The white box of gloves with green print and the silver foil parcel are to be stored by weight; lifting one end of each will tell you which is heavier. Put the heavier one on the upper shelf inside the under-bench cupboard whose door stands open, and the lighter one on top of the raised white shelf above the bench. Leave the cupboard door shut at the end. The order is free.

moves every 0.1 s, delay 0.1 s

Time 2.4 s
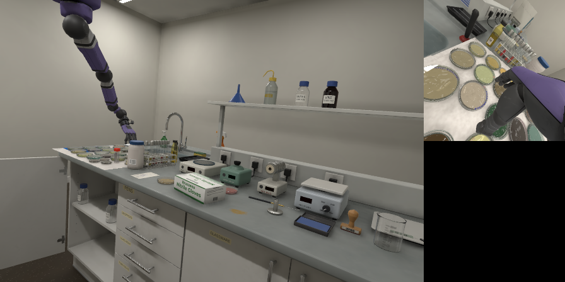C506 R360568677500600501579500439093t515490622i521603619m504605623r487605619l472601598e320455645

hold
Rt500498500i500502499
Rt500491498i500510495m500506497r500503499
Rt500482493i500519488m500512493r500507496l499506496
Rt500478486i500522483m500519487r500522486l498513490
Rt499483487i500517485m500518486r500523482l497519482
Rt499491490m500511490r500515488l497516482
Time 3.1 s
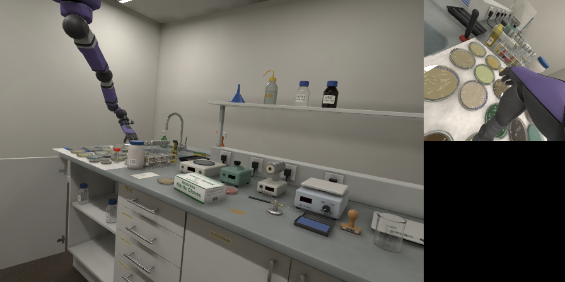C506 R360568677500600501579500439093t514465609i521629601m504626609r487628604l469618585e320455645

Rt500496494i500503496m500508492r500504495
Rt501498497r500503496
Rt501500500i500498502m500501500r500500499l501499501
R506500495501500498500t500502502i500498501m500499501r500498502l501498503
R517500487502501494500t500510507i500495503m500496502l501498503
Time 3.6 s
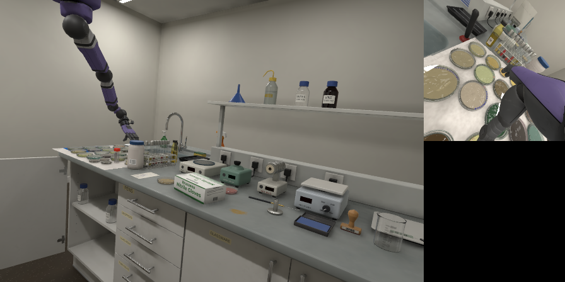C506 R359568676501600499579499439093t515464606i521628601m504630605r487629602l469622579e320455645

R529499475504502491500t500503502i500498502m500499501
R538498466505502488500t500510507i500494505m500496503
R543499459504501487500t500497498i500500501m500499502
R544500457504501487500m500500501
R543500457504500488500
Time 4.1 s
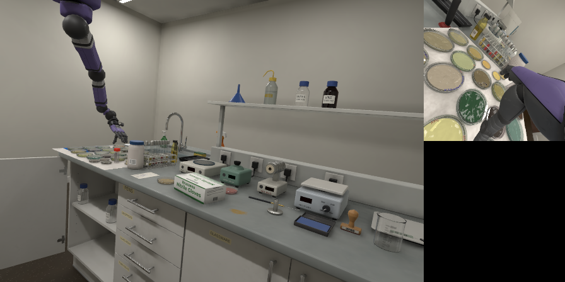C506 R341567657507598480577482439093t515468609i521625604m504628607r487628604l469621580e305455644

R544500457503499488500t500498498
R544501459502497489500
R545502459501497489500
R547502461501496489500
R548502464501495489500
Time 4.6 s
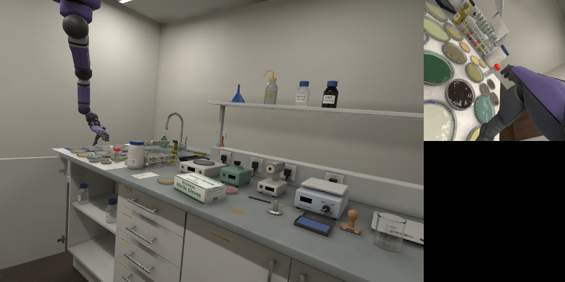C506 R317568631513591460579466449093t515466607i521626603m504628607r487628604l469621580e286455638

R551502468501495489500
R553502472501495489500
R556501477500494489500
R558501483499493490500
R559502491499494492500
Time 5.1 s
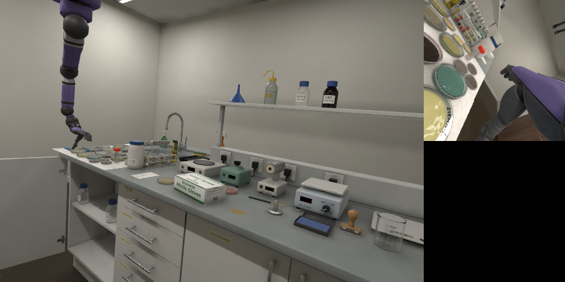C506 R304568605519582447583458464093t515466607i521626603m504628607r487628604l469621580e270456628

R560504499498495494500
R559507510495496496500
R557510519493497499500
R552514528491499502500
R549516534490500504500
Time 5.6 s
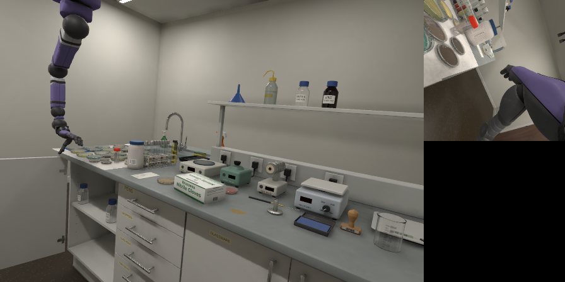C506 R311574572514583445590466472093t515466607i521626603m504628607r487628604l469621580e262459618

R545515540490500505500
R543512543490500505500
R542509545491499504500
R542506546492498503500
R542503545492497502500
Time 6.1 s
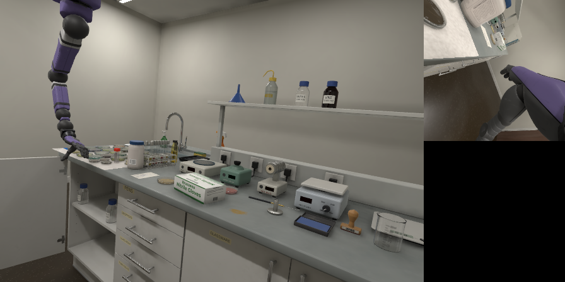C506 R333580548501588452594483472093t515466607i521626603m504628607r487628604l469621580e268471612

R541501546492496502500
R542500546492496502500
R543499545491496502500
R540498547491496503500e524531533
R537497549491495505500
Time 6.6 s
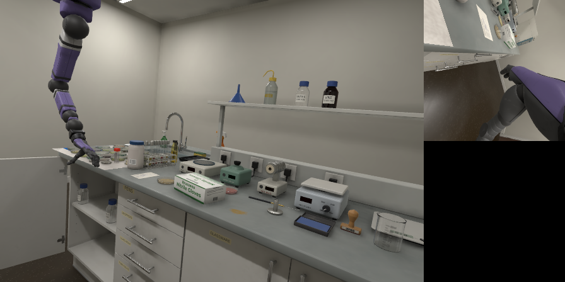C506 R357580526491589456598499478093t515466607i521626603m504628607r487628604l469621580e279486599

R529495554492493507500
R522493556494490508500
R509492559497487509500
R501491559499485510500
R494490558500483510500
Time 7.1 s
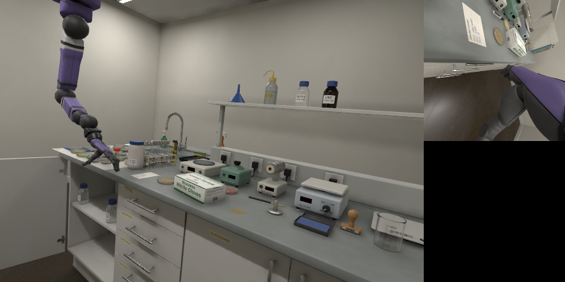C506 R387576518493595468600508501093t515466607i521626603m504628607r487628604l469621580e300499582

R490489557500482509500
R486490556500481509500
R483489555500481509500
R482488555499481509500
R481487555499481509500
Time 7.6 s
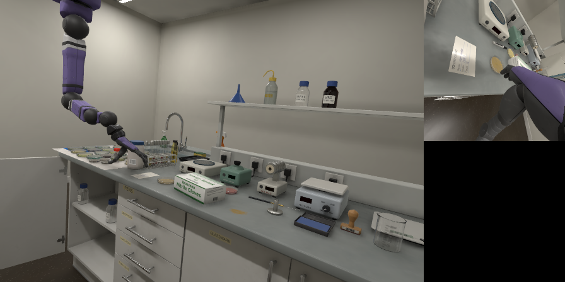C506 R417570525500598481593507536093t515466607i521626603m504628607r487628604l469621580e322503562

R480484556499481509500
R478481554499482510500
R478480549498484510500
R480480541498486509500
R482483531498489507500
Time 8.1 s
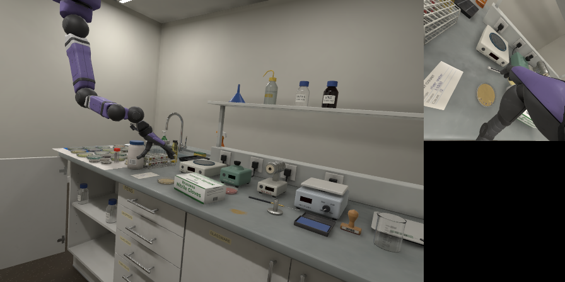C506 R440561534501600495580502560093t515466607i521626603m504628607r487628604l469621580e351494542

R487486522499492505500
R492491512499495504500
R496496505
hold
hold
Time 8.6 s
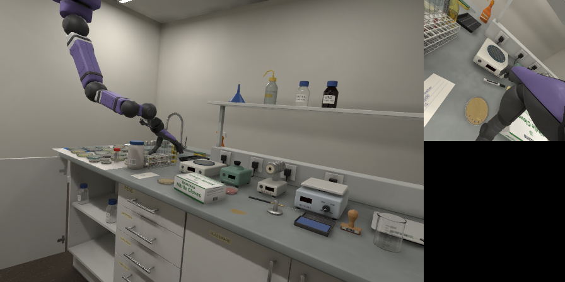C506 R447557538500600500575500566093t515466607i521626603m504628607r487628604l469621580e361489538

hold
B504500500
B514500500
B528500500
B541500500
B552500500
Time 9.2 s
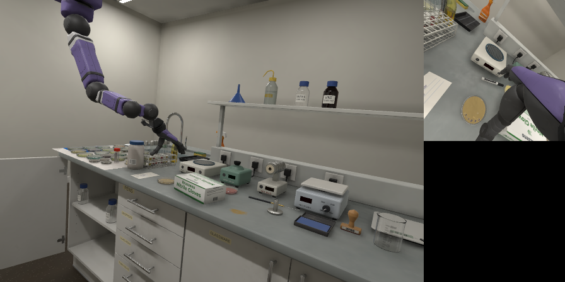C506 R455557532500600500575500566093t515466607i521626603m504628607r487628604l469621580e369489532

B559500500
B563500500
B563501500
B560501500
B554500500
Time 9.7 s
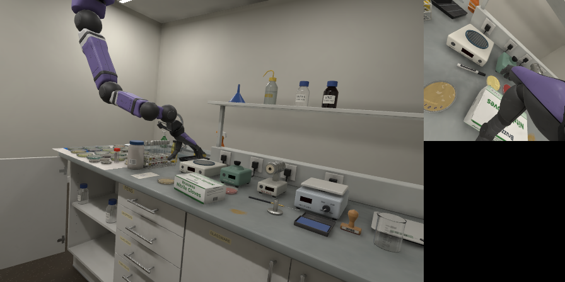C506 R481557513500600500575500566093t515466607i521626603m504628607r487628604l469621580e394489512

B545499500
B533500500
B519501500
hold
hold
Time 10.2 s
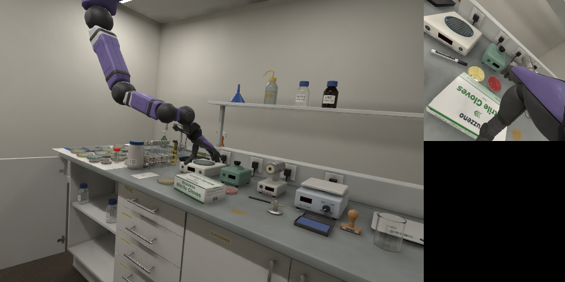C506 R493557503500600500575500566093t515466607i521626603m504628607r487628604l469621580e407489503

hold
hold
hold
R493505493t500502501i500498501m500498501r500498501l501498502
R487511485t500503502
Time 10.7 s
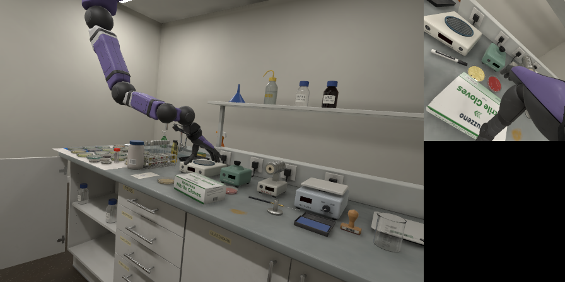C506 R492557504500600500575500566093t515466607i521626603m504628607r487628604l469621580e405490504

R483523481t500502501m500498501
R487529486t500504503i500499501
R491530491t500501500i500500501
R496526496t500499499
R499519499
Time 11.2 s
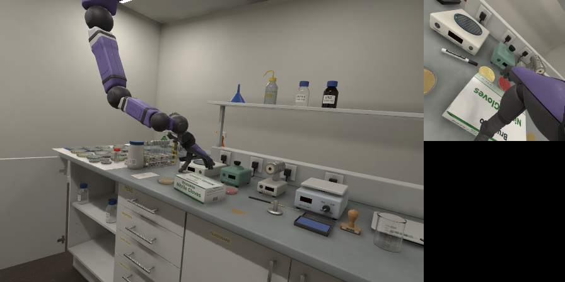C506 R485571510500600500575500566093t515470609i521624605m504626608r487626604l470619582e399494509

R500513500t500499499
R501508500
R500505500
hold
hold
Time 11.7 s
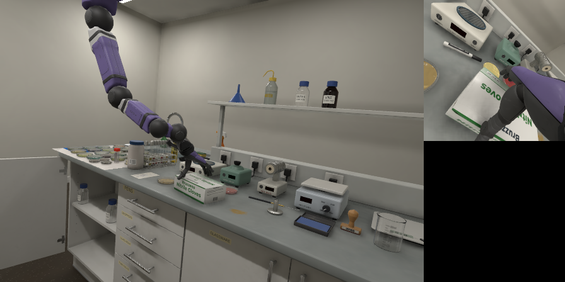C506 R485575510500600500575500566093t514469609i521625605m504626608r487626604l470619582e400493509

hold
Rt501503503i500495504m500497503r500498503
Rt501505506i500494505m500496504r500497503l500500501
Ri500494504m500496504r500496504
Rt500505504i500494504m500495504r500494504l501499502
Rt500501501i500494504m500495504r500494504l501496504
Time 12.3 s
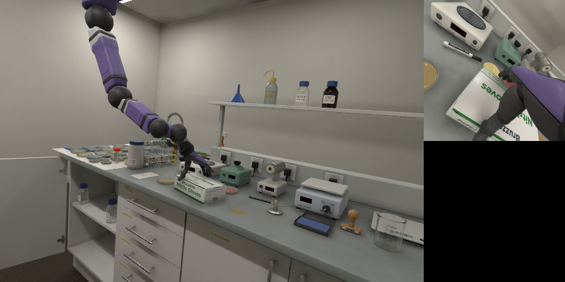C506 R485575510500600500575500566093t515474614i521617610m504621613r488622609l470619583e400493509

Rt500498498m500494504r500494504l501496505
Ri500501500m500495504r500496503l501496504
Rm500495504r500496503l501497503
Ri500501499m500495503r500496503l501496504
Rt500502501i500497501m500498500r500494504l500494506
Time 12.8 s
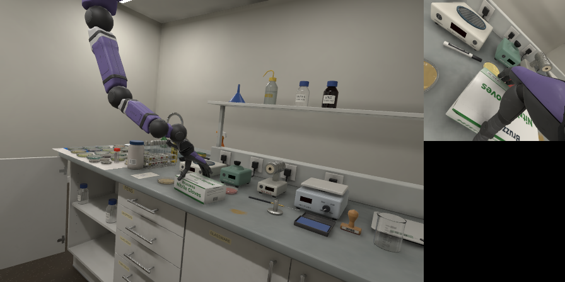C506 R485575511500600500575500566093t515472612i521616612m504614619r488615614l472613590e400493509

Rt500506503i500495502m500498499r500496503l500492506
Rt500508505i500494503m500498500r500497501
Rr500495502
Rm500497501r500494502l500498501
Rt499506502i500495503m500495502r500496501l500497502
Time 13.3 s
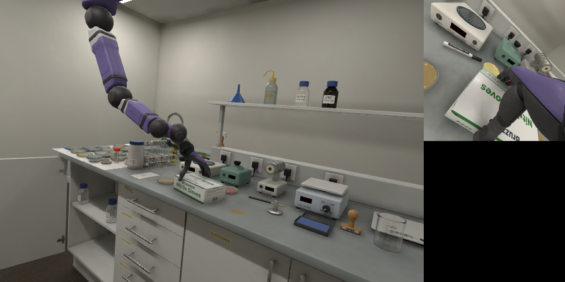C506 R485575510500600500575500566093t516478617i521612614m504612618r488612616l472604596e400493509

Ri500494503
Rm500495502r500497501
R500501500r500499501
R500503500t498503501
R500505500r500497501
R500507500r500494502
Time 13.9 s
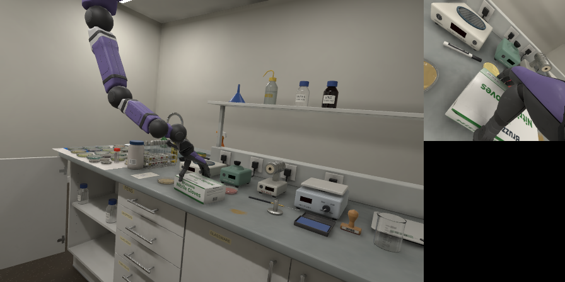C506 R485575510501600501575499566093t516479617i521612614m504612619r488613616l472602598e400493509

R499508500
R499507499t497503500r500497501
hold
hold
hold
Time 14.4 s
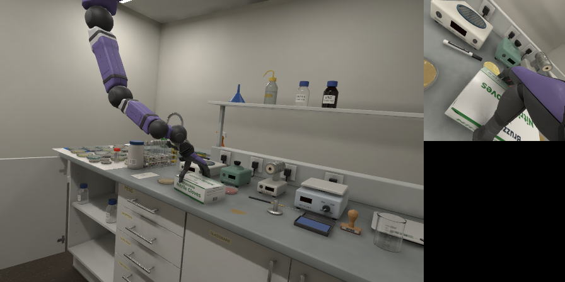C506 R486576510501600500575499566093t517480617i521613614m504611619r488613615l472602598e401493509

R499505499t495507502i500489504m500493502r501494502
Rt495516505i499485505m500490502r501493503
Rt496519505i499483505m501489502
Rt496519505i499484505
Rm500491502r500493503
Rr500492503
hold
R500502499498500501500
R501498500496500502500
R503493502495500504500
R504488503495500505500
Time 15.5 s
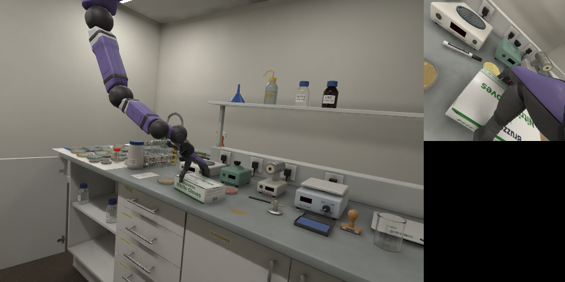C506 R486576510498600503575500566093t515480618i521611615m504610620r488612616l472602598e403491506

R505486505495500505500
R504489504495500505500t496518505i500486505m501491502r501491503
R503492504496500504500
R502494502497500503500
R501496502498500501500
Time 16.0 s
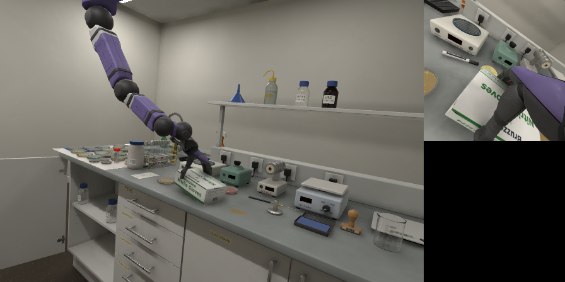C506 R487570508490599512575499566093t515479618i521611615m504610620r488611616l472602598e411485500

R501498501
Rt498518505i500487504r500492503
hold
hold
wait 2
R498505499503500497500
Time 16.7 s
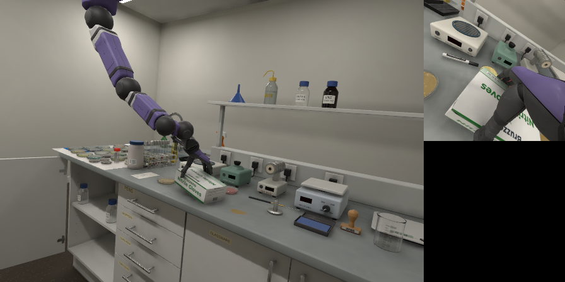C506 R487570508489599512575500566093t515479618i521610615m504609620r488611616l472602598e411484500

R496510498506500494500t498517505i499487504m500492502r500491503
R494512496506499494500
R496508498506500494500
R498506499505500495500
R497505497503500496500
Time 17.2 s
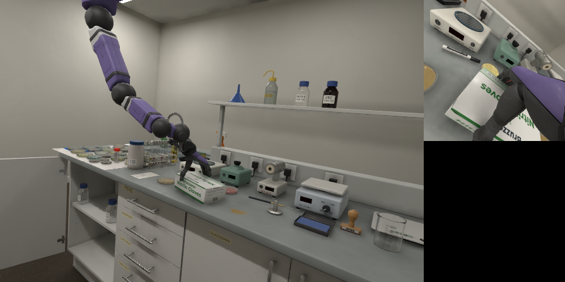C506 R486575510498600503575499566093t516479618i521610615m504609620r487610616l472602598e402492507

R500502500t496517504r501491503
R500500500501500499500
R500500500
hold
Rt495516504i500487504m501492501
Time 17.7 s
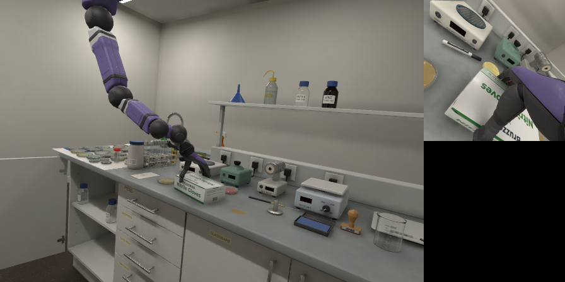C506 R486576510501600500575499566093t517479618i521611615m504609620r487610616l472602598e401493508

hold
Rt497508503i500494502m501496501r501495502
Rt501500500i499500500m500500501r500499500
Rt499499499i500501499m500502499r500501499l500502499
Rt503497498i500502498m500502498r500502498l500503498
Rt501496497i500502498m500503497r500503498l500504497
Rt496494497i500507495m500508494r500505497l500508494
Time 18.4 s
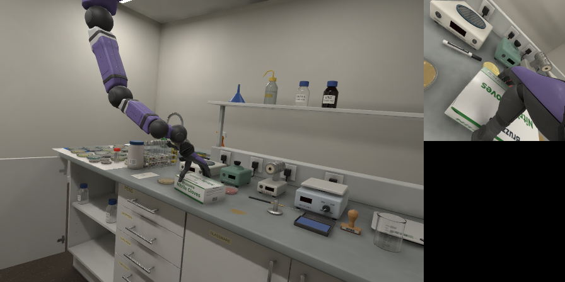C506 R486576510501600500575499566093t519475615i520615612m504614617r487614613l472606595e401493509

Rt495493492i501510492m500511491r500509493l499512490
Rt497497494i501507495m500508494r500509494
Rt500497496i500502498l499506494
Rt507494494
Rt509494494
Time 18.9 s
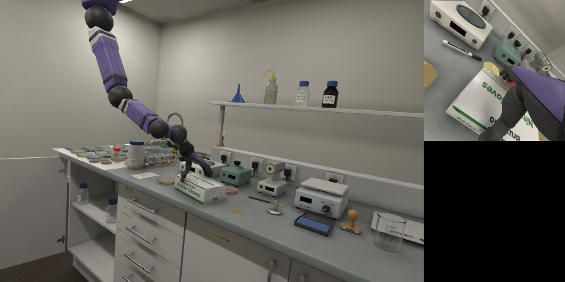C506 R486576510501600500575499566093t509479615i521622606m504624610r487624607l470618585e401493509

Rt510494495l500501499
Rt508497496
Rt504498497
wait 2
Rt500498498
hold
R500501500t500498498
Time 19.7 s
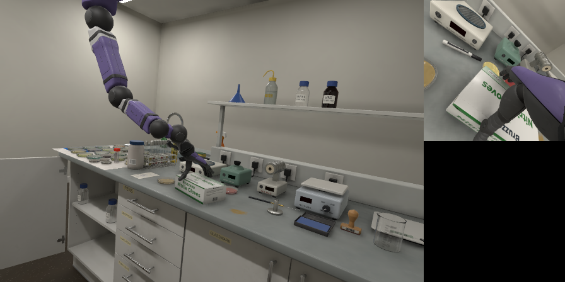C506 R486576510501600500575499566093t515472610i521622606m504624610r487624607l470618584e401493509

Rt500499499
hold
hold
R500488501500500501500
R501474503500501501500t500499499
R507461506500504500500
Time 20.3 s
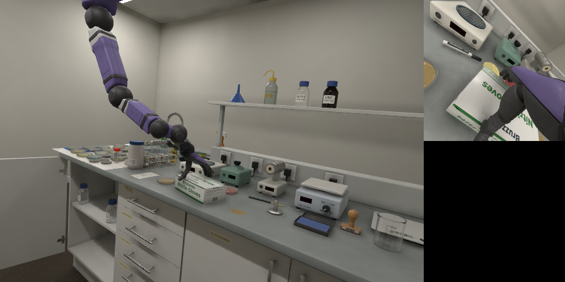C506 R486573510501600501575499566093t515471610i521622606m504624610r487624607l470618584e400493509

R514457507499508500500t500499500
R524463509499513499500
R532473511499517499500
R536483512499518499500
R538487513499518499500
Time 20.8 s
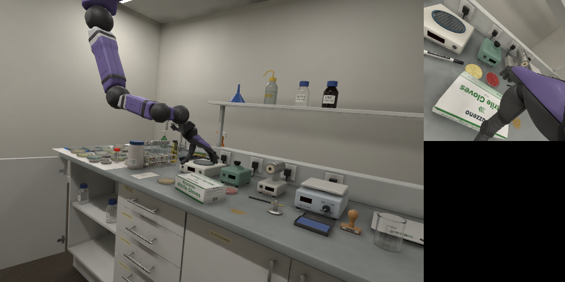C506 R491554497500600499589501546093t515470610i521622606m504624610r487624607l470618584e399493506

R539487512499519499500
R541485512499519499500
R543483512499518499500
R544481511499518498500
R542481510499519498500
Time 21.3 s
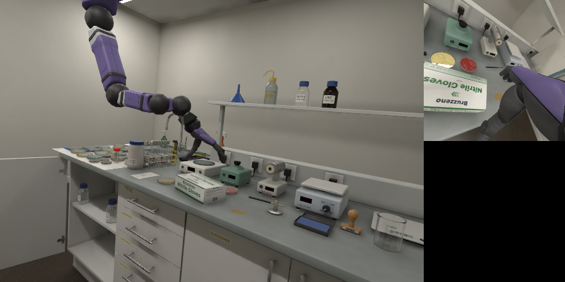C506 R497546475497600498599503514093t515470610i521622606m504624610r487624607l470618584e402490501

R541481510500519499500
R542482510500518499500
R542482508499518499500
R541482507499519500500
R541481506500519500500
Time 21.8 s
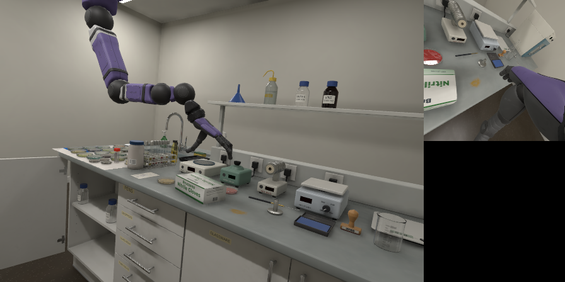C506 R500537455495600499598505483093t515470610i521622606m504624610r487624607l470618584e406486496

R541480506500518500500
R540478505500518500500
R537479504500516500500
R530483501500514501500
R523487501501511501500
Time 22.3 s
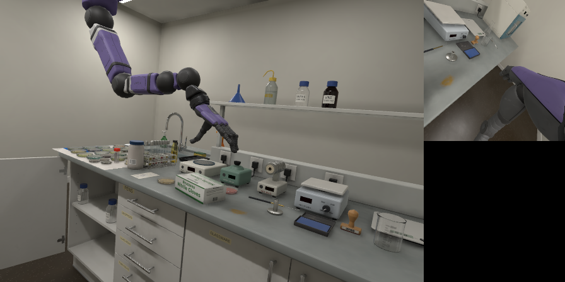C506 R502527434495600502588505453093t515470610i521622606m504624610r487624607l470618584e412480490

R516491501501507500500
R508495500500504499500
hold
R499500500500500500500
hold
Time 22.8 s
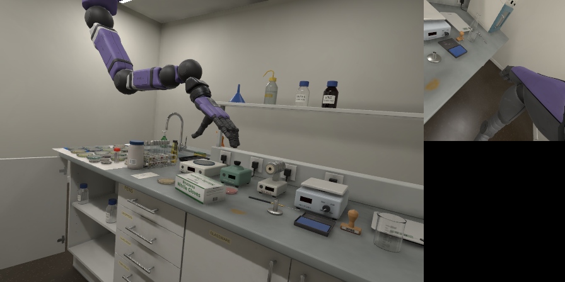C506 R502524428496600503583505445093t515470610i521622606m504624610r487624607l470618584e414478489

hold
B499500500
B497500503
B494500509
B490500517
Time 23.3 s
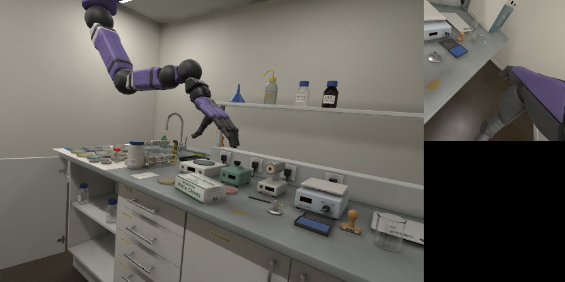C506 R502523430496600503584505445093t515470610i521622606m504624610r487624607l470618584e413478490

B485500524
B480500531
B475501538
B471502544
B466503550
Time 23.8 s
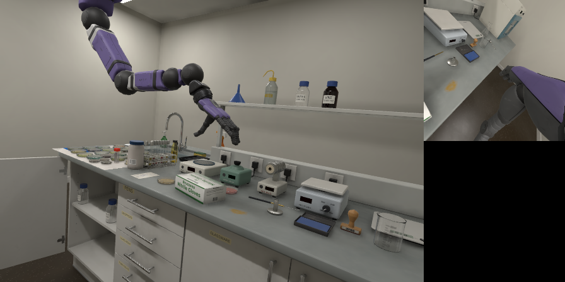C506 R504523451496600502589505455093t515470610i521622606m504624610r487624607l470618584e409478503

B461505555
B456507561
B451510566
B447514570
B443518574
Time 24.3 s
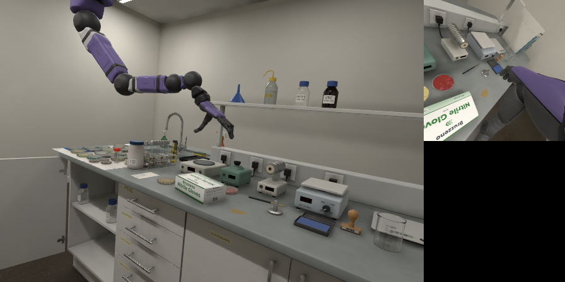C506 R500523506495600501597505478093t515470610i521622606m504624610r487624607l470618584e395478531

B441522578
B439527581
B438532583
B437537585
B438541586
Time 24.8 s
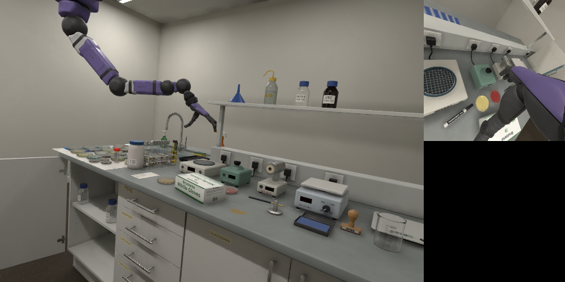C506 R478523578495600500600505507093t515470610i521622606m504624610r487624607l470618584e370478572

B440546587
B443550587
B447553587
B451555586
B456557584
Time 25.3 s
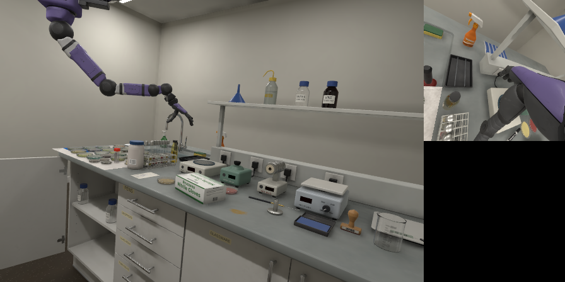C506 R436523655495600498592505538093t515470610i521622606m504624610r487624607l470618584e336478616

B462557582
B467556579
B472554575
B477552571
B482548568
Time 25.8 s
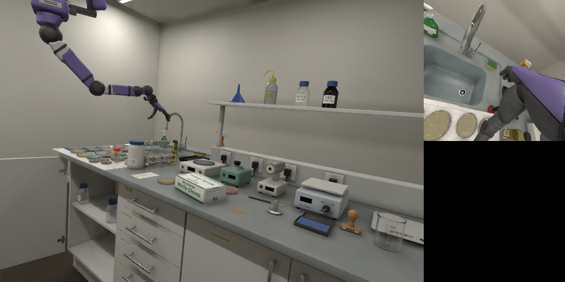C506 R391524713496600497579505561093t515470610i521622606m504624610r487624607l470618584e301478653

B486545563
B489541558
B492536552
B494531546
B496526539
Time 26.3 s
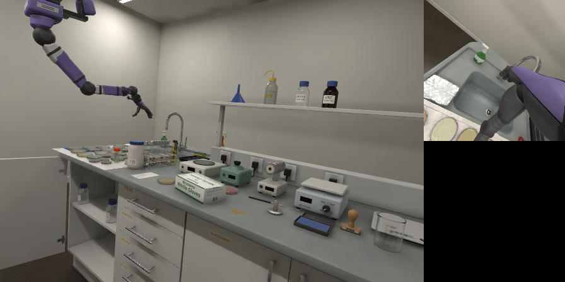C506 R345523758497600496563505577093t515470610i521622606m504624610r487624607l470618584e276478676

B498522533
B499517526
B499512520
B500508513
hold
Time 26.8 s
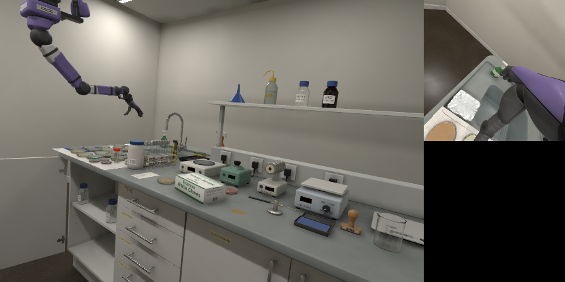C506 R327524773497600496556505583093t515470610i521622606m504624610r487624607l470618584e265478685

hold
hold
R500501500
R500505500e500505500
R500510500e500511500
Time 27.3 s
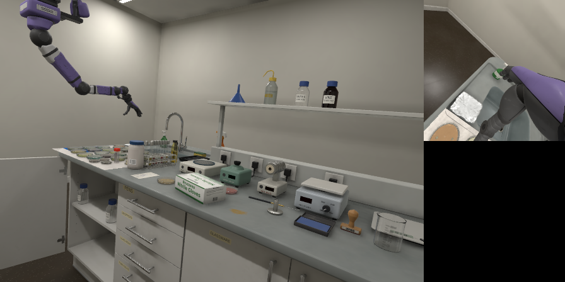C506 R327524773497600496556505583093t515470610i521622606m504624610r487624607l470618584e265479685

R499516500e500517500
R500520500e500520500
R500526500e499522500
R500527500e499522500
R500524500e499521500
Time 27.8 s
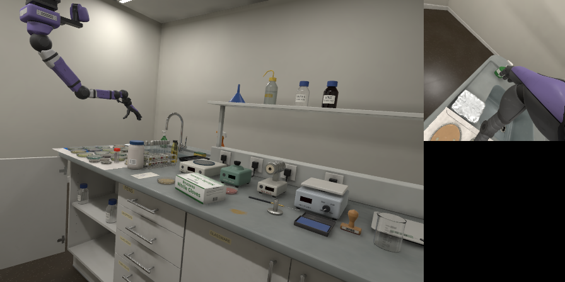C506 R327536773497600496556505583093t515470610i521622606m504624610r487624607l470618584e265489685

R500521500e500521500
R500520500e500521500
R500520500e500521500
R500520500e500521500
R500521500e500521500
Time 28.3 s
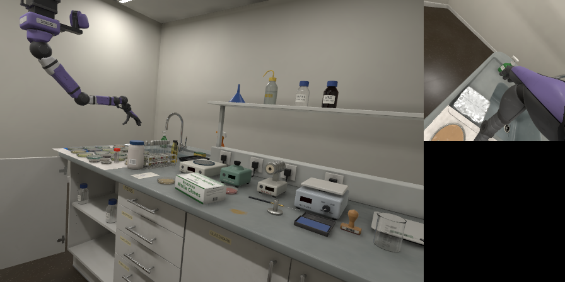C506 R327546773497600496556505583093t515470610i521622606m504624610r487624607l470618584e265500685

R500520500e500521500
R500521500e500521500
R500521500e500521500
R500521500e500521500
R500521500e500521500
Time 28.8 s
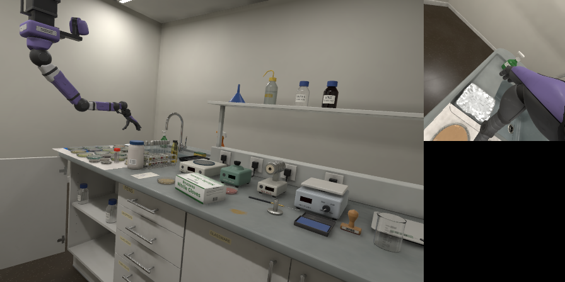C506 R327557773497600496556505583093t515470610i521622606m504624610r487624607l470618584e265511685

R500521500e500521500
R500520500e500521500
R500521500e500521500
R500519500e500521500
R500516500e500521501
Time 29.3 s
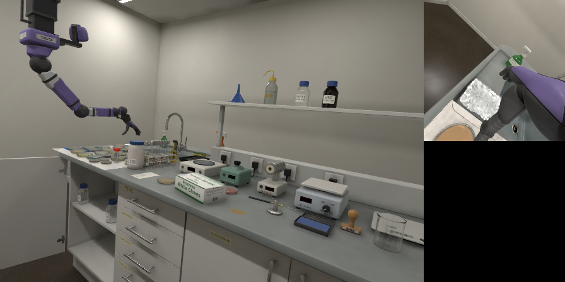C506 R327569773497600496556505583093t515470610i521622606m504624610r487624607l470618584e265522685

R500510500e500516501
hold
hold
hold
hold
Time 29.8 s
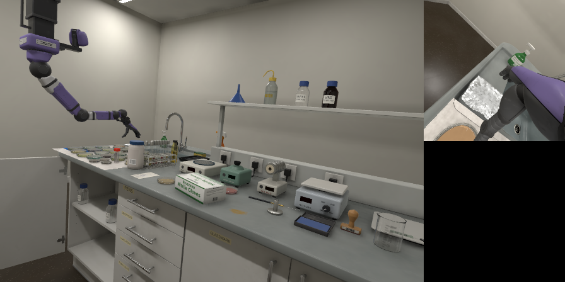C506 R327571773497600496556505583093t515470610i521622606m504624610r487624607l470618584e265526685

R500501500
R501502501t500501502i500497503m500496503r500495504l501496504
R506506505501500499500t500506505i500496504m500495504l501495505
R512511510502500498500t500506505i501495504r500494504
R513520511503501498500t500505503i501494504m500496503r500495503l501497503
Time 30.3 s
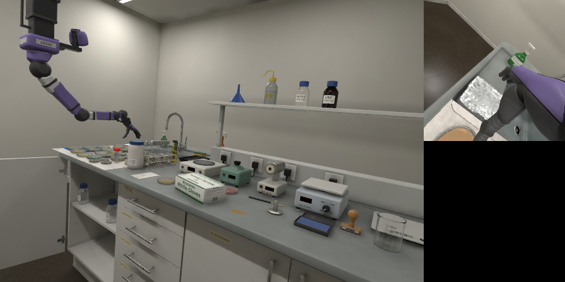C506 R329574775498600497556503583093t515475614i521618610m504619614r487619611l471614589e266524686

R511526510503501498500i500495503m500496503l500497503
R506528506
R503523503t500501500
R501518501t500502500
R500513500t500504502i500497502m500498501
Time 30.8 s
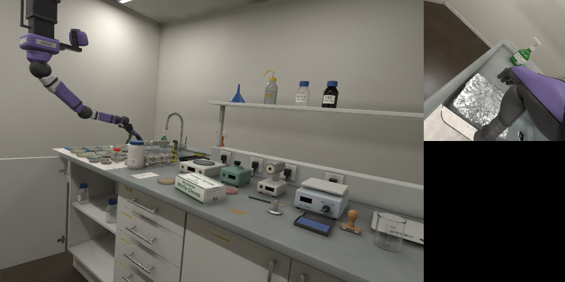C506 R332587778500600500557500582093t515479616i521613613m504615617r487616613l471611592e269520689

R500508500t500501500i500500501m501500500
R500504500i500501500
R500503500m500501500
hold
R500500500
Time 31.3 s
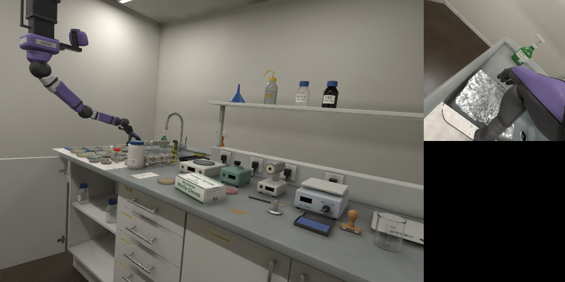C506 R333589778500600500557500582093t515480616i521614613m504615617r487616613l471611592e269519690

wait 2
Rt500505503i500493504m500494504r500497502l501495503
hold
Ri500493504m500494503r500497502l500495503
Ri500494503m500493503r500497502l500496504
Ri500495502m500494502r500497502l500496504
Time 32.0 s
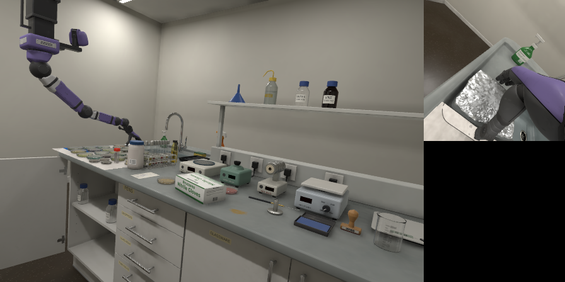C506 R333588778500600500557500582093t515482618i521606618m504609621r487612615l472605595e269520690

Rt500505502i500495502m500495501r500497502l500496503
Rt500506502m500495500r500496502l500496502
Rt500508503m500495500r500496502l500497502
Ri500497501m500495500r500496502
Rt500502500i500499500m500495500
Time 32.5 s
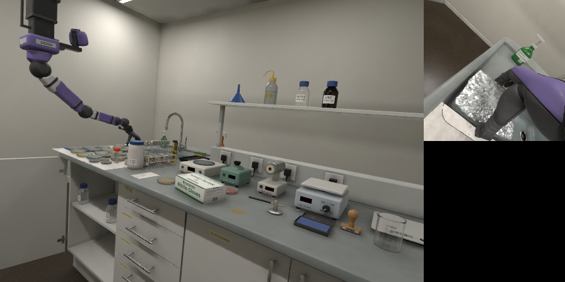C506 R333588778500600500557500582093t515487621i521601620m504600623r487606619l472599600e269519690

Rt500504501i500498500m500498500r500493501l500496502
Rt500510502i500495501m500497500r500489500l500495502
Rt500516503i500492502m500495501
Rt500517503r500498500
Rr500496501
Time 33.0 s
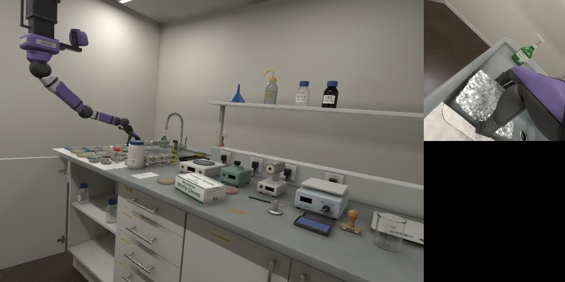C506 R333588778500600500557500582093t515491622i521599620m504599623r487598619l472594602e269519690

Ri500492502m500495500
Rr500497501
Rt500516502
hold
R499500500500500499500
R499499500499500497500m500495501r500499500l500499501
R498497501497500495500
R497495502496500493500
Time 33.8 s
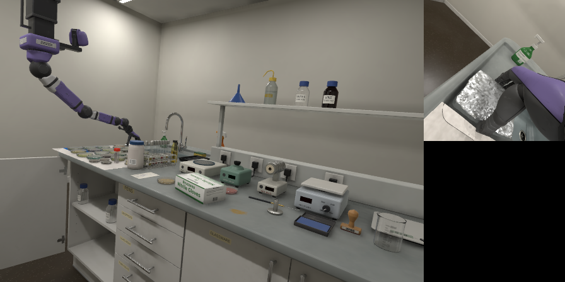C506 R332588778502600498557500582093t516491622i521599620m504599623r487598620l472594602e267520690

R497494504496500493500
R497495503496500493500
R498495503496500494500
R497496501497500495500
R499497501498500496500
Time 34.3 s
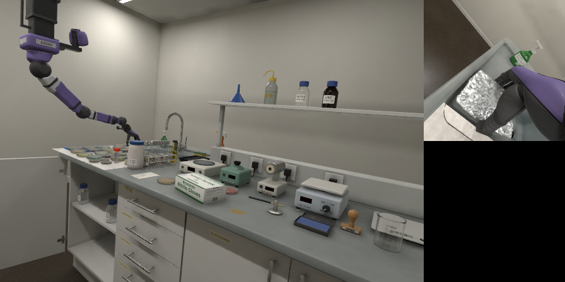C506 R331586779514598490556500583093t516491622i521599620m504599623r487599619l472593603e263521693

hold
R500499501
hold
hold
hold
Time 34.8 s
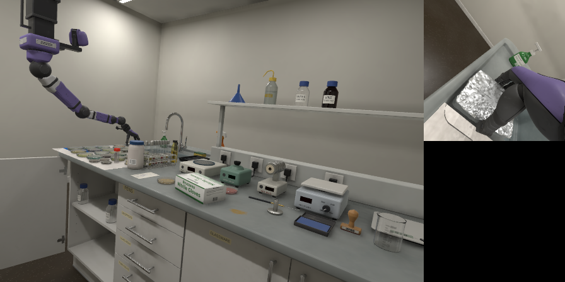C506 R331586779516598489556500583093t516491622i521599620m504599623r487599619l472593603e262521694

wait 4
R500498502
hold
hold
hold
R501487500
R501473499
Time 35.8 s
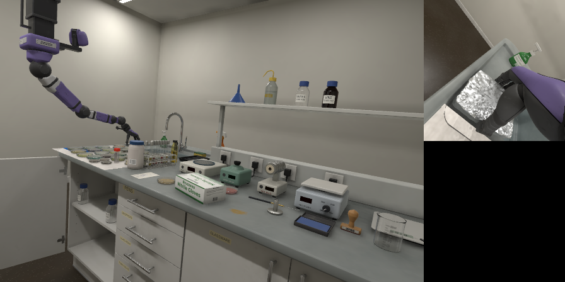C506 R331584779516598489556500583093t516491622i521599620m504599623r487599619l472593603e262520694

R497465494502500500500
R489467485504501501500
R481478473507501501500
R475489466510501501500
R470496458511501501500
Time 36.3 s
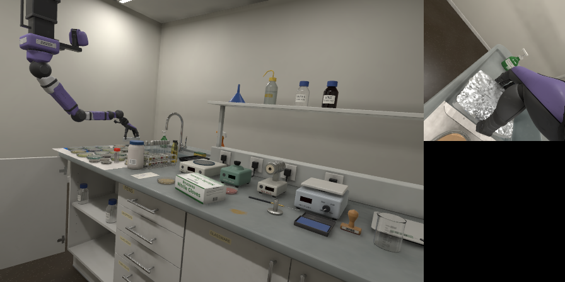C506 R326570772516599497557493582093t516491622i521599620m504599623r487599619l472593603e254534681

R467494455511501501500
R467488455509501502500
R468486457507501503500
R473492463502501504500
R477502469498500506500
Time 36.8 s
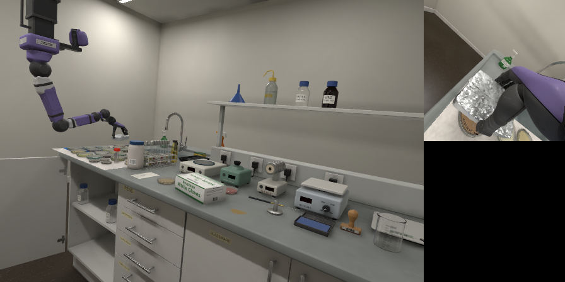C506 R308566750513598513559482579093t516491622i521599620m504598623r487599619l472593603e239548656

R484508478496500506500
R490510485496500504500
R495507494
R499502499499500501500
hold
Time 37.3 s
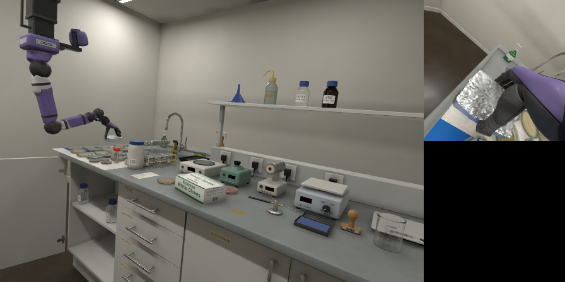C506 R300570741506599508560490579093t516491622i521599620m504598623r487599619l472593603e236549651

hold
R500499500
R500496500
R500491500e500492500
R500485500e499485500
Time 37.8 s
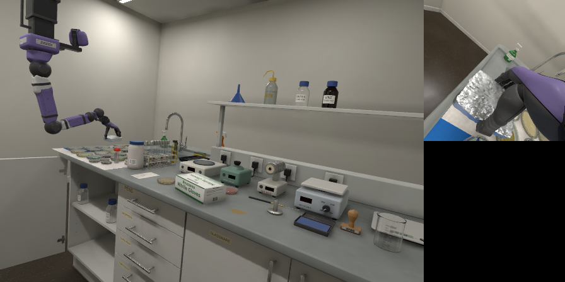C506 R300568741506600508560490579093t516491622i521599620m504598623r487599619l472593603e237548651

R500480501e499480500
R500477500e500479501
R500473500e501478502
R501474500e501478502
R500477501e500478501
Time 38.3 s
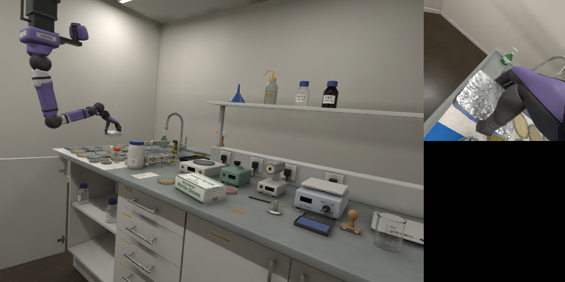C506 R301554742506600508560490579093t516491622i521599620m504598623r487599619l472593603e237537652

R500478500e500478500
R500478500e500478500
R500478500e500478500
R500478500e500478500
R500477500e500478500
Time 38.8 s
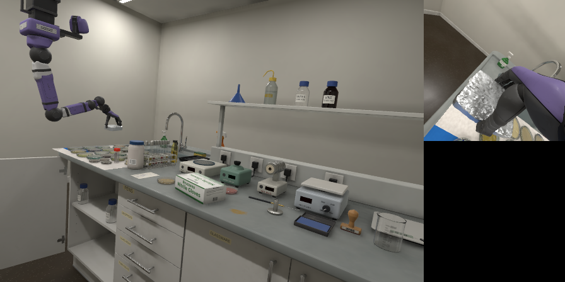C506 R300543742506600508560490579093t516491622i521599620m504598623r487599619l472593603e237525652

R500477500e500478500
R500478500e500478500
R500479500e500478500
R500478500e500478500
R500478500e500478500
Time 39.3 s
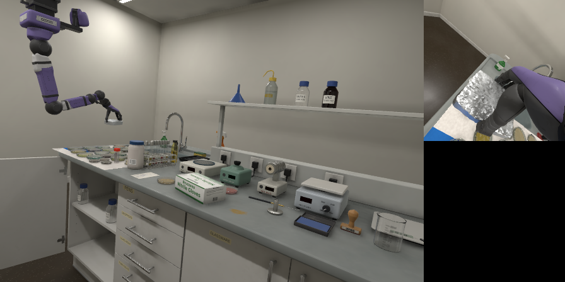C506 R300532742506600508560490579093t516491622i521599620m504598623r487599619l472593603e237514652

R500478500e500478500
R501478500e500478500
R500479500e500478500
R500483500e499479499
R500490500e499485499
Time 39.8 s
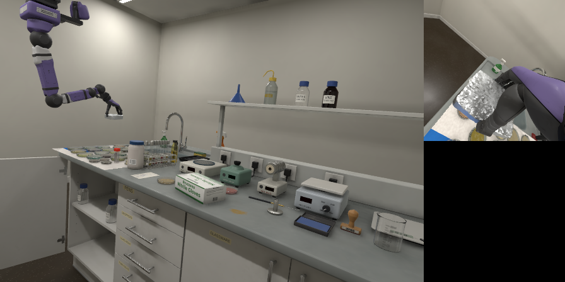C506 R300522741506600508560490579093t516491622i521599620m504598623r487599619l472593603e237502651

R500495500
R500498500
hold
hold
hold
hold
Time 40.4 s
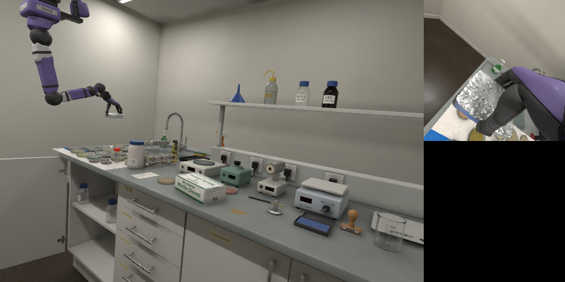C506 R301521742506600508560490579093t516491622i521599620m504598623r487599619l472593603e236501651

B500498501
B500493501
B500486500
B500480500
B500474500
B500469501
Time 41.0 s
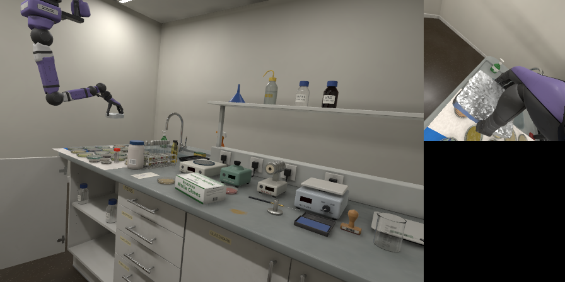C506 R306521737506600508560490579093t516491622i521599620m504598623r487599619l472593603e243501646

B501464501
B501459500
B500454500
B500450501
B500446501
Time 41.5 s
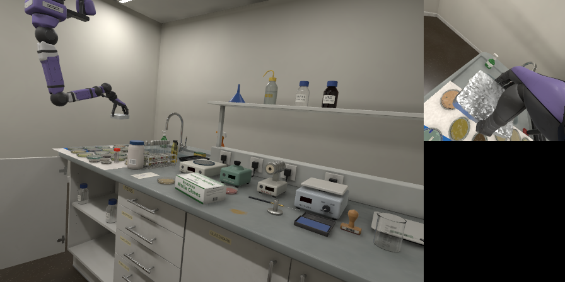C506 R322521725506600508560490579093t516491622i521599620m504598623r487599619l472593603e260501633

B500441501
B501437500
B501434501
B500432501
B500430501
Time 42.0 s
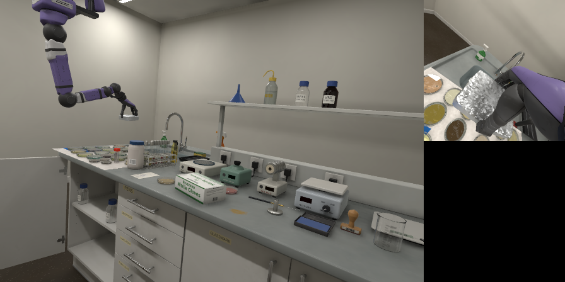C506 R350521703506600508560490580093t516491622i521599620m504598623r487599619l472593603e287501613

B500428501
B500426501
B501424501
B501423501
B500423501
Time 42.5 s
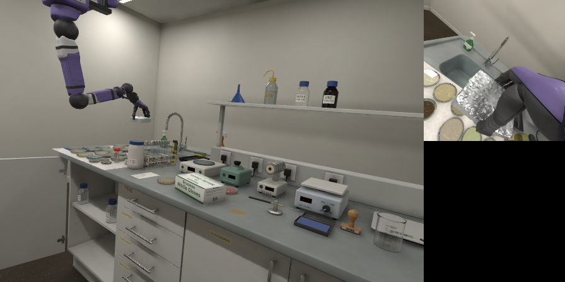C506 R381521680506600508559490580093t516491622i521599620m504599623r487599619l472593603e318501589

B499424500
B500425500
B500425501
B500427501
B500429501
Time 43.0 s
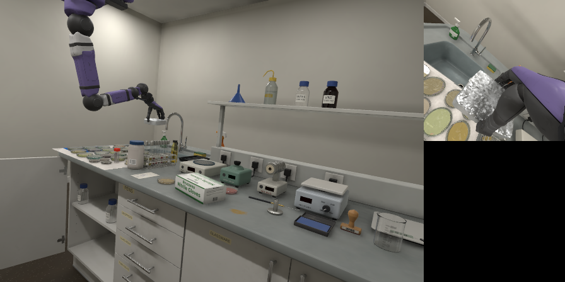C506 R413521656506600508559490580093t516491622i521599620m504598623r487599619l472593603e350501565

B500431501
B500433501
B500437501
B500441501
B500445501
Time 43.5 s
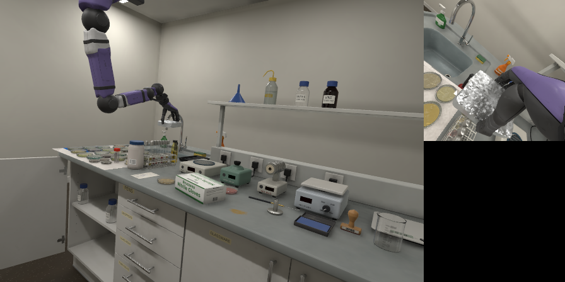C506 R440521635506600508559490580093t516491622i521599620m504598623r487599619l472593603e377501544

B499448500
B499453500
B500458500
B500463501
B500468501
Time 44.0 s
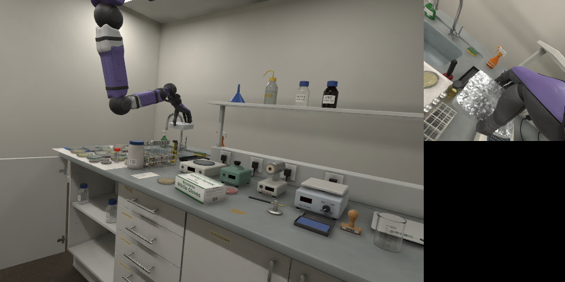C506 R457521622506600508559490580093t516491622i521599620m504599623r487599619l472593603e396501529

B500473500
B500479500
B500485500
B500490500
hold
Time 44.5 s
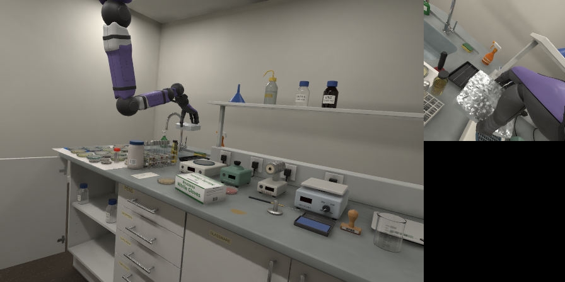C506 R467521615506600508559490580093t516491622i521599620m504599623r487599619l472593603e404501523

B500497500
B500493500
B500486500
B500480501
B499475501
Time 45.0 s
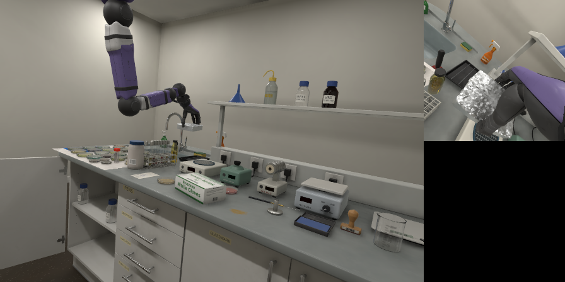C506 R470521612506600508559490580093t516491622i521599620m504599623r487599619l472593603e408501520

B499470500
B500464500
B500459501
B500454501
B500450500
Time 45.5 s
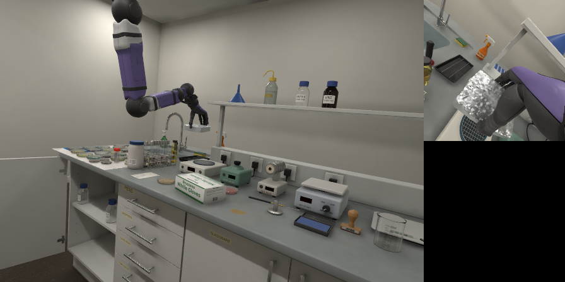C506 R486521600506600508559490580093t516491622i521599620m504598623r487599619l472593603e424501508

B499446500
B499442501
B499438501
B499435501
B499433501
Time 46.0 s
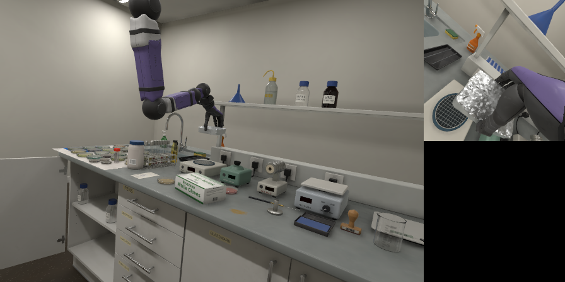C506 R510521581506600508558490581093t516491622i521599620m504598623r487599619l472593603e449501489

B500430501
Rt499516502r500498500 B499428500
B499426500
B499425501
Rr500497501 B499424501
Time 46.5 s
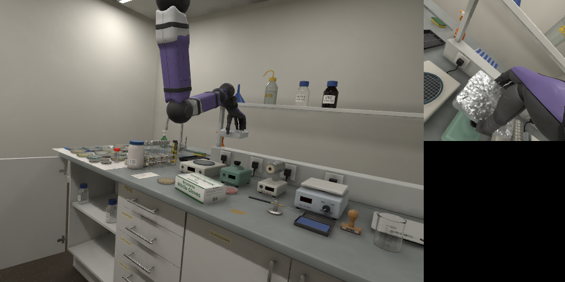C506 R538521561506600508558490581093t516491622i521599620m504599623r487598619l472593603e479501466

B499423501
B499423501
B498424501
B498425501
B499426501
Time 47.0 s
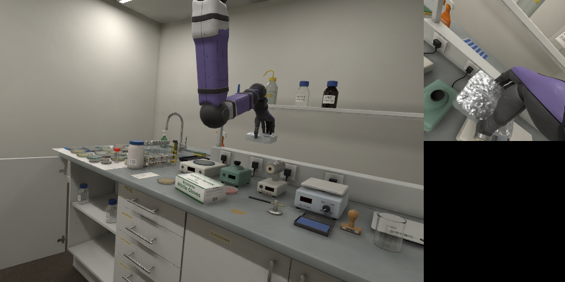C506 R572521534506600508558490581093t516491622i521599620m504598623r487598620l472593603e511501442

B499428501
B499430501
B499433501
Rr501498500 B498436500
B498439500
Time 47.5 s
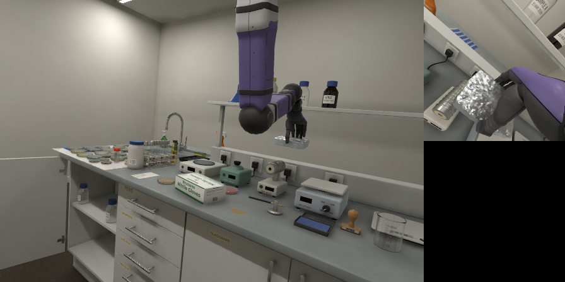C506 R599521514506600508558490581093t516491622i521599620m504598623r487598620l472593603e540501420

B499442501
B499446501
B499451501
B499456500
B499461500
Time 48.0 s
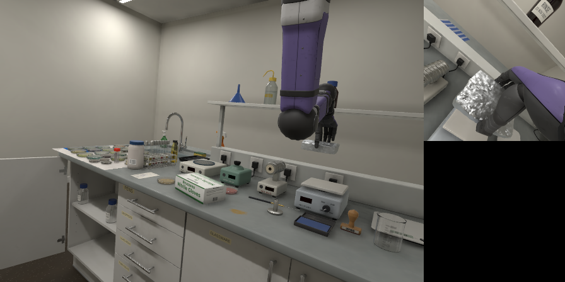C506 R623521495506600508557490581093t515491622i521599620m504599623r488598619l472593603e562501403

B499465500
B500470501
B500476501
B499482500
B499487500
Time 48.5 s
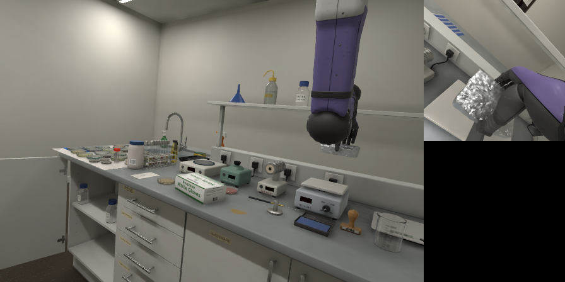C506 R634521487506600508557490581093t515491622i521599620m504599623r488598619l472593603e573501394

Rt500516503r499497501 B500493500
hold
hold
hold
Rt500516502r500499500
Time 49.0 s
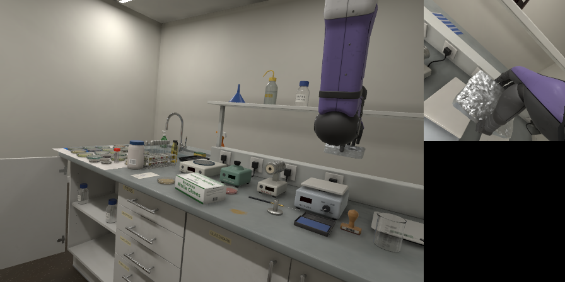C506 R636521486506600508557490581093t516491622i521599620m504598623r487598619l472593603e575501393

hold
hold
R501487501501500499500
R503474501502500498500r500497501
R506460503503501497500
R507452504504501497500
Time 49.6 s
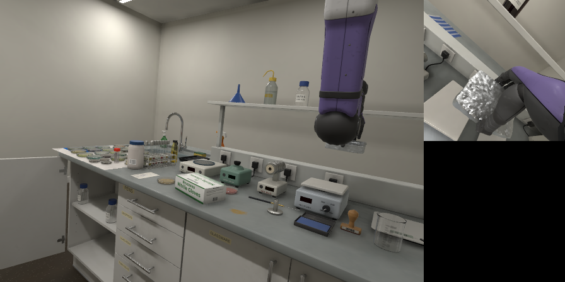C506 R637512486508599511557487581093t516491622i521599620m504599623r487598620l472593603e576500395

R508447507504501497500t499515502r501499500
R510448507503501497500
R512448510503501497500
R514450513503501498500
R516453519
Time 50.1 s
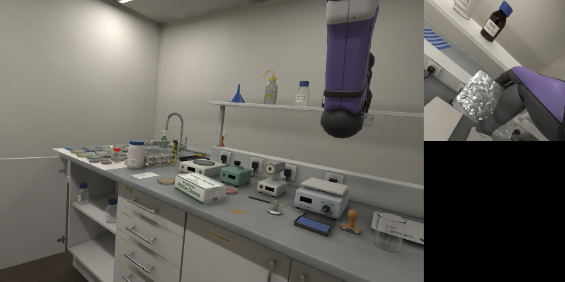C506 R644482492513598518558478579093t516491622i521599620m504599623r488599619l472593603e586495408

R520457523501500500500
R525462529500501500500
R528469533498501501500
R531475537497501502500
R532480538496500503500
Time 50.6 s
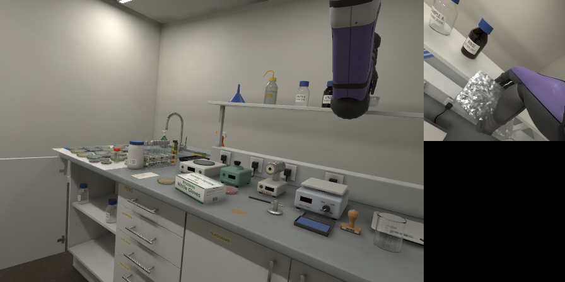C506 R658466509511598514559482579093t516491622i521599620m504599623r488599619l472593603e601479427

R534484539496500503500
R534488539496501503500
R533495537495501503500
R530503533495501503500t500515502r499498501
R524510527496500503500
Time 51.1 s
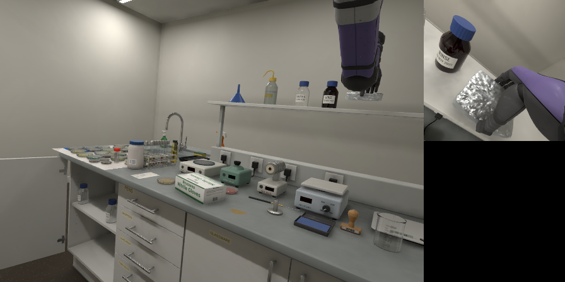C506 R674463527504600505561494579093t516491622i521599620m504599623r487599620l472593603e613455442

R518515520497500502500
R512517513498501502500
R507515509499501501500r500499500
R503509504499500500500
R501503501
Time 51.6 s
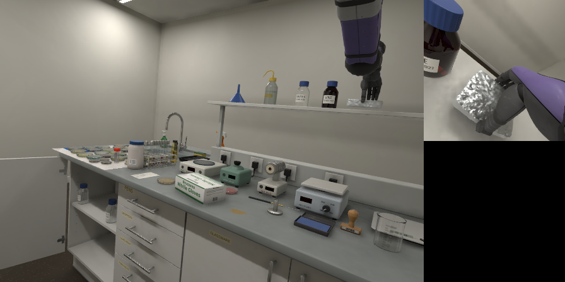C506 R678469532501600501561498579093t516491622i521599620m504599623r487599620l472593603e616446446

hold
hold
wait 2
R501500500
hold
hold
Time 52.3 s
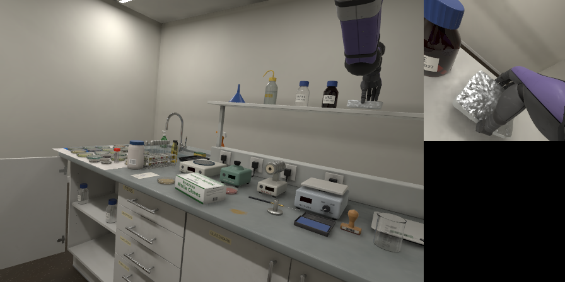C506 R679470532502600502561498579093t516491622i521599620m504599623r487599620l472593603e616446445

hold
hold
R500500500500500501500
R500502500
R501503500499500501500
R500504500
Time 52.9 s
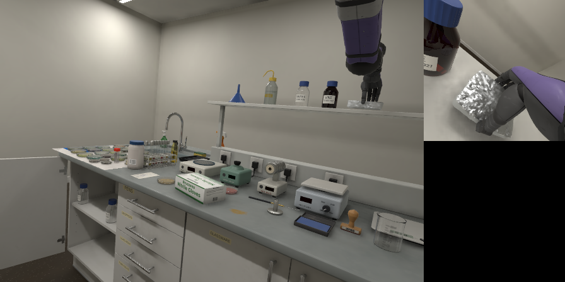C506 R679471532500600501561499579093t516491622i521599620m504599623r487599620l472593603e616446445

R500502500
R500504500499500501500
R500504501
R500504500
R500504500
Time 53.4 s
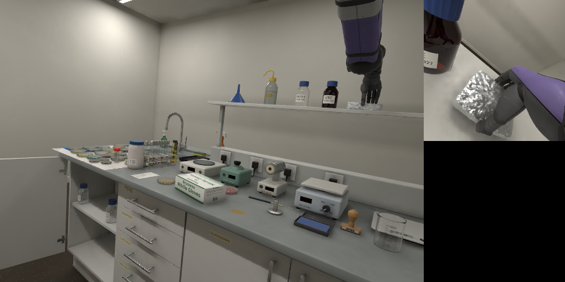C506 R679473532499600500561501579093t516491622i521599620m504599623r487599620l472593603e616446445

R500504500
R500499500
hold
hold
hold
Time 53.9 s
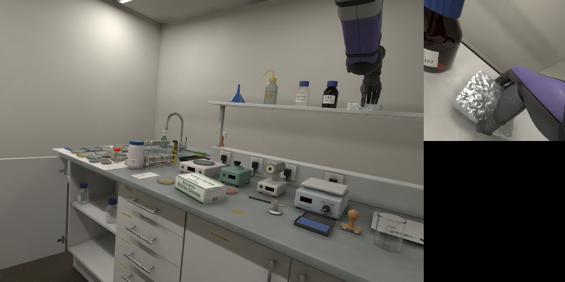C506 R679473532500600500561500579093t515491622i521599620m504599623r488599620l472593603e616446445

Rt499515502i500491502m500494500r501499500
hold
R500500500t499512502i500493502m500495500
Rt500505501i500497501m500498500
Rt500499500i500501500m500501500r499501500
Rt500498499i500502499m500502500r499502500l500502499
Rt500498498i500504498m500503500r500503500l500503499
Rt500497498i500507497m500504500r500502501l500504498
Rt502493496i500511495m500512496r500512496l501506497
Rt499494497i500506496r500511495l500511494
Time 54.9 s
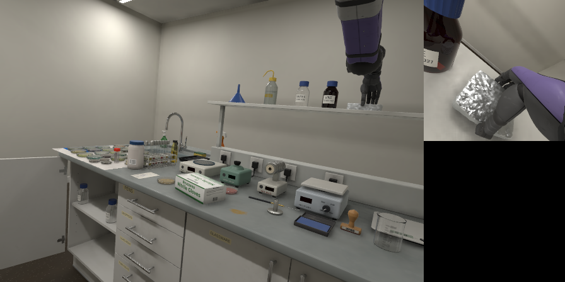C506 R679473532500600500561500579093t516485619i521607617m504605622r487605619l472597601e616446445

Rt499497498i500503497m500508496
Rt499500500i500501499r501503498l500505496
Rl500504497
hold
hold
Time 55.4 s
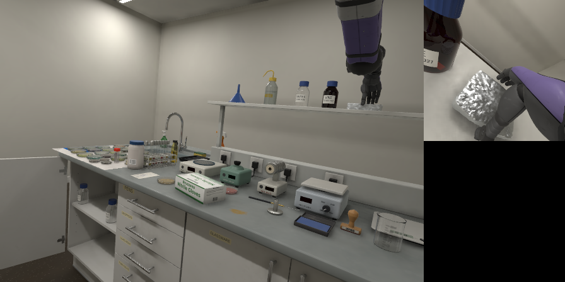C506 R679473532500600500561500579093t515482618i521611615m504613618r488613615l472607594e616446445

R501488498503500498500t500499500i500502499m500502499r500502499l500503498
R503478494506500496500t498492497i500511492m500510492r500507495l499509491
R507477488510499492500t497486492i500514489m500512491r500511492l497512487
R510483482513499490500t498487490i500512490m500511491r500509493
R507492474515498489500t501493493r500508493
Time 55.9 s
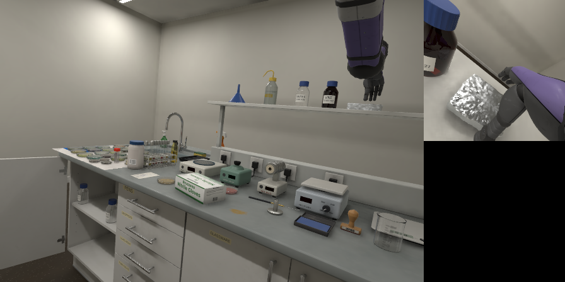C506 R681465529508599511560487579093t513471613i521623606m504624611r488622609l470619583e617455439

R502499468516498489500t502498496i500502498r500505495
R493508459515497490500
R485513454514496492500
R480518451510496494500r500501500
R478521451507497496500
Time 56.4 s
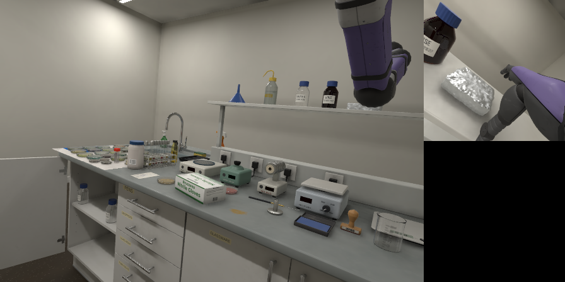C506 R679467510524590537551456574093t514467608i521626603m504628607r488628603l469621580e611480416

R478524452503499498500
R479526453501501500500
R481527454499503501500
R483529454497504502500
R484531455496504502500
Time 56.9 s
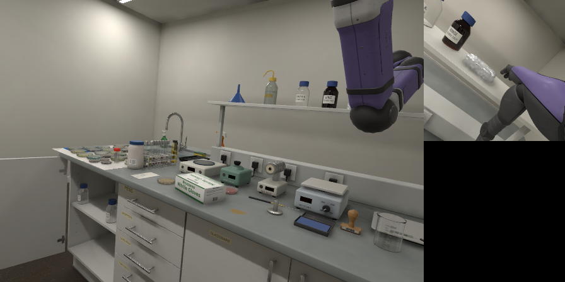C506 R668479485527588539551452572093t514467608i521626603m504628607r488629603l469621580e597494397

R485531456496504502500
R484532457496503502500
R483533459496503503500
R482534459496503504500
R480534460496502504500
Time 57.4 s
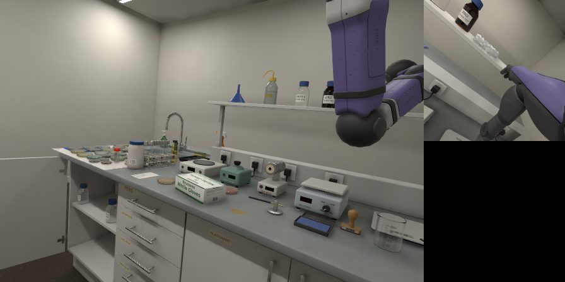C506 R659496462526591532557459571093t514467608i521626603m504628607r488629603l469621580e580501384

R479533461496502504500
R478534462495502504500
R478533462495502504500
R477533461495502504500
R476532461495503505500
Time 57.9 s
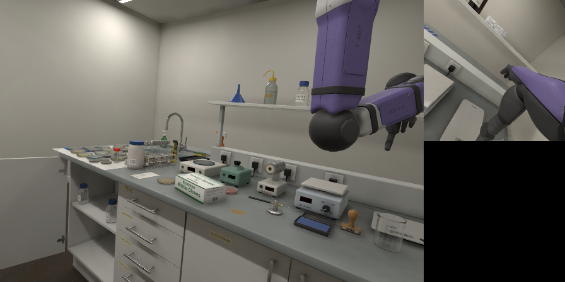C506 R647513441520595524562468571093t514467608i521626603m504628607r488629603l469621580e559503376

R475531461494504505500
R476529461493504505500
R475529460492504505500
R475528460492505506500
R473527461491506506500
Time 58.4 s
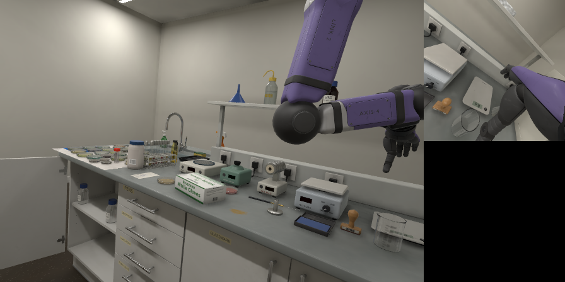C506 R634529420513598512569482570093t514467608i521626603m504628607r488629603l469621580e540499380

R476523466491506505500
R478519471492505505500
R483513478494504504500
R488509484495502503500
R493505492497501502500
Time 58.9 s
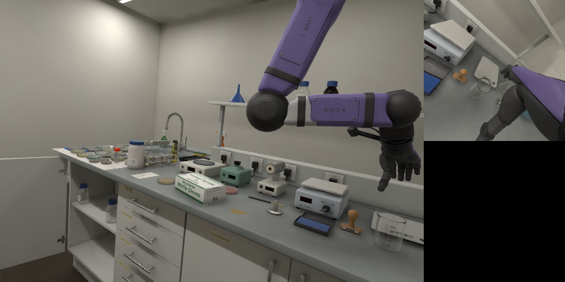C506 R622539405505600499576497564093t514467608i521626603m504628607r488629603l469621580e530495390

hold
hold
hold
hold
B500503500
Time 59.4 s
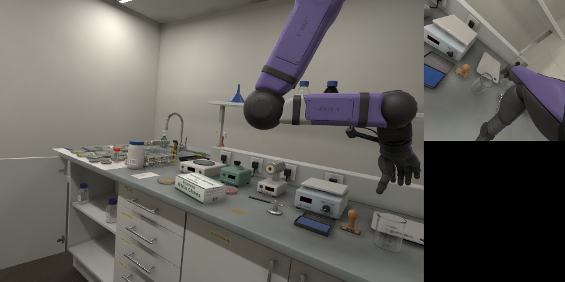C506 R621540403504600497577499564093t514467608i521626603m504628607r488629603l469621580e530495391

B500510500
B501517500
B501524500
B500531500
B501538500
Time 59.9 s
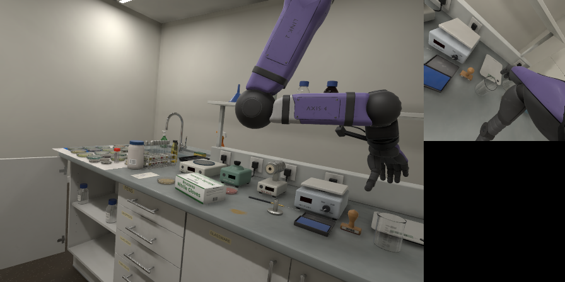C506 R611540410504600497577499564093t514467608i521626603m504628607r488629603l469621580e522495396

B502544499
B501549499
B501554500
B501559500
B501564499
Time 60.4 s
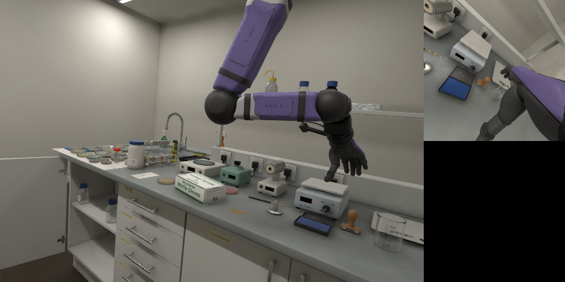C506 R589540427504600497577499564093t514467608i521626603m504628607r488629603l469621580e501495413

B502567499
B502570500
B501572500
B502574499
B502574499
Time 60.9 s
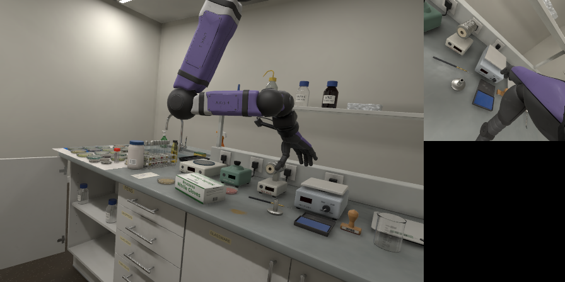C506 R560540450504600497577499564093t514467608i521626603m504628607r488629603l469621580e471495435

B501575499
B501574500
B502573500
B502571500
B501569499
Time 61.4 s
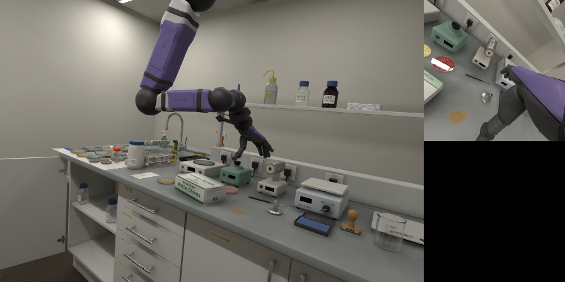C506 R532540471504600497577499564093t514467608i521626603m504628607r488629603l469621580e440495459

B501566499
B501562499
B501557500
B501552500
B501547500
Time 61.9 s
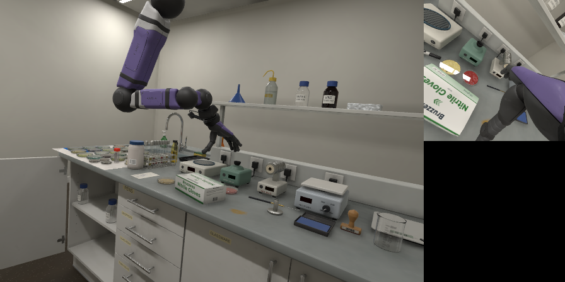C506 R506540490504600497577499564093t514467608i521626603m504628607r488629603l469621580e415495478

B501542499
B501535500
B500528500
B500522500
B501515500
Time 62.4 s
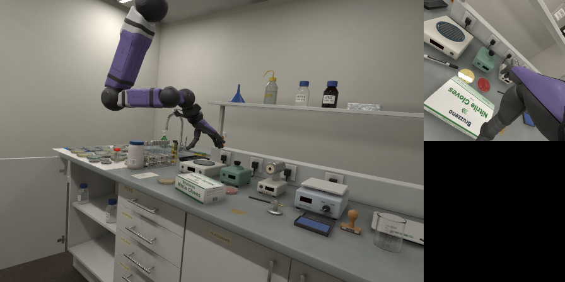C506 R492540502504600497577499564093t514467608i521626603m504628607r488629603l469621580e401495489

B500508500
hold
hold
hold
hold
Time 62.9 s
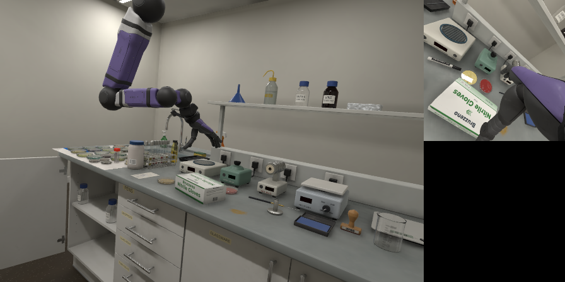C506 R491540502504600497577499564093t514467608i521626603m504628607r488629603l469621580e399495490

hold
R503508499502499500500
R505517499503498501500
R504526498502497502500
R501532497501498503500
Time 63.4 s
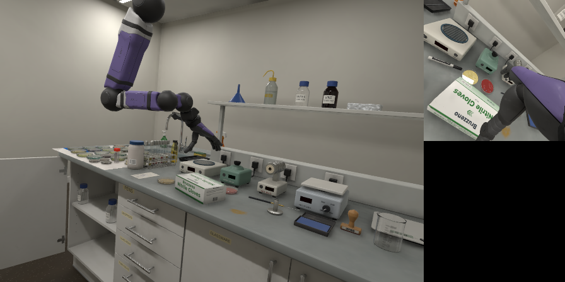C506 R492548502502600500575498566093t514467608i521626603m504628607r488629603l469621580e402496490

R500531498500499503500
R500526500
R499519500
R498514499
R500507499
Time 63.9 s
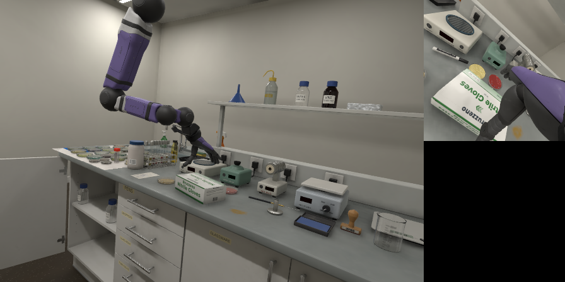C506 R491559501500600500575500566093t514467608i521626603m504628607r488629603l469621580e400496489

hold
hold
hold
hold
R502506502500501500500
R505514503500502500500
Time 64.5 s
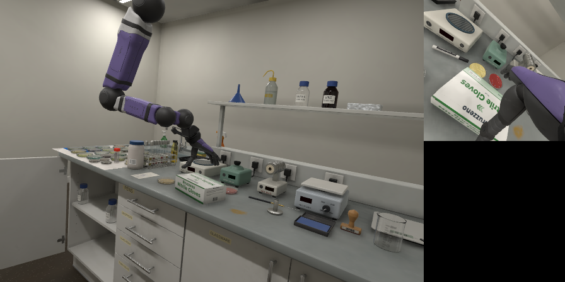C506 R492561502500600500576500566093t514467608i521626603m504628607r488629603l469621580e400496489

R504521503500502500500
R504523502500502499500
R501521501
R501518500
R500514500
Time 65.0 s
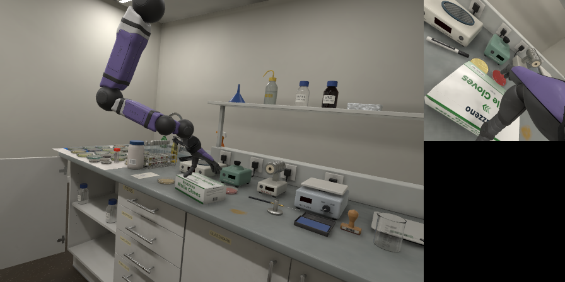C506 R493572502500600500577500564093t514467608i521626603m504628607r488629603l469621580e399496484

R500511500
R500508501
R500505500
R500502500
hold
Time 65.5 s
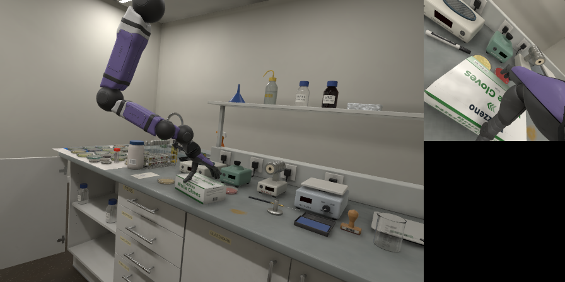C506 R493575502500600500577500564093t514467608i521626603m504628607r488629603l469621580e400496483

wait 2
Rt501505504i500495504m500495504r500494505l502496505
hold
Rt501504505i500496504m500495504r500494505l501496505
Rt500503504i500496503m500495504r500495504l501495505
Rt500505504i500496504m500495504r500495504l501495505
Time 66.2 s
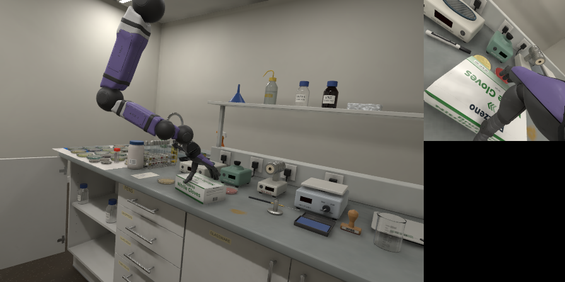C506 R493575502500600500577500564093t515472613i521620608m504620613r488621610l471615588e400496483

Rt500502502i500495504m500495504r500495504l501496504
Rt500499498i500495503m500495503r500494504l501496503
Ri500494504m500495503r500494504l500495504
Ri500495503m500495503r500494504l500495504
Ri500501499m500496503r500499500l500495504
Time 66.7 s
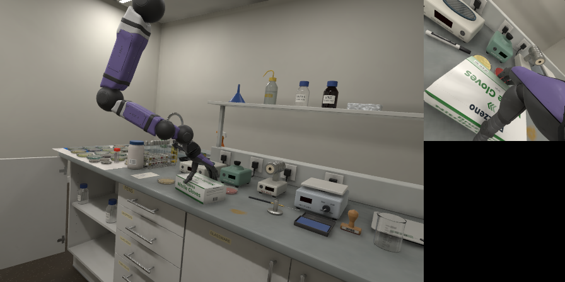C506 R494575502501600500577499564093t515471612i521613613m504613618r488613615l472608594e400496483

Rm500496503r500501499l500495504
Rt500502502i500499501m500500499r500497501l500498502
Rt500506504i500495503m500499500r500499501
Rt500508504i500494503m500498499
Rt499506502m500497501r500498501
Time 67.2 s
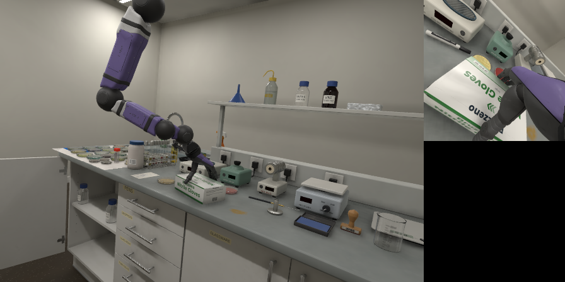C506 R493575502500600500577500564093t516476615i521613613m504612618r488614615l472605596e400496483

Rt499504502i500495502m500495501r500495502l500499501
Rt499503502i500494503m500495502l500498501
Rm500495502
Rt499501501r500497501
R500502500
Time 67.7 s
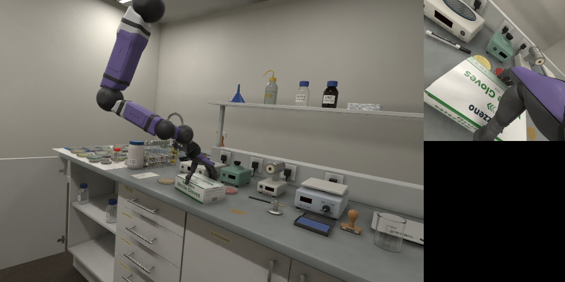C506 R493575502501600500577499564093t516478617i521612614m504611619r488612616l472603598e400496483

R500504500
R499506500
R499507500
R499507500
hold
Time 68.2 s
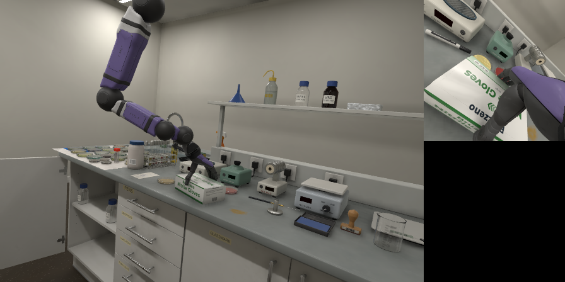C506 R494576502501600500577499564093t516478617i521612614m504611619r488612615l472603597e400496483

hold
Rt498502500i500493503m500495502
hold
Rt497507502i500489504m501492502r500496502
Rt497517505i500483505m501489502r500494502
Rt497521506i500481505m501487502r501493503
Ri500482505m500488502
hold
Rr500493503
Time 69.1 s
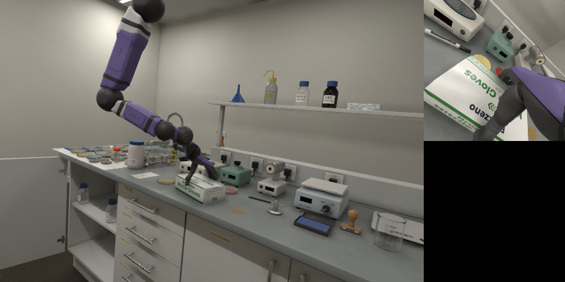C506 R494576502501600500577499564093t515479617i521610615m504609620r488611616l472603597e400496483

hold
R499498501t497519506r500492503
R498487503500499501500
R495473510501496501500
R489460518502492501500t498519506
R478458526502488501500
R470465531502485501500
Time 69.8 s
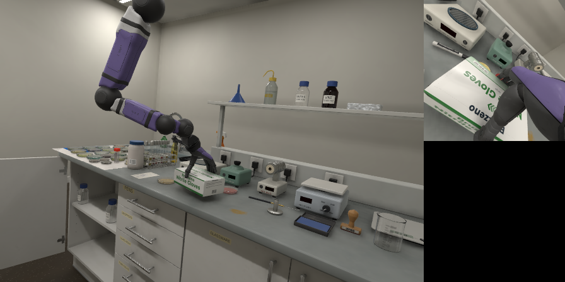C506 R488562509500600502570499572093t515477617i521609615m504608620r488610617l472603597e397495483

R464474533502483501500t498518505
R462479532502482501500
R459482531503481501500
R458483530503481501500
R457483528504481502500
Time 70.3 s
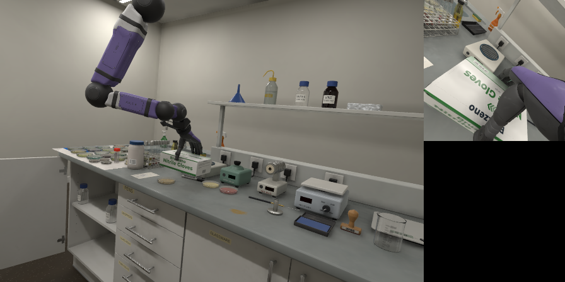C506 R471551524498600505546497589093t515478617i521609615m504608620r488610617l472603597e392493474

R455483526504481502500
R455482524505481502500
R454481521505481502500
R455480519506482502500t497518505m500489502
R453480516506482502500
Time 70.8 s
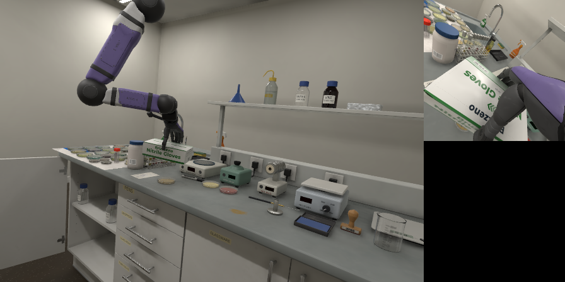C506 R447542537493599510514491599093t515478617i521609615m504608620r488610617l472603597e394492460

R452480513505481503500
R452481509505481503500
R453483505505482503500
R452485499504482503500
R454486496503481502500
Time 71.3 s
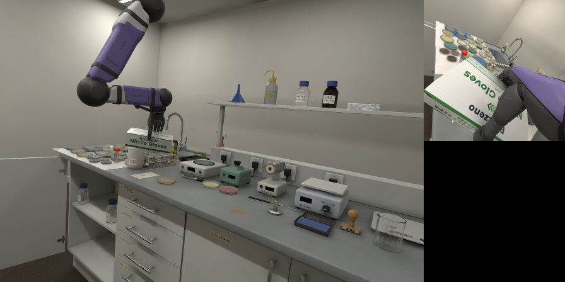C506 R422533541485598514482483597093t515478617i521609615m504608621r488610617l472603597e403493447

R455488492503481502500
R456490488503481502500
R456492484502481502500i500484504m501488502r501492503
R458493482502481501500
R459496480502481501500
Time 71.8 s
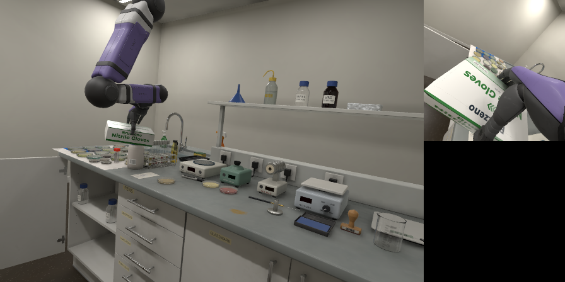C506 R397528534478597511447478582093t515478617i521608615m504607621r488609617l472603597e416493438

R460499478502481502500
R462503476501481502500
R463510475500481501500
R464520474500482500500
R468529475500484498500
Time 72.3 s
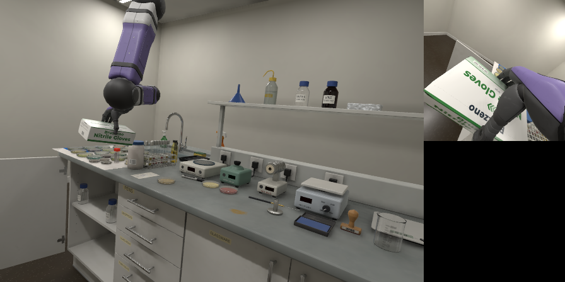C506 R377532521474597504423477560093t515478617i522608615m504607621r488609617l472603597e436493435

R474539476499486496500
R479545480500488495500
R484549481501489493500
R488547484502491493500
R491542488502493493500
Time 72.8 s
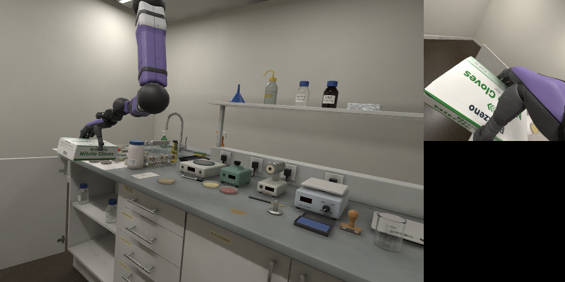C506 R367553511483599499411485542093t515478617i522608615m504607621r488609617l472603597e456494445

R494533491503495494500
R495524493503496496500
R497515495502497497500
R498506498501499499500
hold
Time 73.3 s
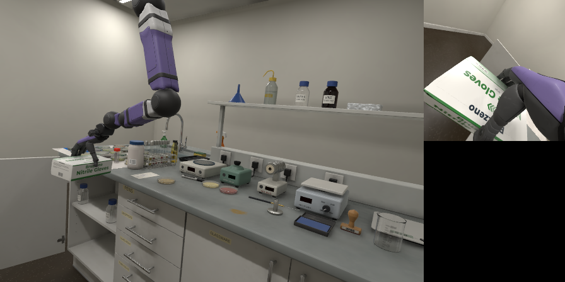C506 R365567507492600502407491534093t516478617i522608616m504607621r488609617l472603597e460496454

hold
hold
B500502500
B501508500
Rt498518505i499485504m500490501r500492503 B501518500
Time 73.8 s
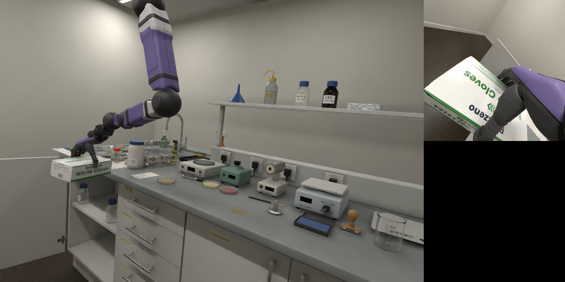C506 R364567508491600502407491535093t516478617i522608616m504607621r488609618l472603597e460496454

B500528500
B500537500
Rm500490502r501491503 B501545500
B501553500
B501559500
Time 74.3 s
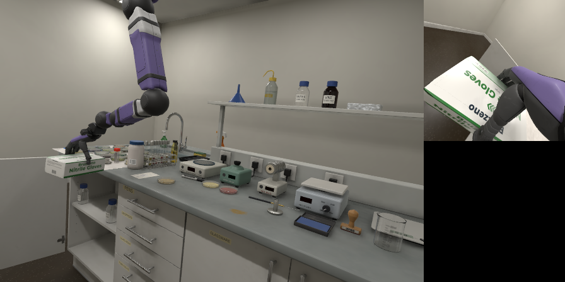C506 R345567522491600502407491535093t517478617i521608616m504606621r488608618l472603597e443496467

B501564500
B501568500
B501571500
Rt496519505i500484504 B502572500
B502571500
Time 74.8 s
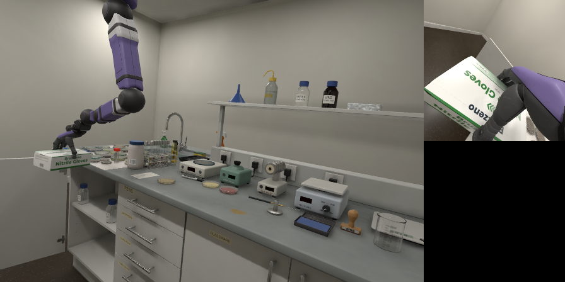C506 R316567544491600502407491535093t517478617i521608616m504606621r488608618l472603597e415496489

B501569500
B500566500
B501562500
Rt495519505 B501556500
B501550500
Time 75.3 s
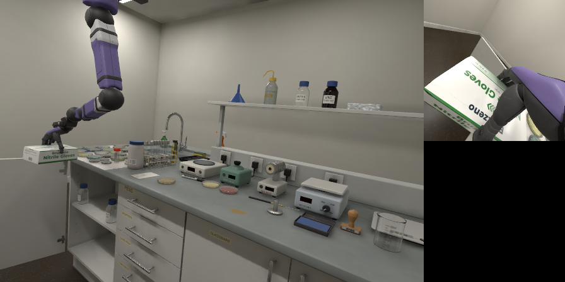C506 R290567564491600502407491535093t516478617i521607616m504606621r488608618l472603597e388496509

B501542500
B501534500
B500525500
B500515500
hold
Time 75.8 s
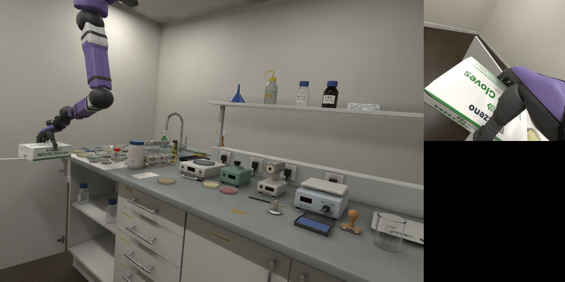C506 R279567573491600502407491535093t516478617i521607616m504606621r488608618l472603597e375496519

hold
hold
hold
hold
R500499500
R500501500
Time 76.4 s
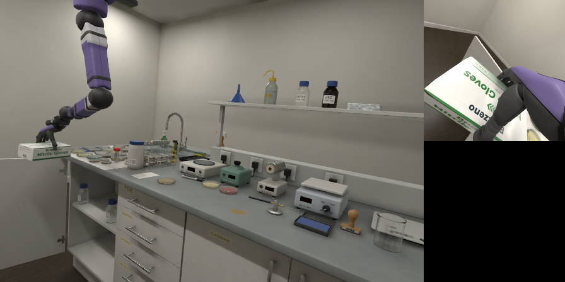C506 R279567572491600502407491535093t516478617i521607616m504606621r488608618l472603597e375496519

R500504500e500505500
R500507500e500510500
R500510500e500513499
R500513500e500515500
R500517500e500518500
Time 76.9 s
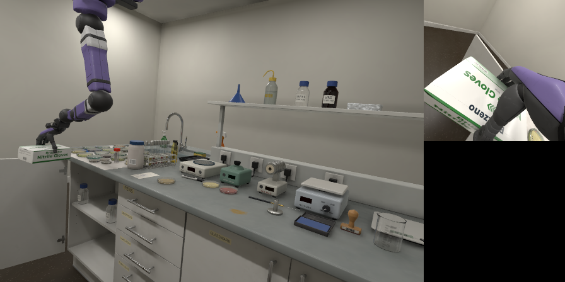C506 R279572572491600502407491535093t516478617i521607616m504606621r488608618l472603597e375501519

R499520500e500521500
R499523500e500522501
R500525500e499522501
R500524500e499521500
R500521500e500521500
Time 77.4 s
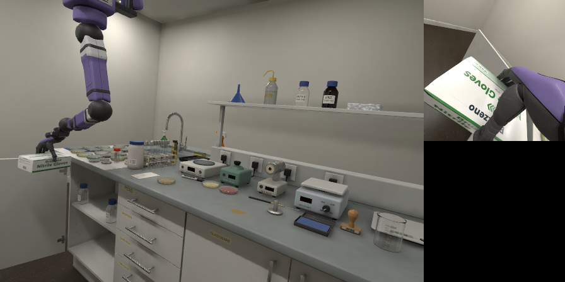C506 R279586572491600502407491535093t516478617i521607616m504606621r488608618l472603597e374512520

R500519500e500521500
R500519500e501521499
R500519500e500521500
R500520500e500521500
R500519500e500521500
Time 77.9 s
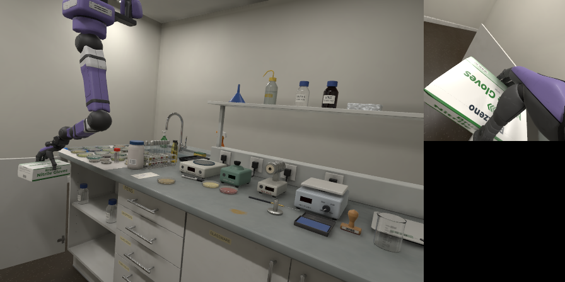C506 R279598572491600502407491535093t516478617i521607616m504606621r488608618l472603597e374523520

R500520500e500521500
R500519500e500521500
R500521500e500521500
R500520500e500521500
R499519500e500521500
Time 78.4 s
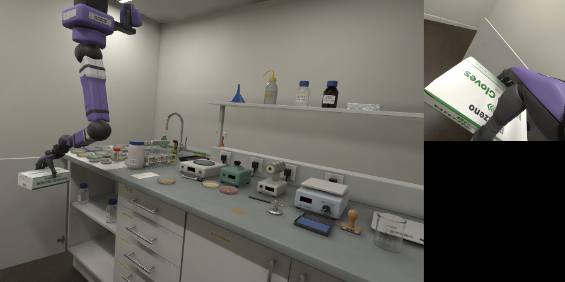C506 R279608572491600502407491535093t516478617i521607616m504606621r488608618l472603597e374534520

R499518500e500521500
R500519500i501484504m501491501e500521500
R500521500e500521500
R500521500e500521500
R500519500e500521500
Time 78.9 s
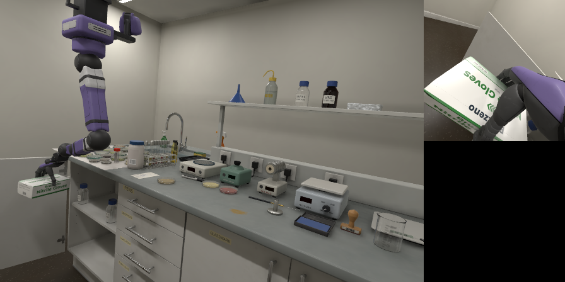C506 R279619572491600502407491535093t516478617i522607616m505606621r488608618l472603597e374545520

R500518501e500521499
R500519500e500521499
R500521500e500521500
R500520500e500521500
R500519500e500521500
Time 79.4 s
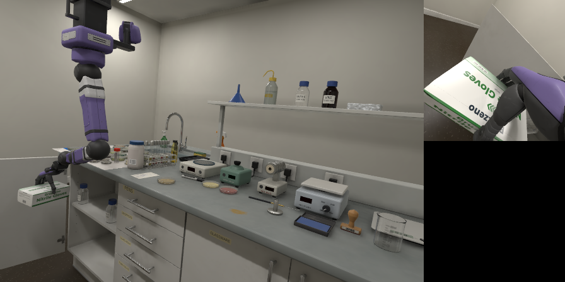C506 R279630572491600502407491535093t516478617i522607616m505606621r489608618l472603597e374557519

R499519500e500521500
R500519500e500521500
R500519500e500521500
R500520500e500521500
R500520500t497518505i499484504m499492501r500491503e500521500
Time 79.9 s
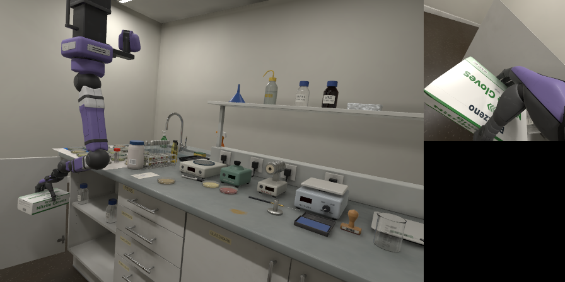C506 R279641572491600502407491535093t515478617i522607616m505606621r489608618l472603597e374568519

R500521500e500521500
R500520500e500521500
R500519500e500521500
R499518500e500521500
R499519500e500521500
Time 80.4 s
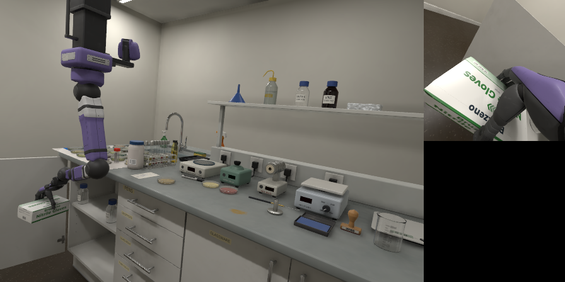C506 R279652572491600502407491535093t516478617i521607616m504606621r488608618l472603597e374579519

R500520500e500521500
R500521500e500521500
R500519500e500521499
R500516500e501521499
R500512500e501519498
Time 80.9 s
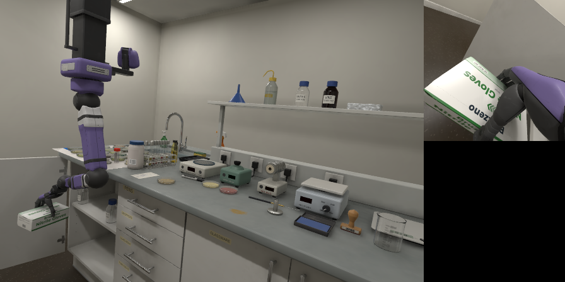C506 R279663572491600502407491535093t516478617i521607616m504606621r488608618l472603597e375590519

R500509500e501514499
R499506501e500508500
hold
hold
hold
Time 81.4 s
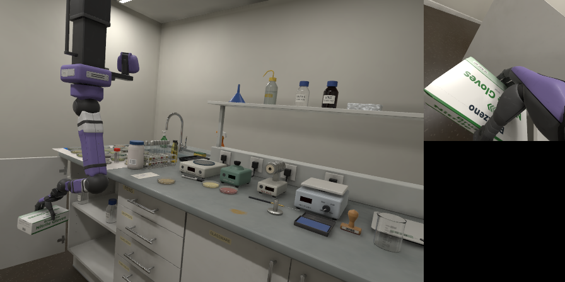C506 R279666573491600502407491535093t516478617i521607616m504606621r488608618l472603597e375594519

hold
R503500507500504500500
R506500514500509500500
R509499522500514500500
R511499527501517499500
R513499530501519499500
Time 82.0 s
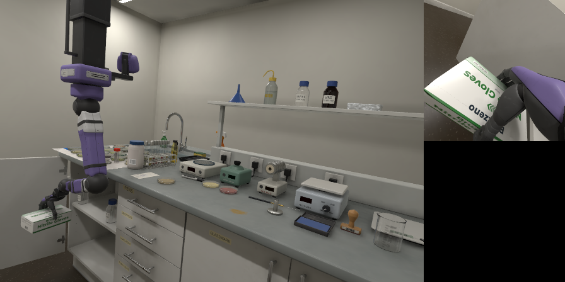C506 R282666579492600503413491548093t516478617i521607616m504606621r488608618l472603597e375594519

R513498531501519500500
R513498531501519500500
R513498530502519500500
R514498530502519500500
R515499529501519500500
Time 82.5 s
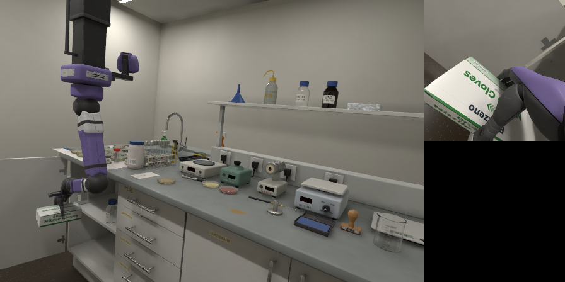C506 R289665595494600508434490575093t516478617i521607616m504606621r488608618l472603597e374595522

R515500528501519500500
R515500528501519500500
R516500527501519500500
R516500527502519500500
R515500526502519499500
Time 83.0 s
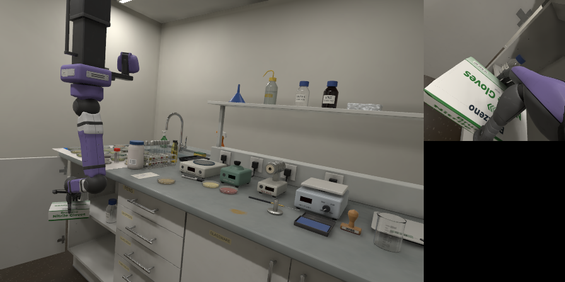C506 R299666611497599512467488594093t516478617i521607616m504606621r488608618l472603597e369597526

R514499526501519499500
R513498526501519500500
R513498526502519501500
R513497525503519501500
R512496525503519500500
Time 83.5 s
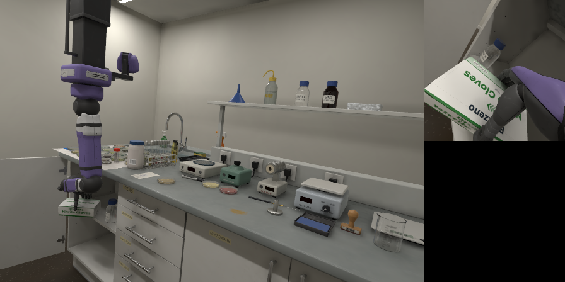C506 R307666625501599515502485599093t516478617i521607616m504606621r488608618l472603597e359600534

R511496524502519500500
R511496524502519501500
R512497524501519501500
R513499523499519501500
R513501523497518501500
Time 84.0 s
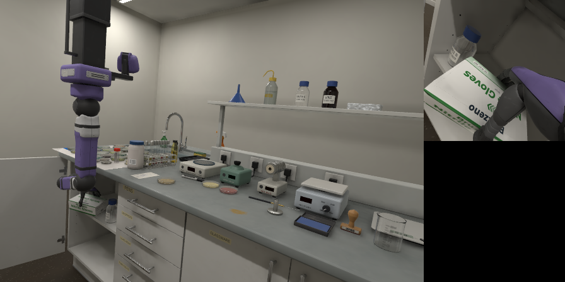C506 R313665636504599516532483593093t516478617i521607616m504606621r488608618l472603597e346601544

R513503522496517502500
R512505519495515502500
R511505514494513502500
R509504510495509502500
R506503507496506501500
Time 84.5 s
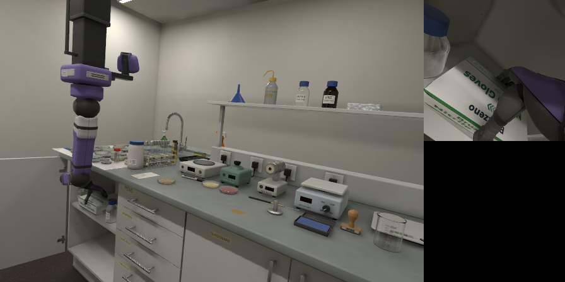C506 R319667645504600507557492582093t516478617i521607616m504606621r488608618l472603597e336599555

R503502503
R501500502499501500500
R500499500
hold
Rm501492501r501490503
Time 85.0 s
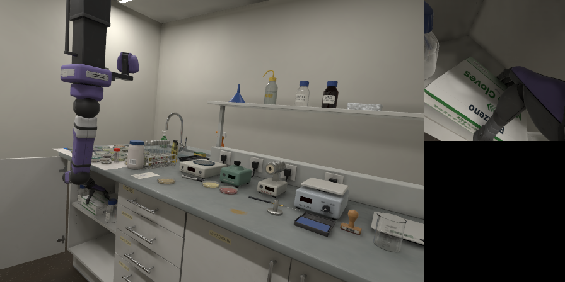C506 R320668646503600504561495579093t516478617i521607616m504606621r488608618l472603597e334599557

R500500501499500501500
R500502501
R500502501499500501500
R500503500498500502500
R500503500498500502500
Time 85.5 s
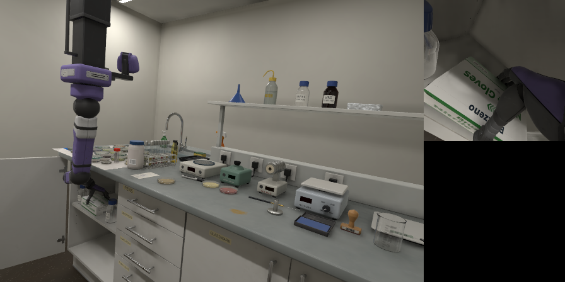C506 R320669646502600502561497579093t516478617i522607616m504606621r488607618l472603597e335599557

R501503501
R500503501499500501500
R500503501
R500499501500500500500
R500499500
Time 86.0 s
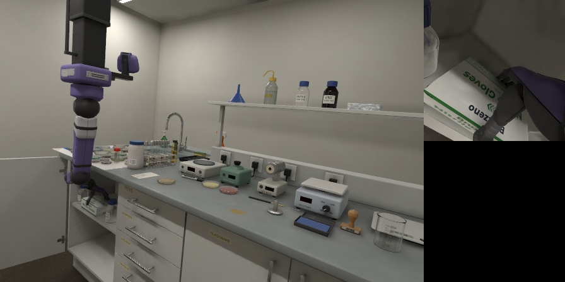C506 R320671646500600501561500579093t516478617i522607616m504606621r488607618l472603597e335599557

R500499500
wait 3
Rt497518506i500485504r500491503
R500500500t498509504i500493503m500496501r500496502
Rt500501500i500501500m500501500r500501500
Rt500500499i500502499m500502499r500502499l500502499
Rt500499498i500502498m500502498l500503498
Rt498497497i500502497m500503497r500504498l500504497
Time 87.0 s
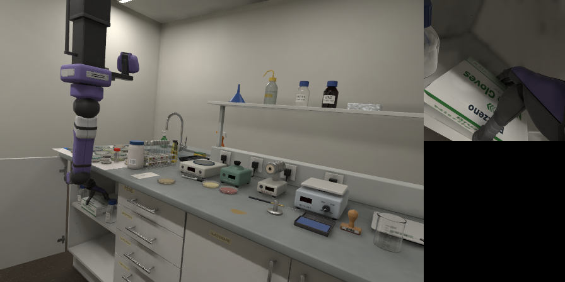C506 R320671646500600501561499580093t517476617i522610615m504609621r488611617l471604597e335599557

Rt497494496i500509493m500510493r500508494l500509493
Rt497490490i500517487m500514490r500520484l499512489
Rt500493491i500513491m500513491r500513489
Rt501498496i499506496m500509494r500507493l498507493
Rt502500499m500505497l499505495
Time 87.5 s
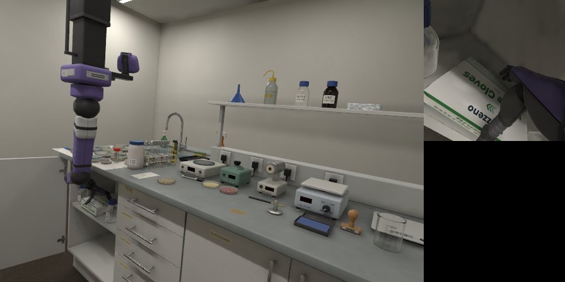C506 R320671646500600501561499580093t513467607i522626603m504625609r488628604l470618585e335599557

Rl499503496
Rm500501499
hold
hold
R496491496503498498500t501505504i500494505m500495505r500497504l501496505
R490483490506496496500t501508508i500487510m500488510r500490509l502490511
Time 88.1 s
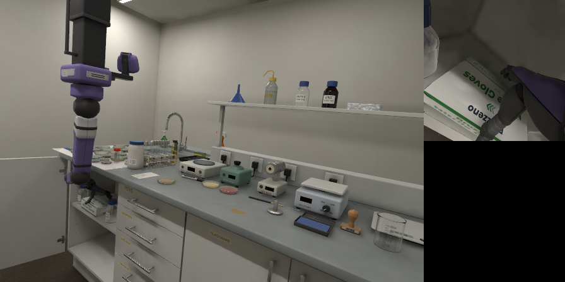C506 R320669646501600502560498580093t515468608i521624605m504626608r488627604l470620582e335599557

R482484481508492494500t500512508i500487509m500488509r500488509l502490510
R476490475509489494500t500511506i500487509m500487509r499486509l501489510
R473495473509486495500t500510504i500488507m500487507r499487508l501489508
R471497474508484497500t500506503i500487506m500487505r500489506l501490507
R468494476507482498500t500504501i500487504m500487502r500489503l501490506
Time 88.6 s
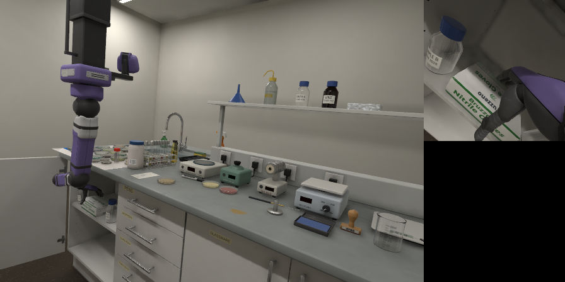C506 R308664635508598519541480589093t515485620i521603619m504605622r487607618l472602598e340601547

R465489478505482500500t500503502i500490503m500490501r500489501l500492504
R461481480504483501500t500507502i500491502m500487500r500488500l500493504
R460474481502484502500t500510502i500497501m500488500r500488500l500492503
R460469483501485503500t500512501i500492501m500495500r500490500
R462466484500486503500t500510500m500496500r500495500l500497501
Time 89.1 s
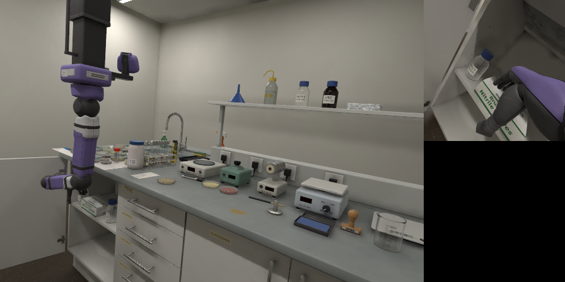C506 R287653625499596526513474596078t515496622i521591622m504588623r487589620l472589604e344601543

R463465484500486503500t500511500m500497500r500497500l500501500
R462464483501486503500t500509500m499500500l500501500
R464465482502485502500t500507500i500495500m500497499l500497501
R464465481502484502500t500501500i500499500m500499500l500499500
R465464481502484502500t500504500i500498500m500498500l500497501
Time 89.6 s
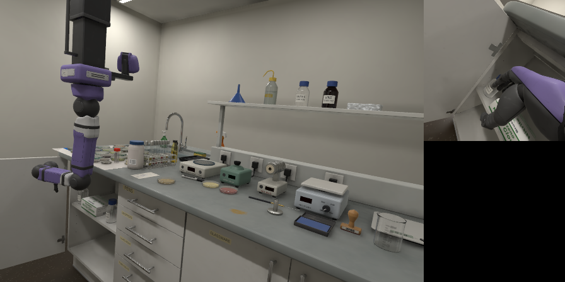C506 R267634616488596527488472595061t515508622i521583623m504585622r487586619l472588605e342601543

R466462483503485502500t501515498i500494500m500496500
R468459488503486502500t500502500i500502500m500501500
R469456493503487502500
R472454500503488502500m500502500
R474454505502489502500
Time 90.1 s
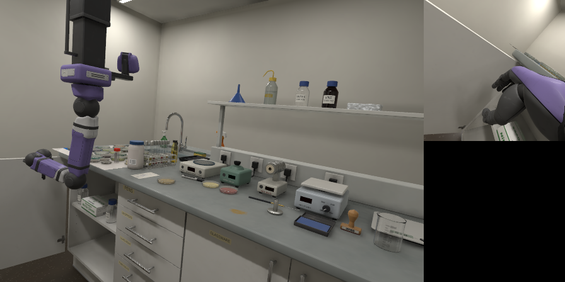C506 R251615611479594528467467588058t515512622i521584623m504585623r487586620l472586605e332600544

R474455512502489501500
R471457517501489500500
R467463522500490499500
R463469526499490497500
R460476530497490494500
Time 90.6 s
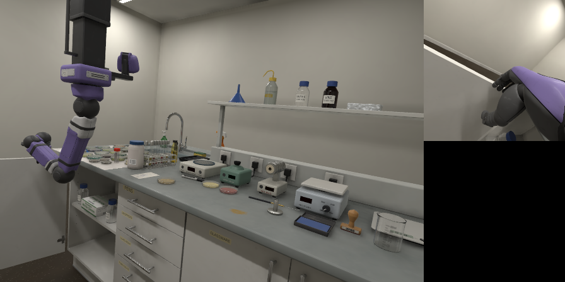C506 R234592620475594524449466579060t515510622i521585623m504585623r487586620l472586605e311593553

R458481532496490492500
R459487533495490490500
R462493532493489487500
R466499529493490486500
R471504525493491486500
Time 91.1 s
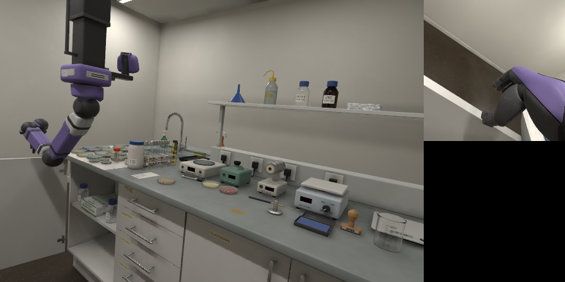C506 R213586637491599510430487570060t515510622i521585623m504585623r487586620l472586605e288573571

R478512519493492485500
R482516516494492485500
R485520512495492485500
R490526508495492484500
R495532504495492484500
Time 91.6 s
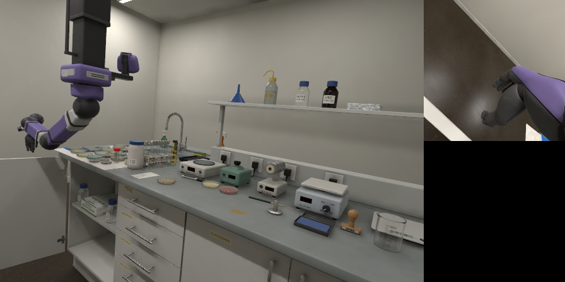C506 R206595645519598499421516559060t515510622i521585623m504585623r487586620l472586605e278556582

R498537501494492485500
R503538496495493488500
R506536493496495490500
R506530491496496493500
R504520494497497496500
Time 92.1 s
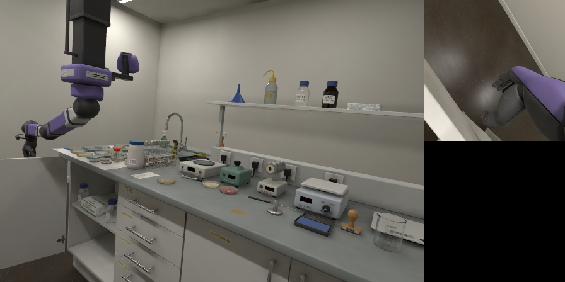C506 R208612642541591494421539547060t515510622i521585623m504585623r487586620l472586605e275546586

R503511498499499498500
hold
hold
hold
R502502494499500499500
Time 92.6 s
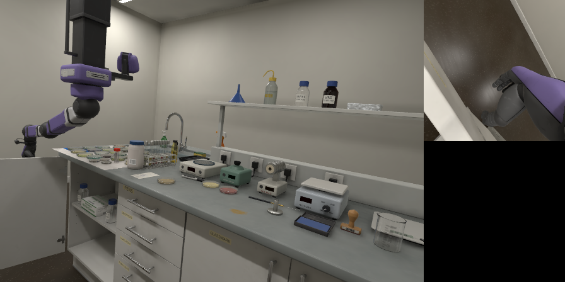C506 R209615642542590493421541546060t515510622i521585623m504585623r487586620l472586605e275546586

R504504488498500497500
R506506485498500496500
R507506486498500495500
R509508486498500495500
R510509484497500494500
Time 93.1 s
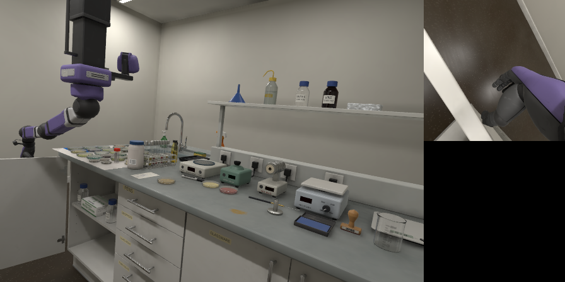C506 R211617636548587490423547544058t514512622i521585623m504585623r487586620l472586605e273547583

R515514479497500493500t502497500
R518517477497500493500t505495500
R520520477498500493500t506494500
R521520479498500492500t506493500
R522518481499499492500t504493500
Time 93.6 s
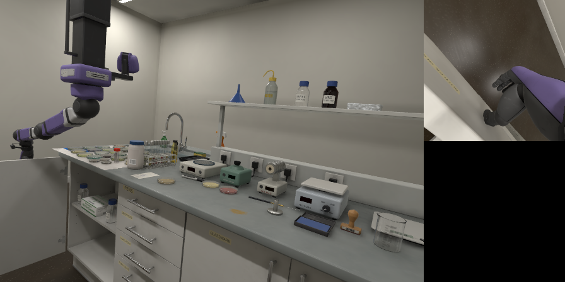C506 R220625625559579486431559541059t516511622i521585623m504585623r487586620l472586605e272548578

R522516482499499493500
R522516484499499492500t499501500
R523516486499499492500t498503500
R524515488500499492500
R526515488499499492500
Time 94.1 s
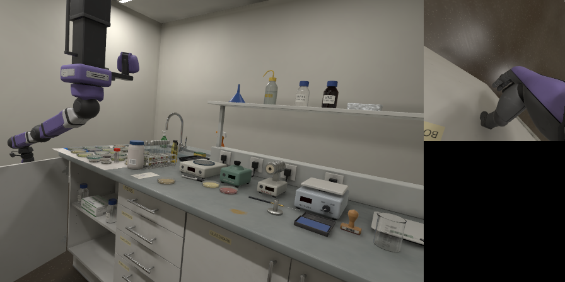C506 R233633617570571486438568539061t516510622i521585623m504585623r487586620l472586605e271552574

R527514490499499492500
R527514493499499493500
R528514495499499493500
R528514497498500493500
R528513500498500493500
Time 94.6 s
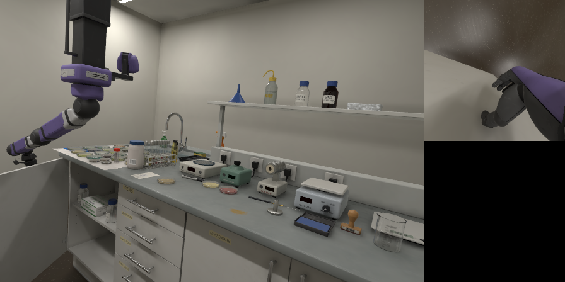C506 R248640613578561485447577536060t516510622i521585623m504585623r487586620l472586605e273556572

R529512502497499493500
R528512503497499494500
R529513504497499495500
R530513506497499495500t499499501
R528511507497498496500t498499501
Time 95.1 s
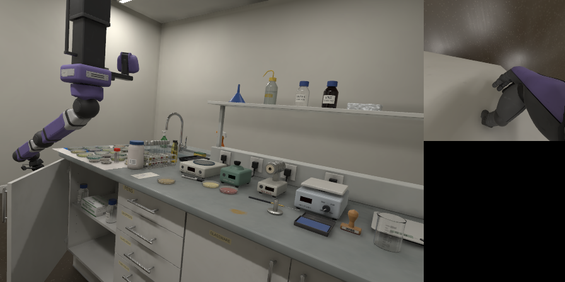C506 R261645614584552484455583532059t517511621i521585623m504585623r487586620l472586605e277559575

R525509508498498497500t498499501
R521508507498498497500
R518507506498498497500
R515506507499498497500
R515505507499498497500
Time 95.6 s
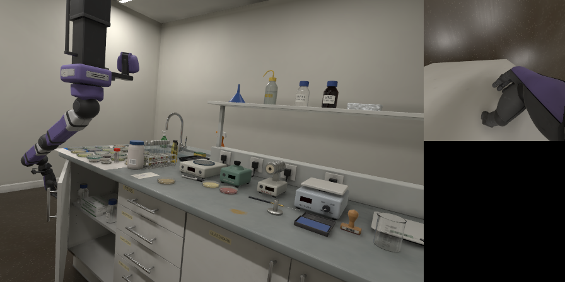C506 R274650618588546485459587527061t515510623i521585623m504585623r487586620l472586605e281562578

R513504506500498498500t500500499
R511504507500498498500
R511504506500498498500
R509502506500498498500
R509502505501498499500
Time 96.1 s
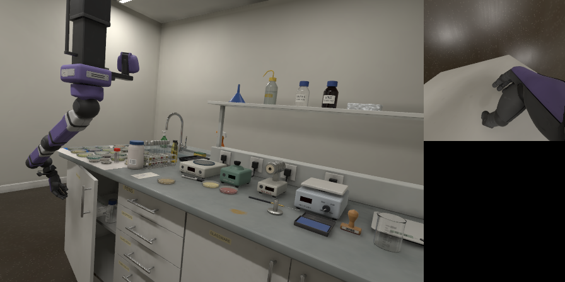C506 R280651621590542488462589525060t515510622i521585623m504585623r487586620l472586605e283563580

R508502505501498499500
R508503505501498498500
R507502505501498498500
R505501505501498499500
R506502504502499499500
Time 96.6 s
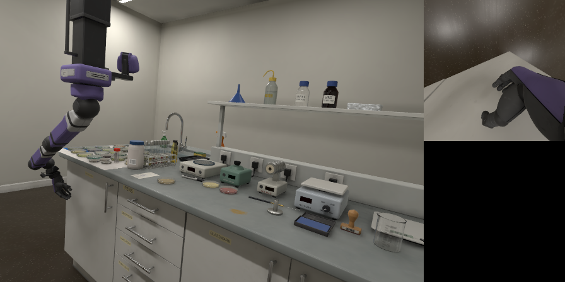C506 R284652624591540492463589525060t515510622i521585623m504585623r487586620l472586605e284565580

R505502504502499499500
R505501503501499499500
R504501503501499499500
R502501503501499499500
hold
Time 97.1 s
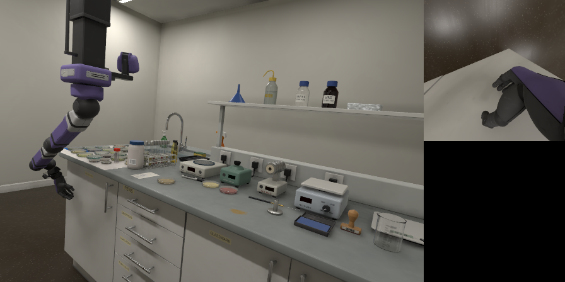C506 R286653626592538494465590527060t515510622i521585623m504585623r487586620l472586605e285565580

hold
hold
R492503491500499502500t500495500i500505499m500505500r500505500l500505498
R482508483500497504500t500487500i500513498m500514500r500513500l500510496
R470514473501493506500t500481500i501517496m500518500r500519500l500513494
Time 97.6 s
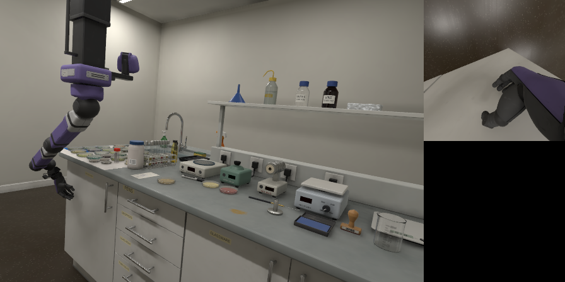C506 R282655623591541496461588526072t515504622i521591622m504591623r487592620l472591603e285567577

R464518470503491508500m500514500l500510495
R460520468504489509500
R461520470504489509500l500502499
R464518474503489509500
R470515477503490509500
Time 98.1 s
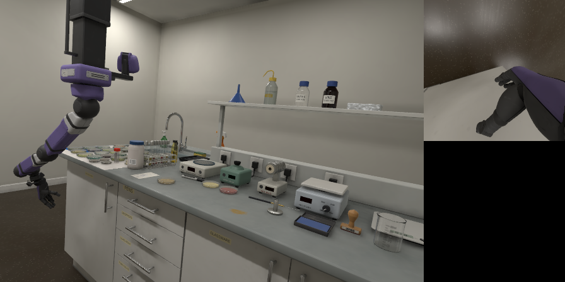C506 R262665608583553516445580522093t515490622i522603619m504605623r487606619l472601598e287576562

R478512482502493507500
R485509487502495505500
R491504495
R497502498
hold
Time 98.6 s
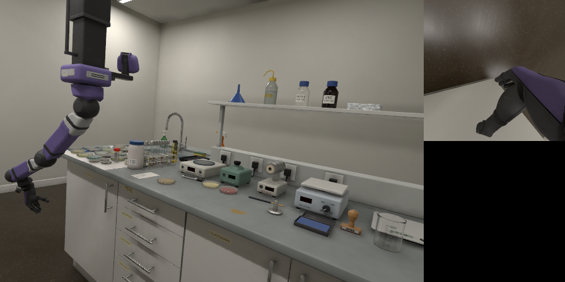C506 R255669603578558524437575520093t515490622i522603619m504605623r487606619l472601599e290579557

hold
hold
hold
hold
hold
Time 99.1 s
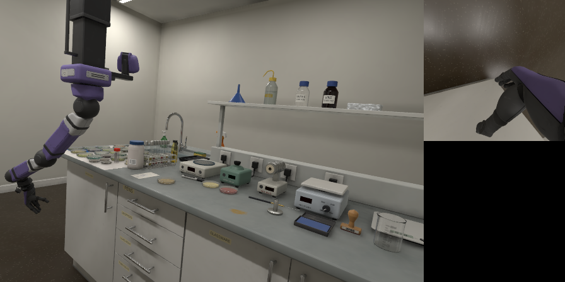C506 R255669603577559524437575520093t515490622i522603619m504605623r487606619l472601599e290579557

hold
hold
hold
hold
hold
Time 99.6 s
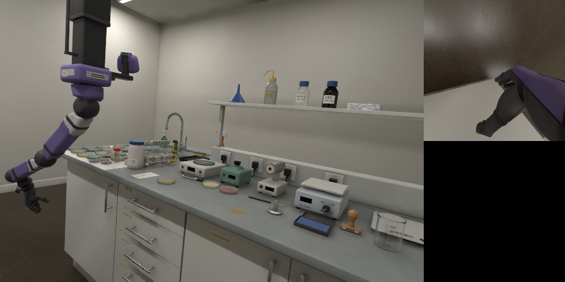C506 R255669603578559524437575520093t515490622i522603619m504605623r487606619l472601599e290579557

done
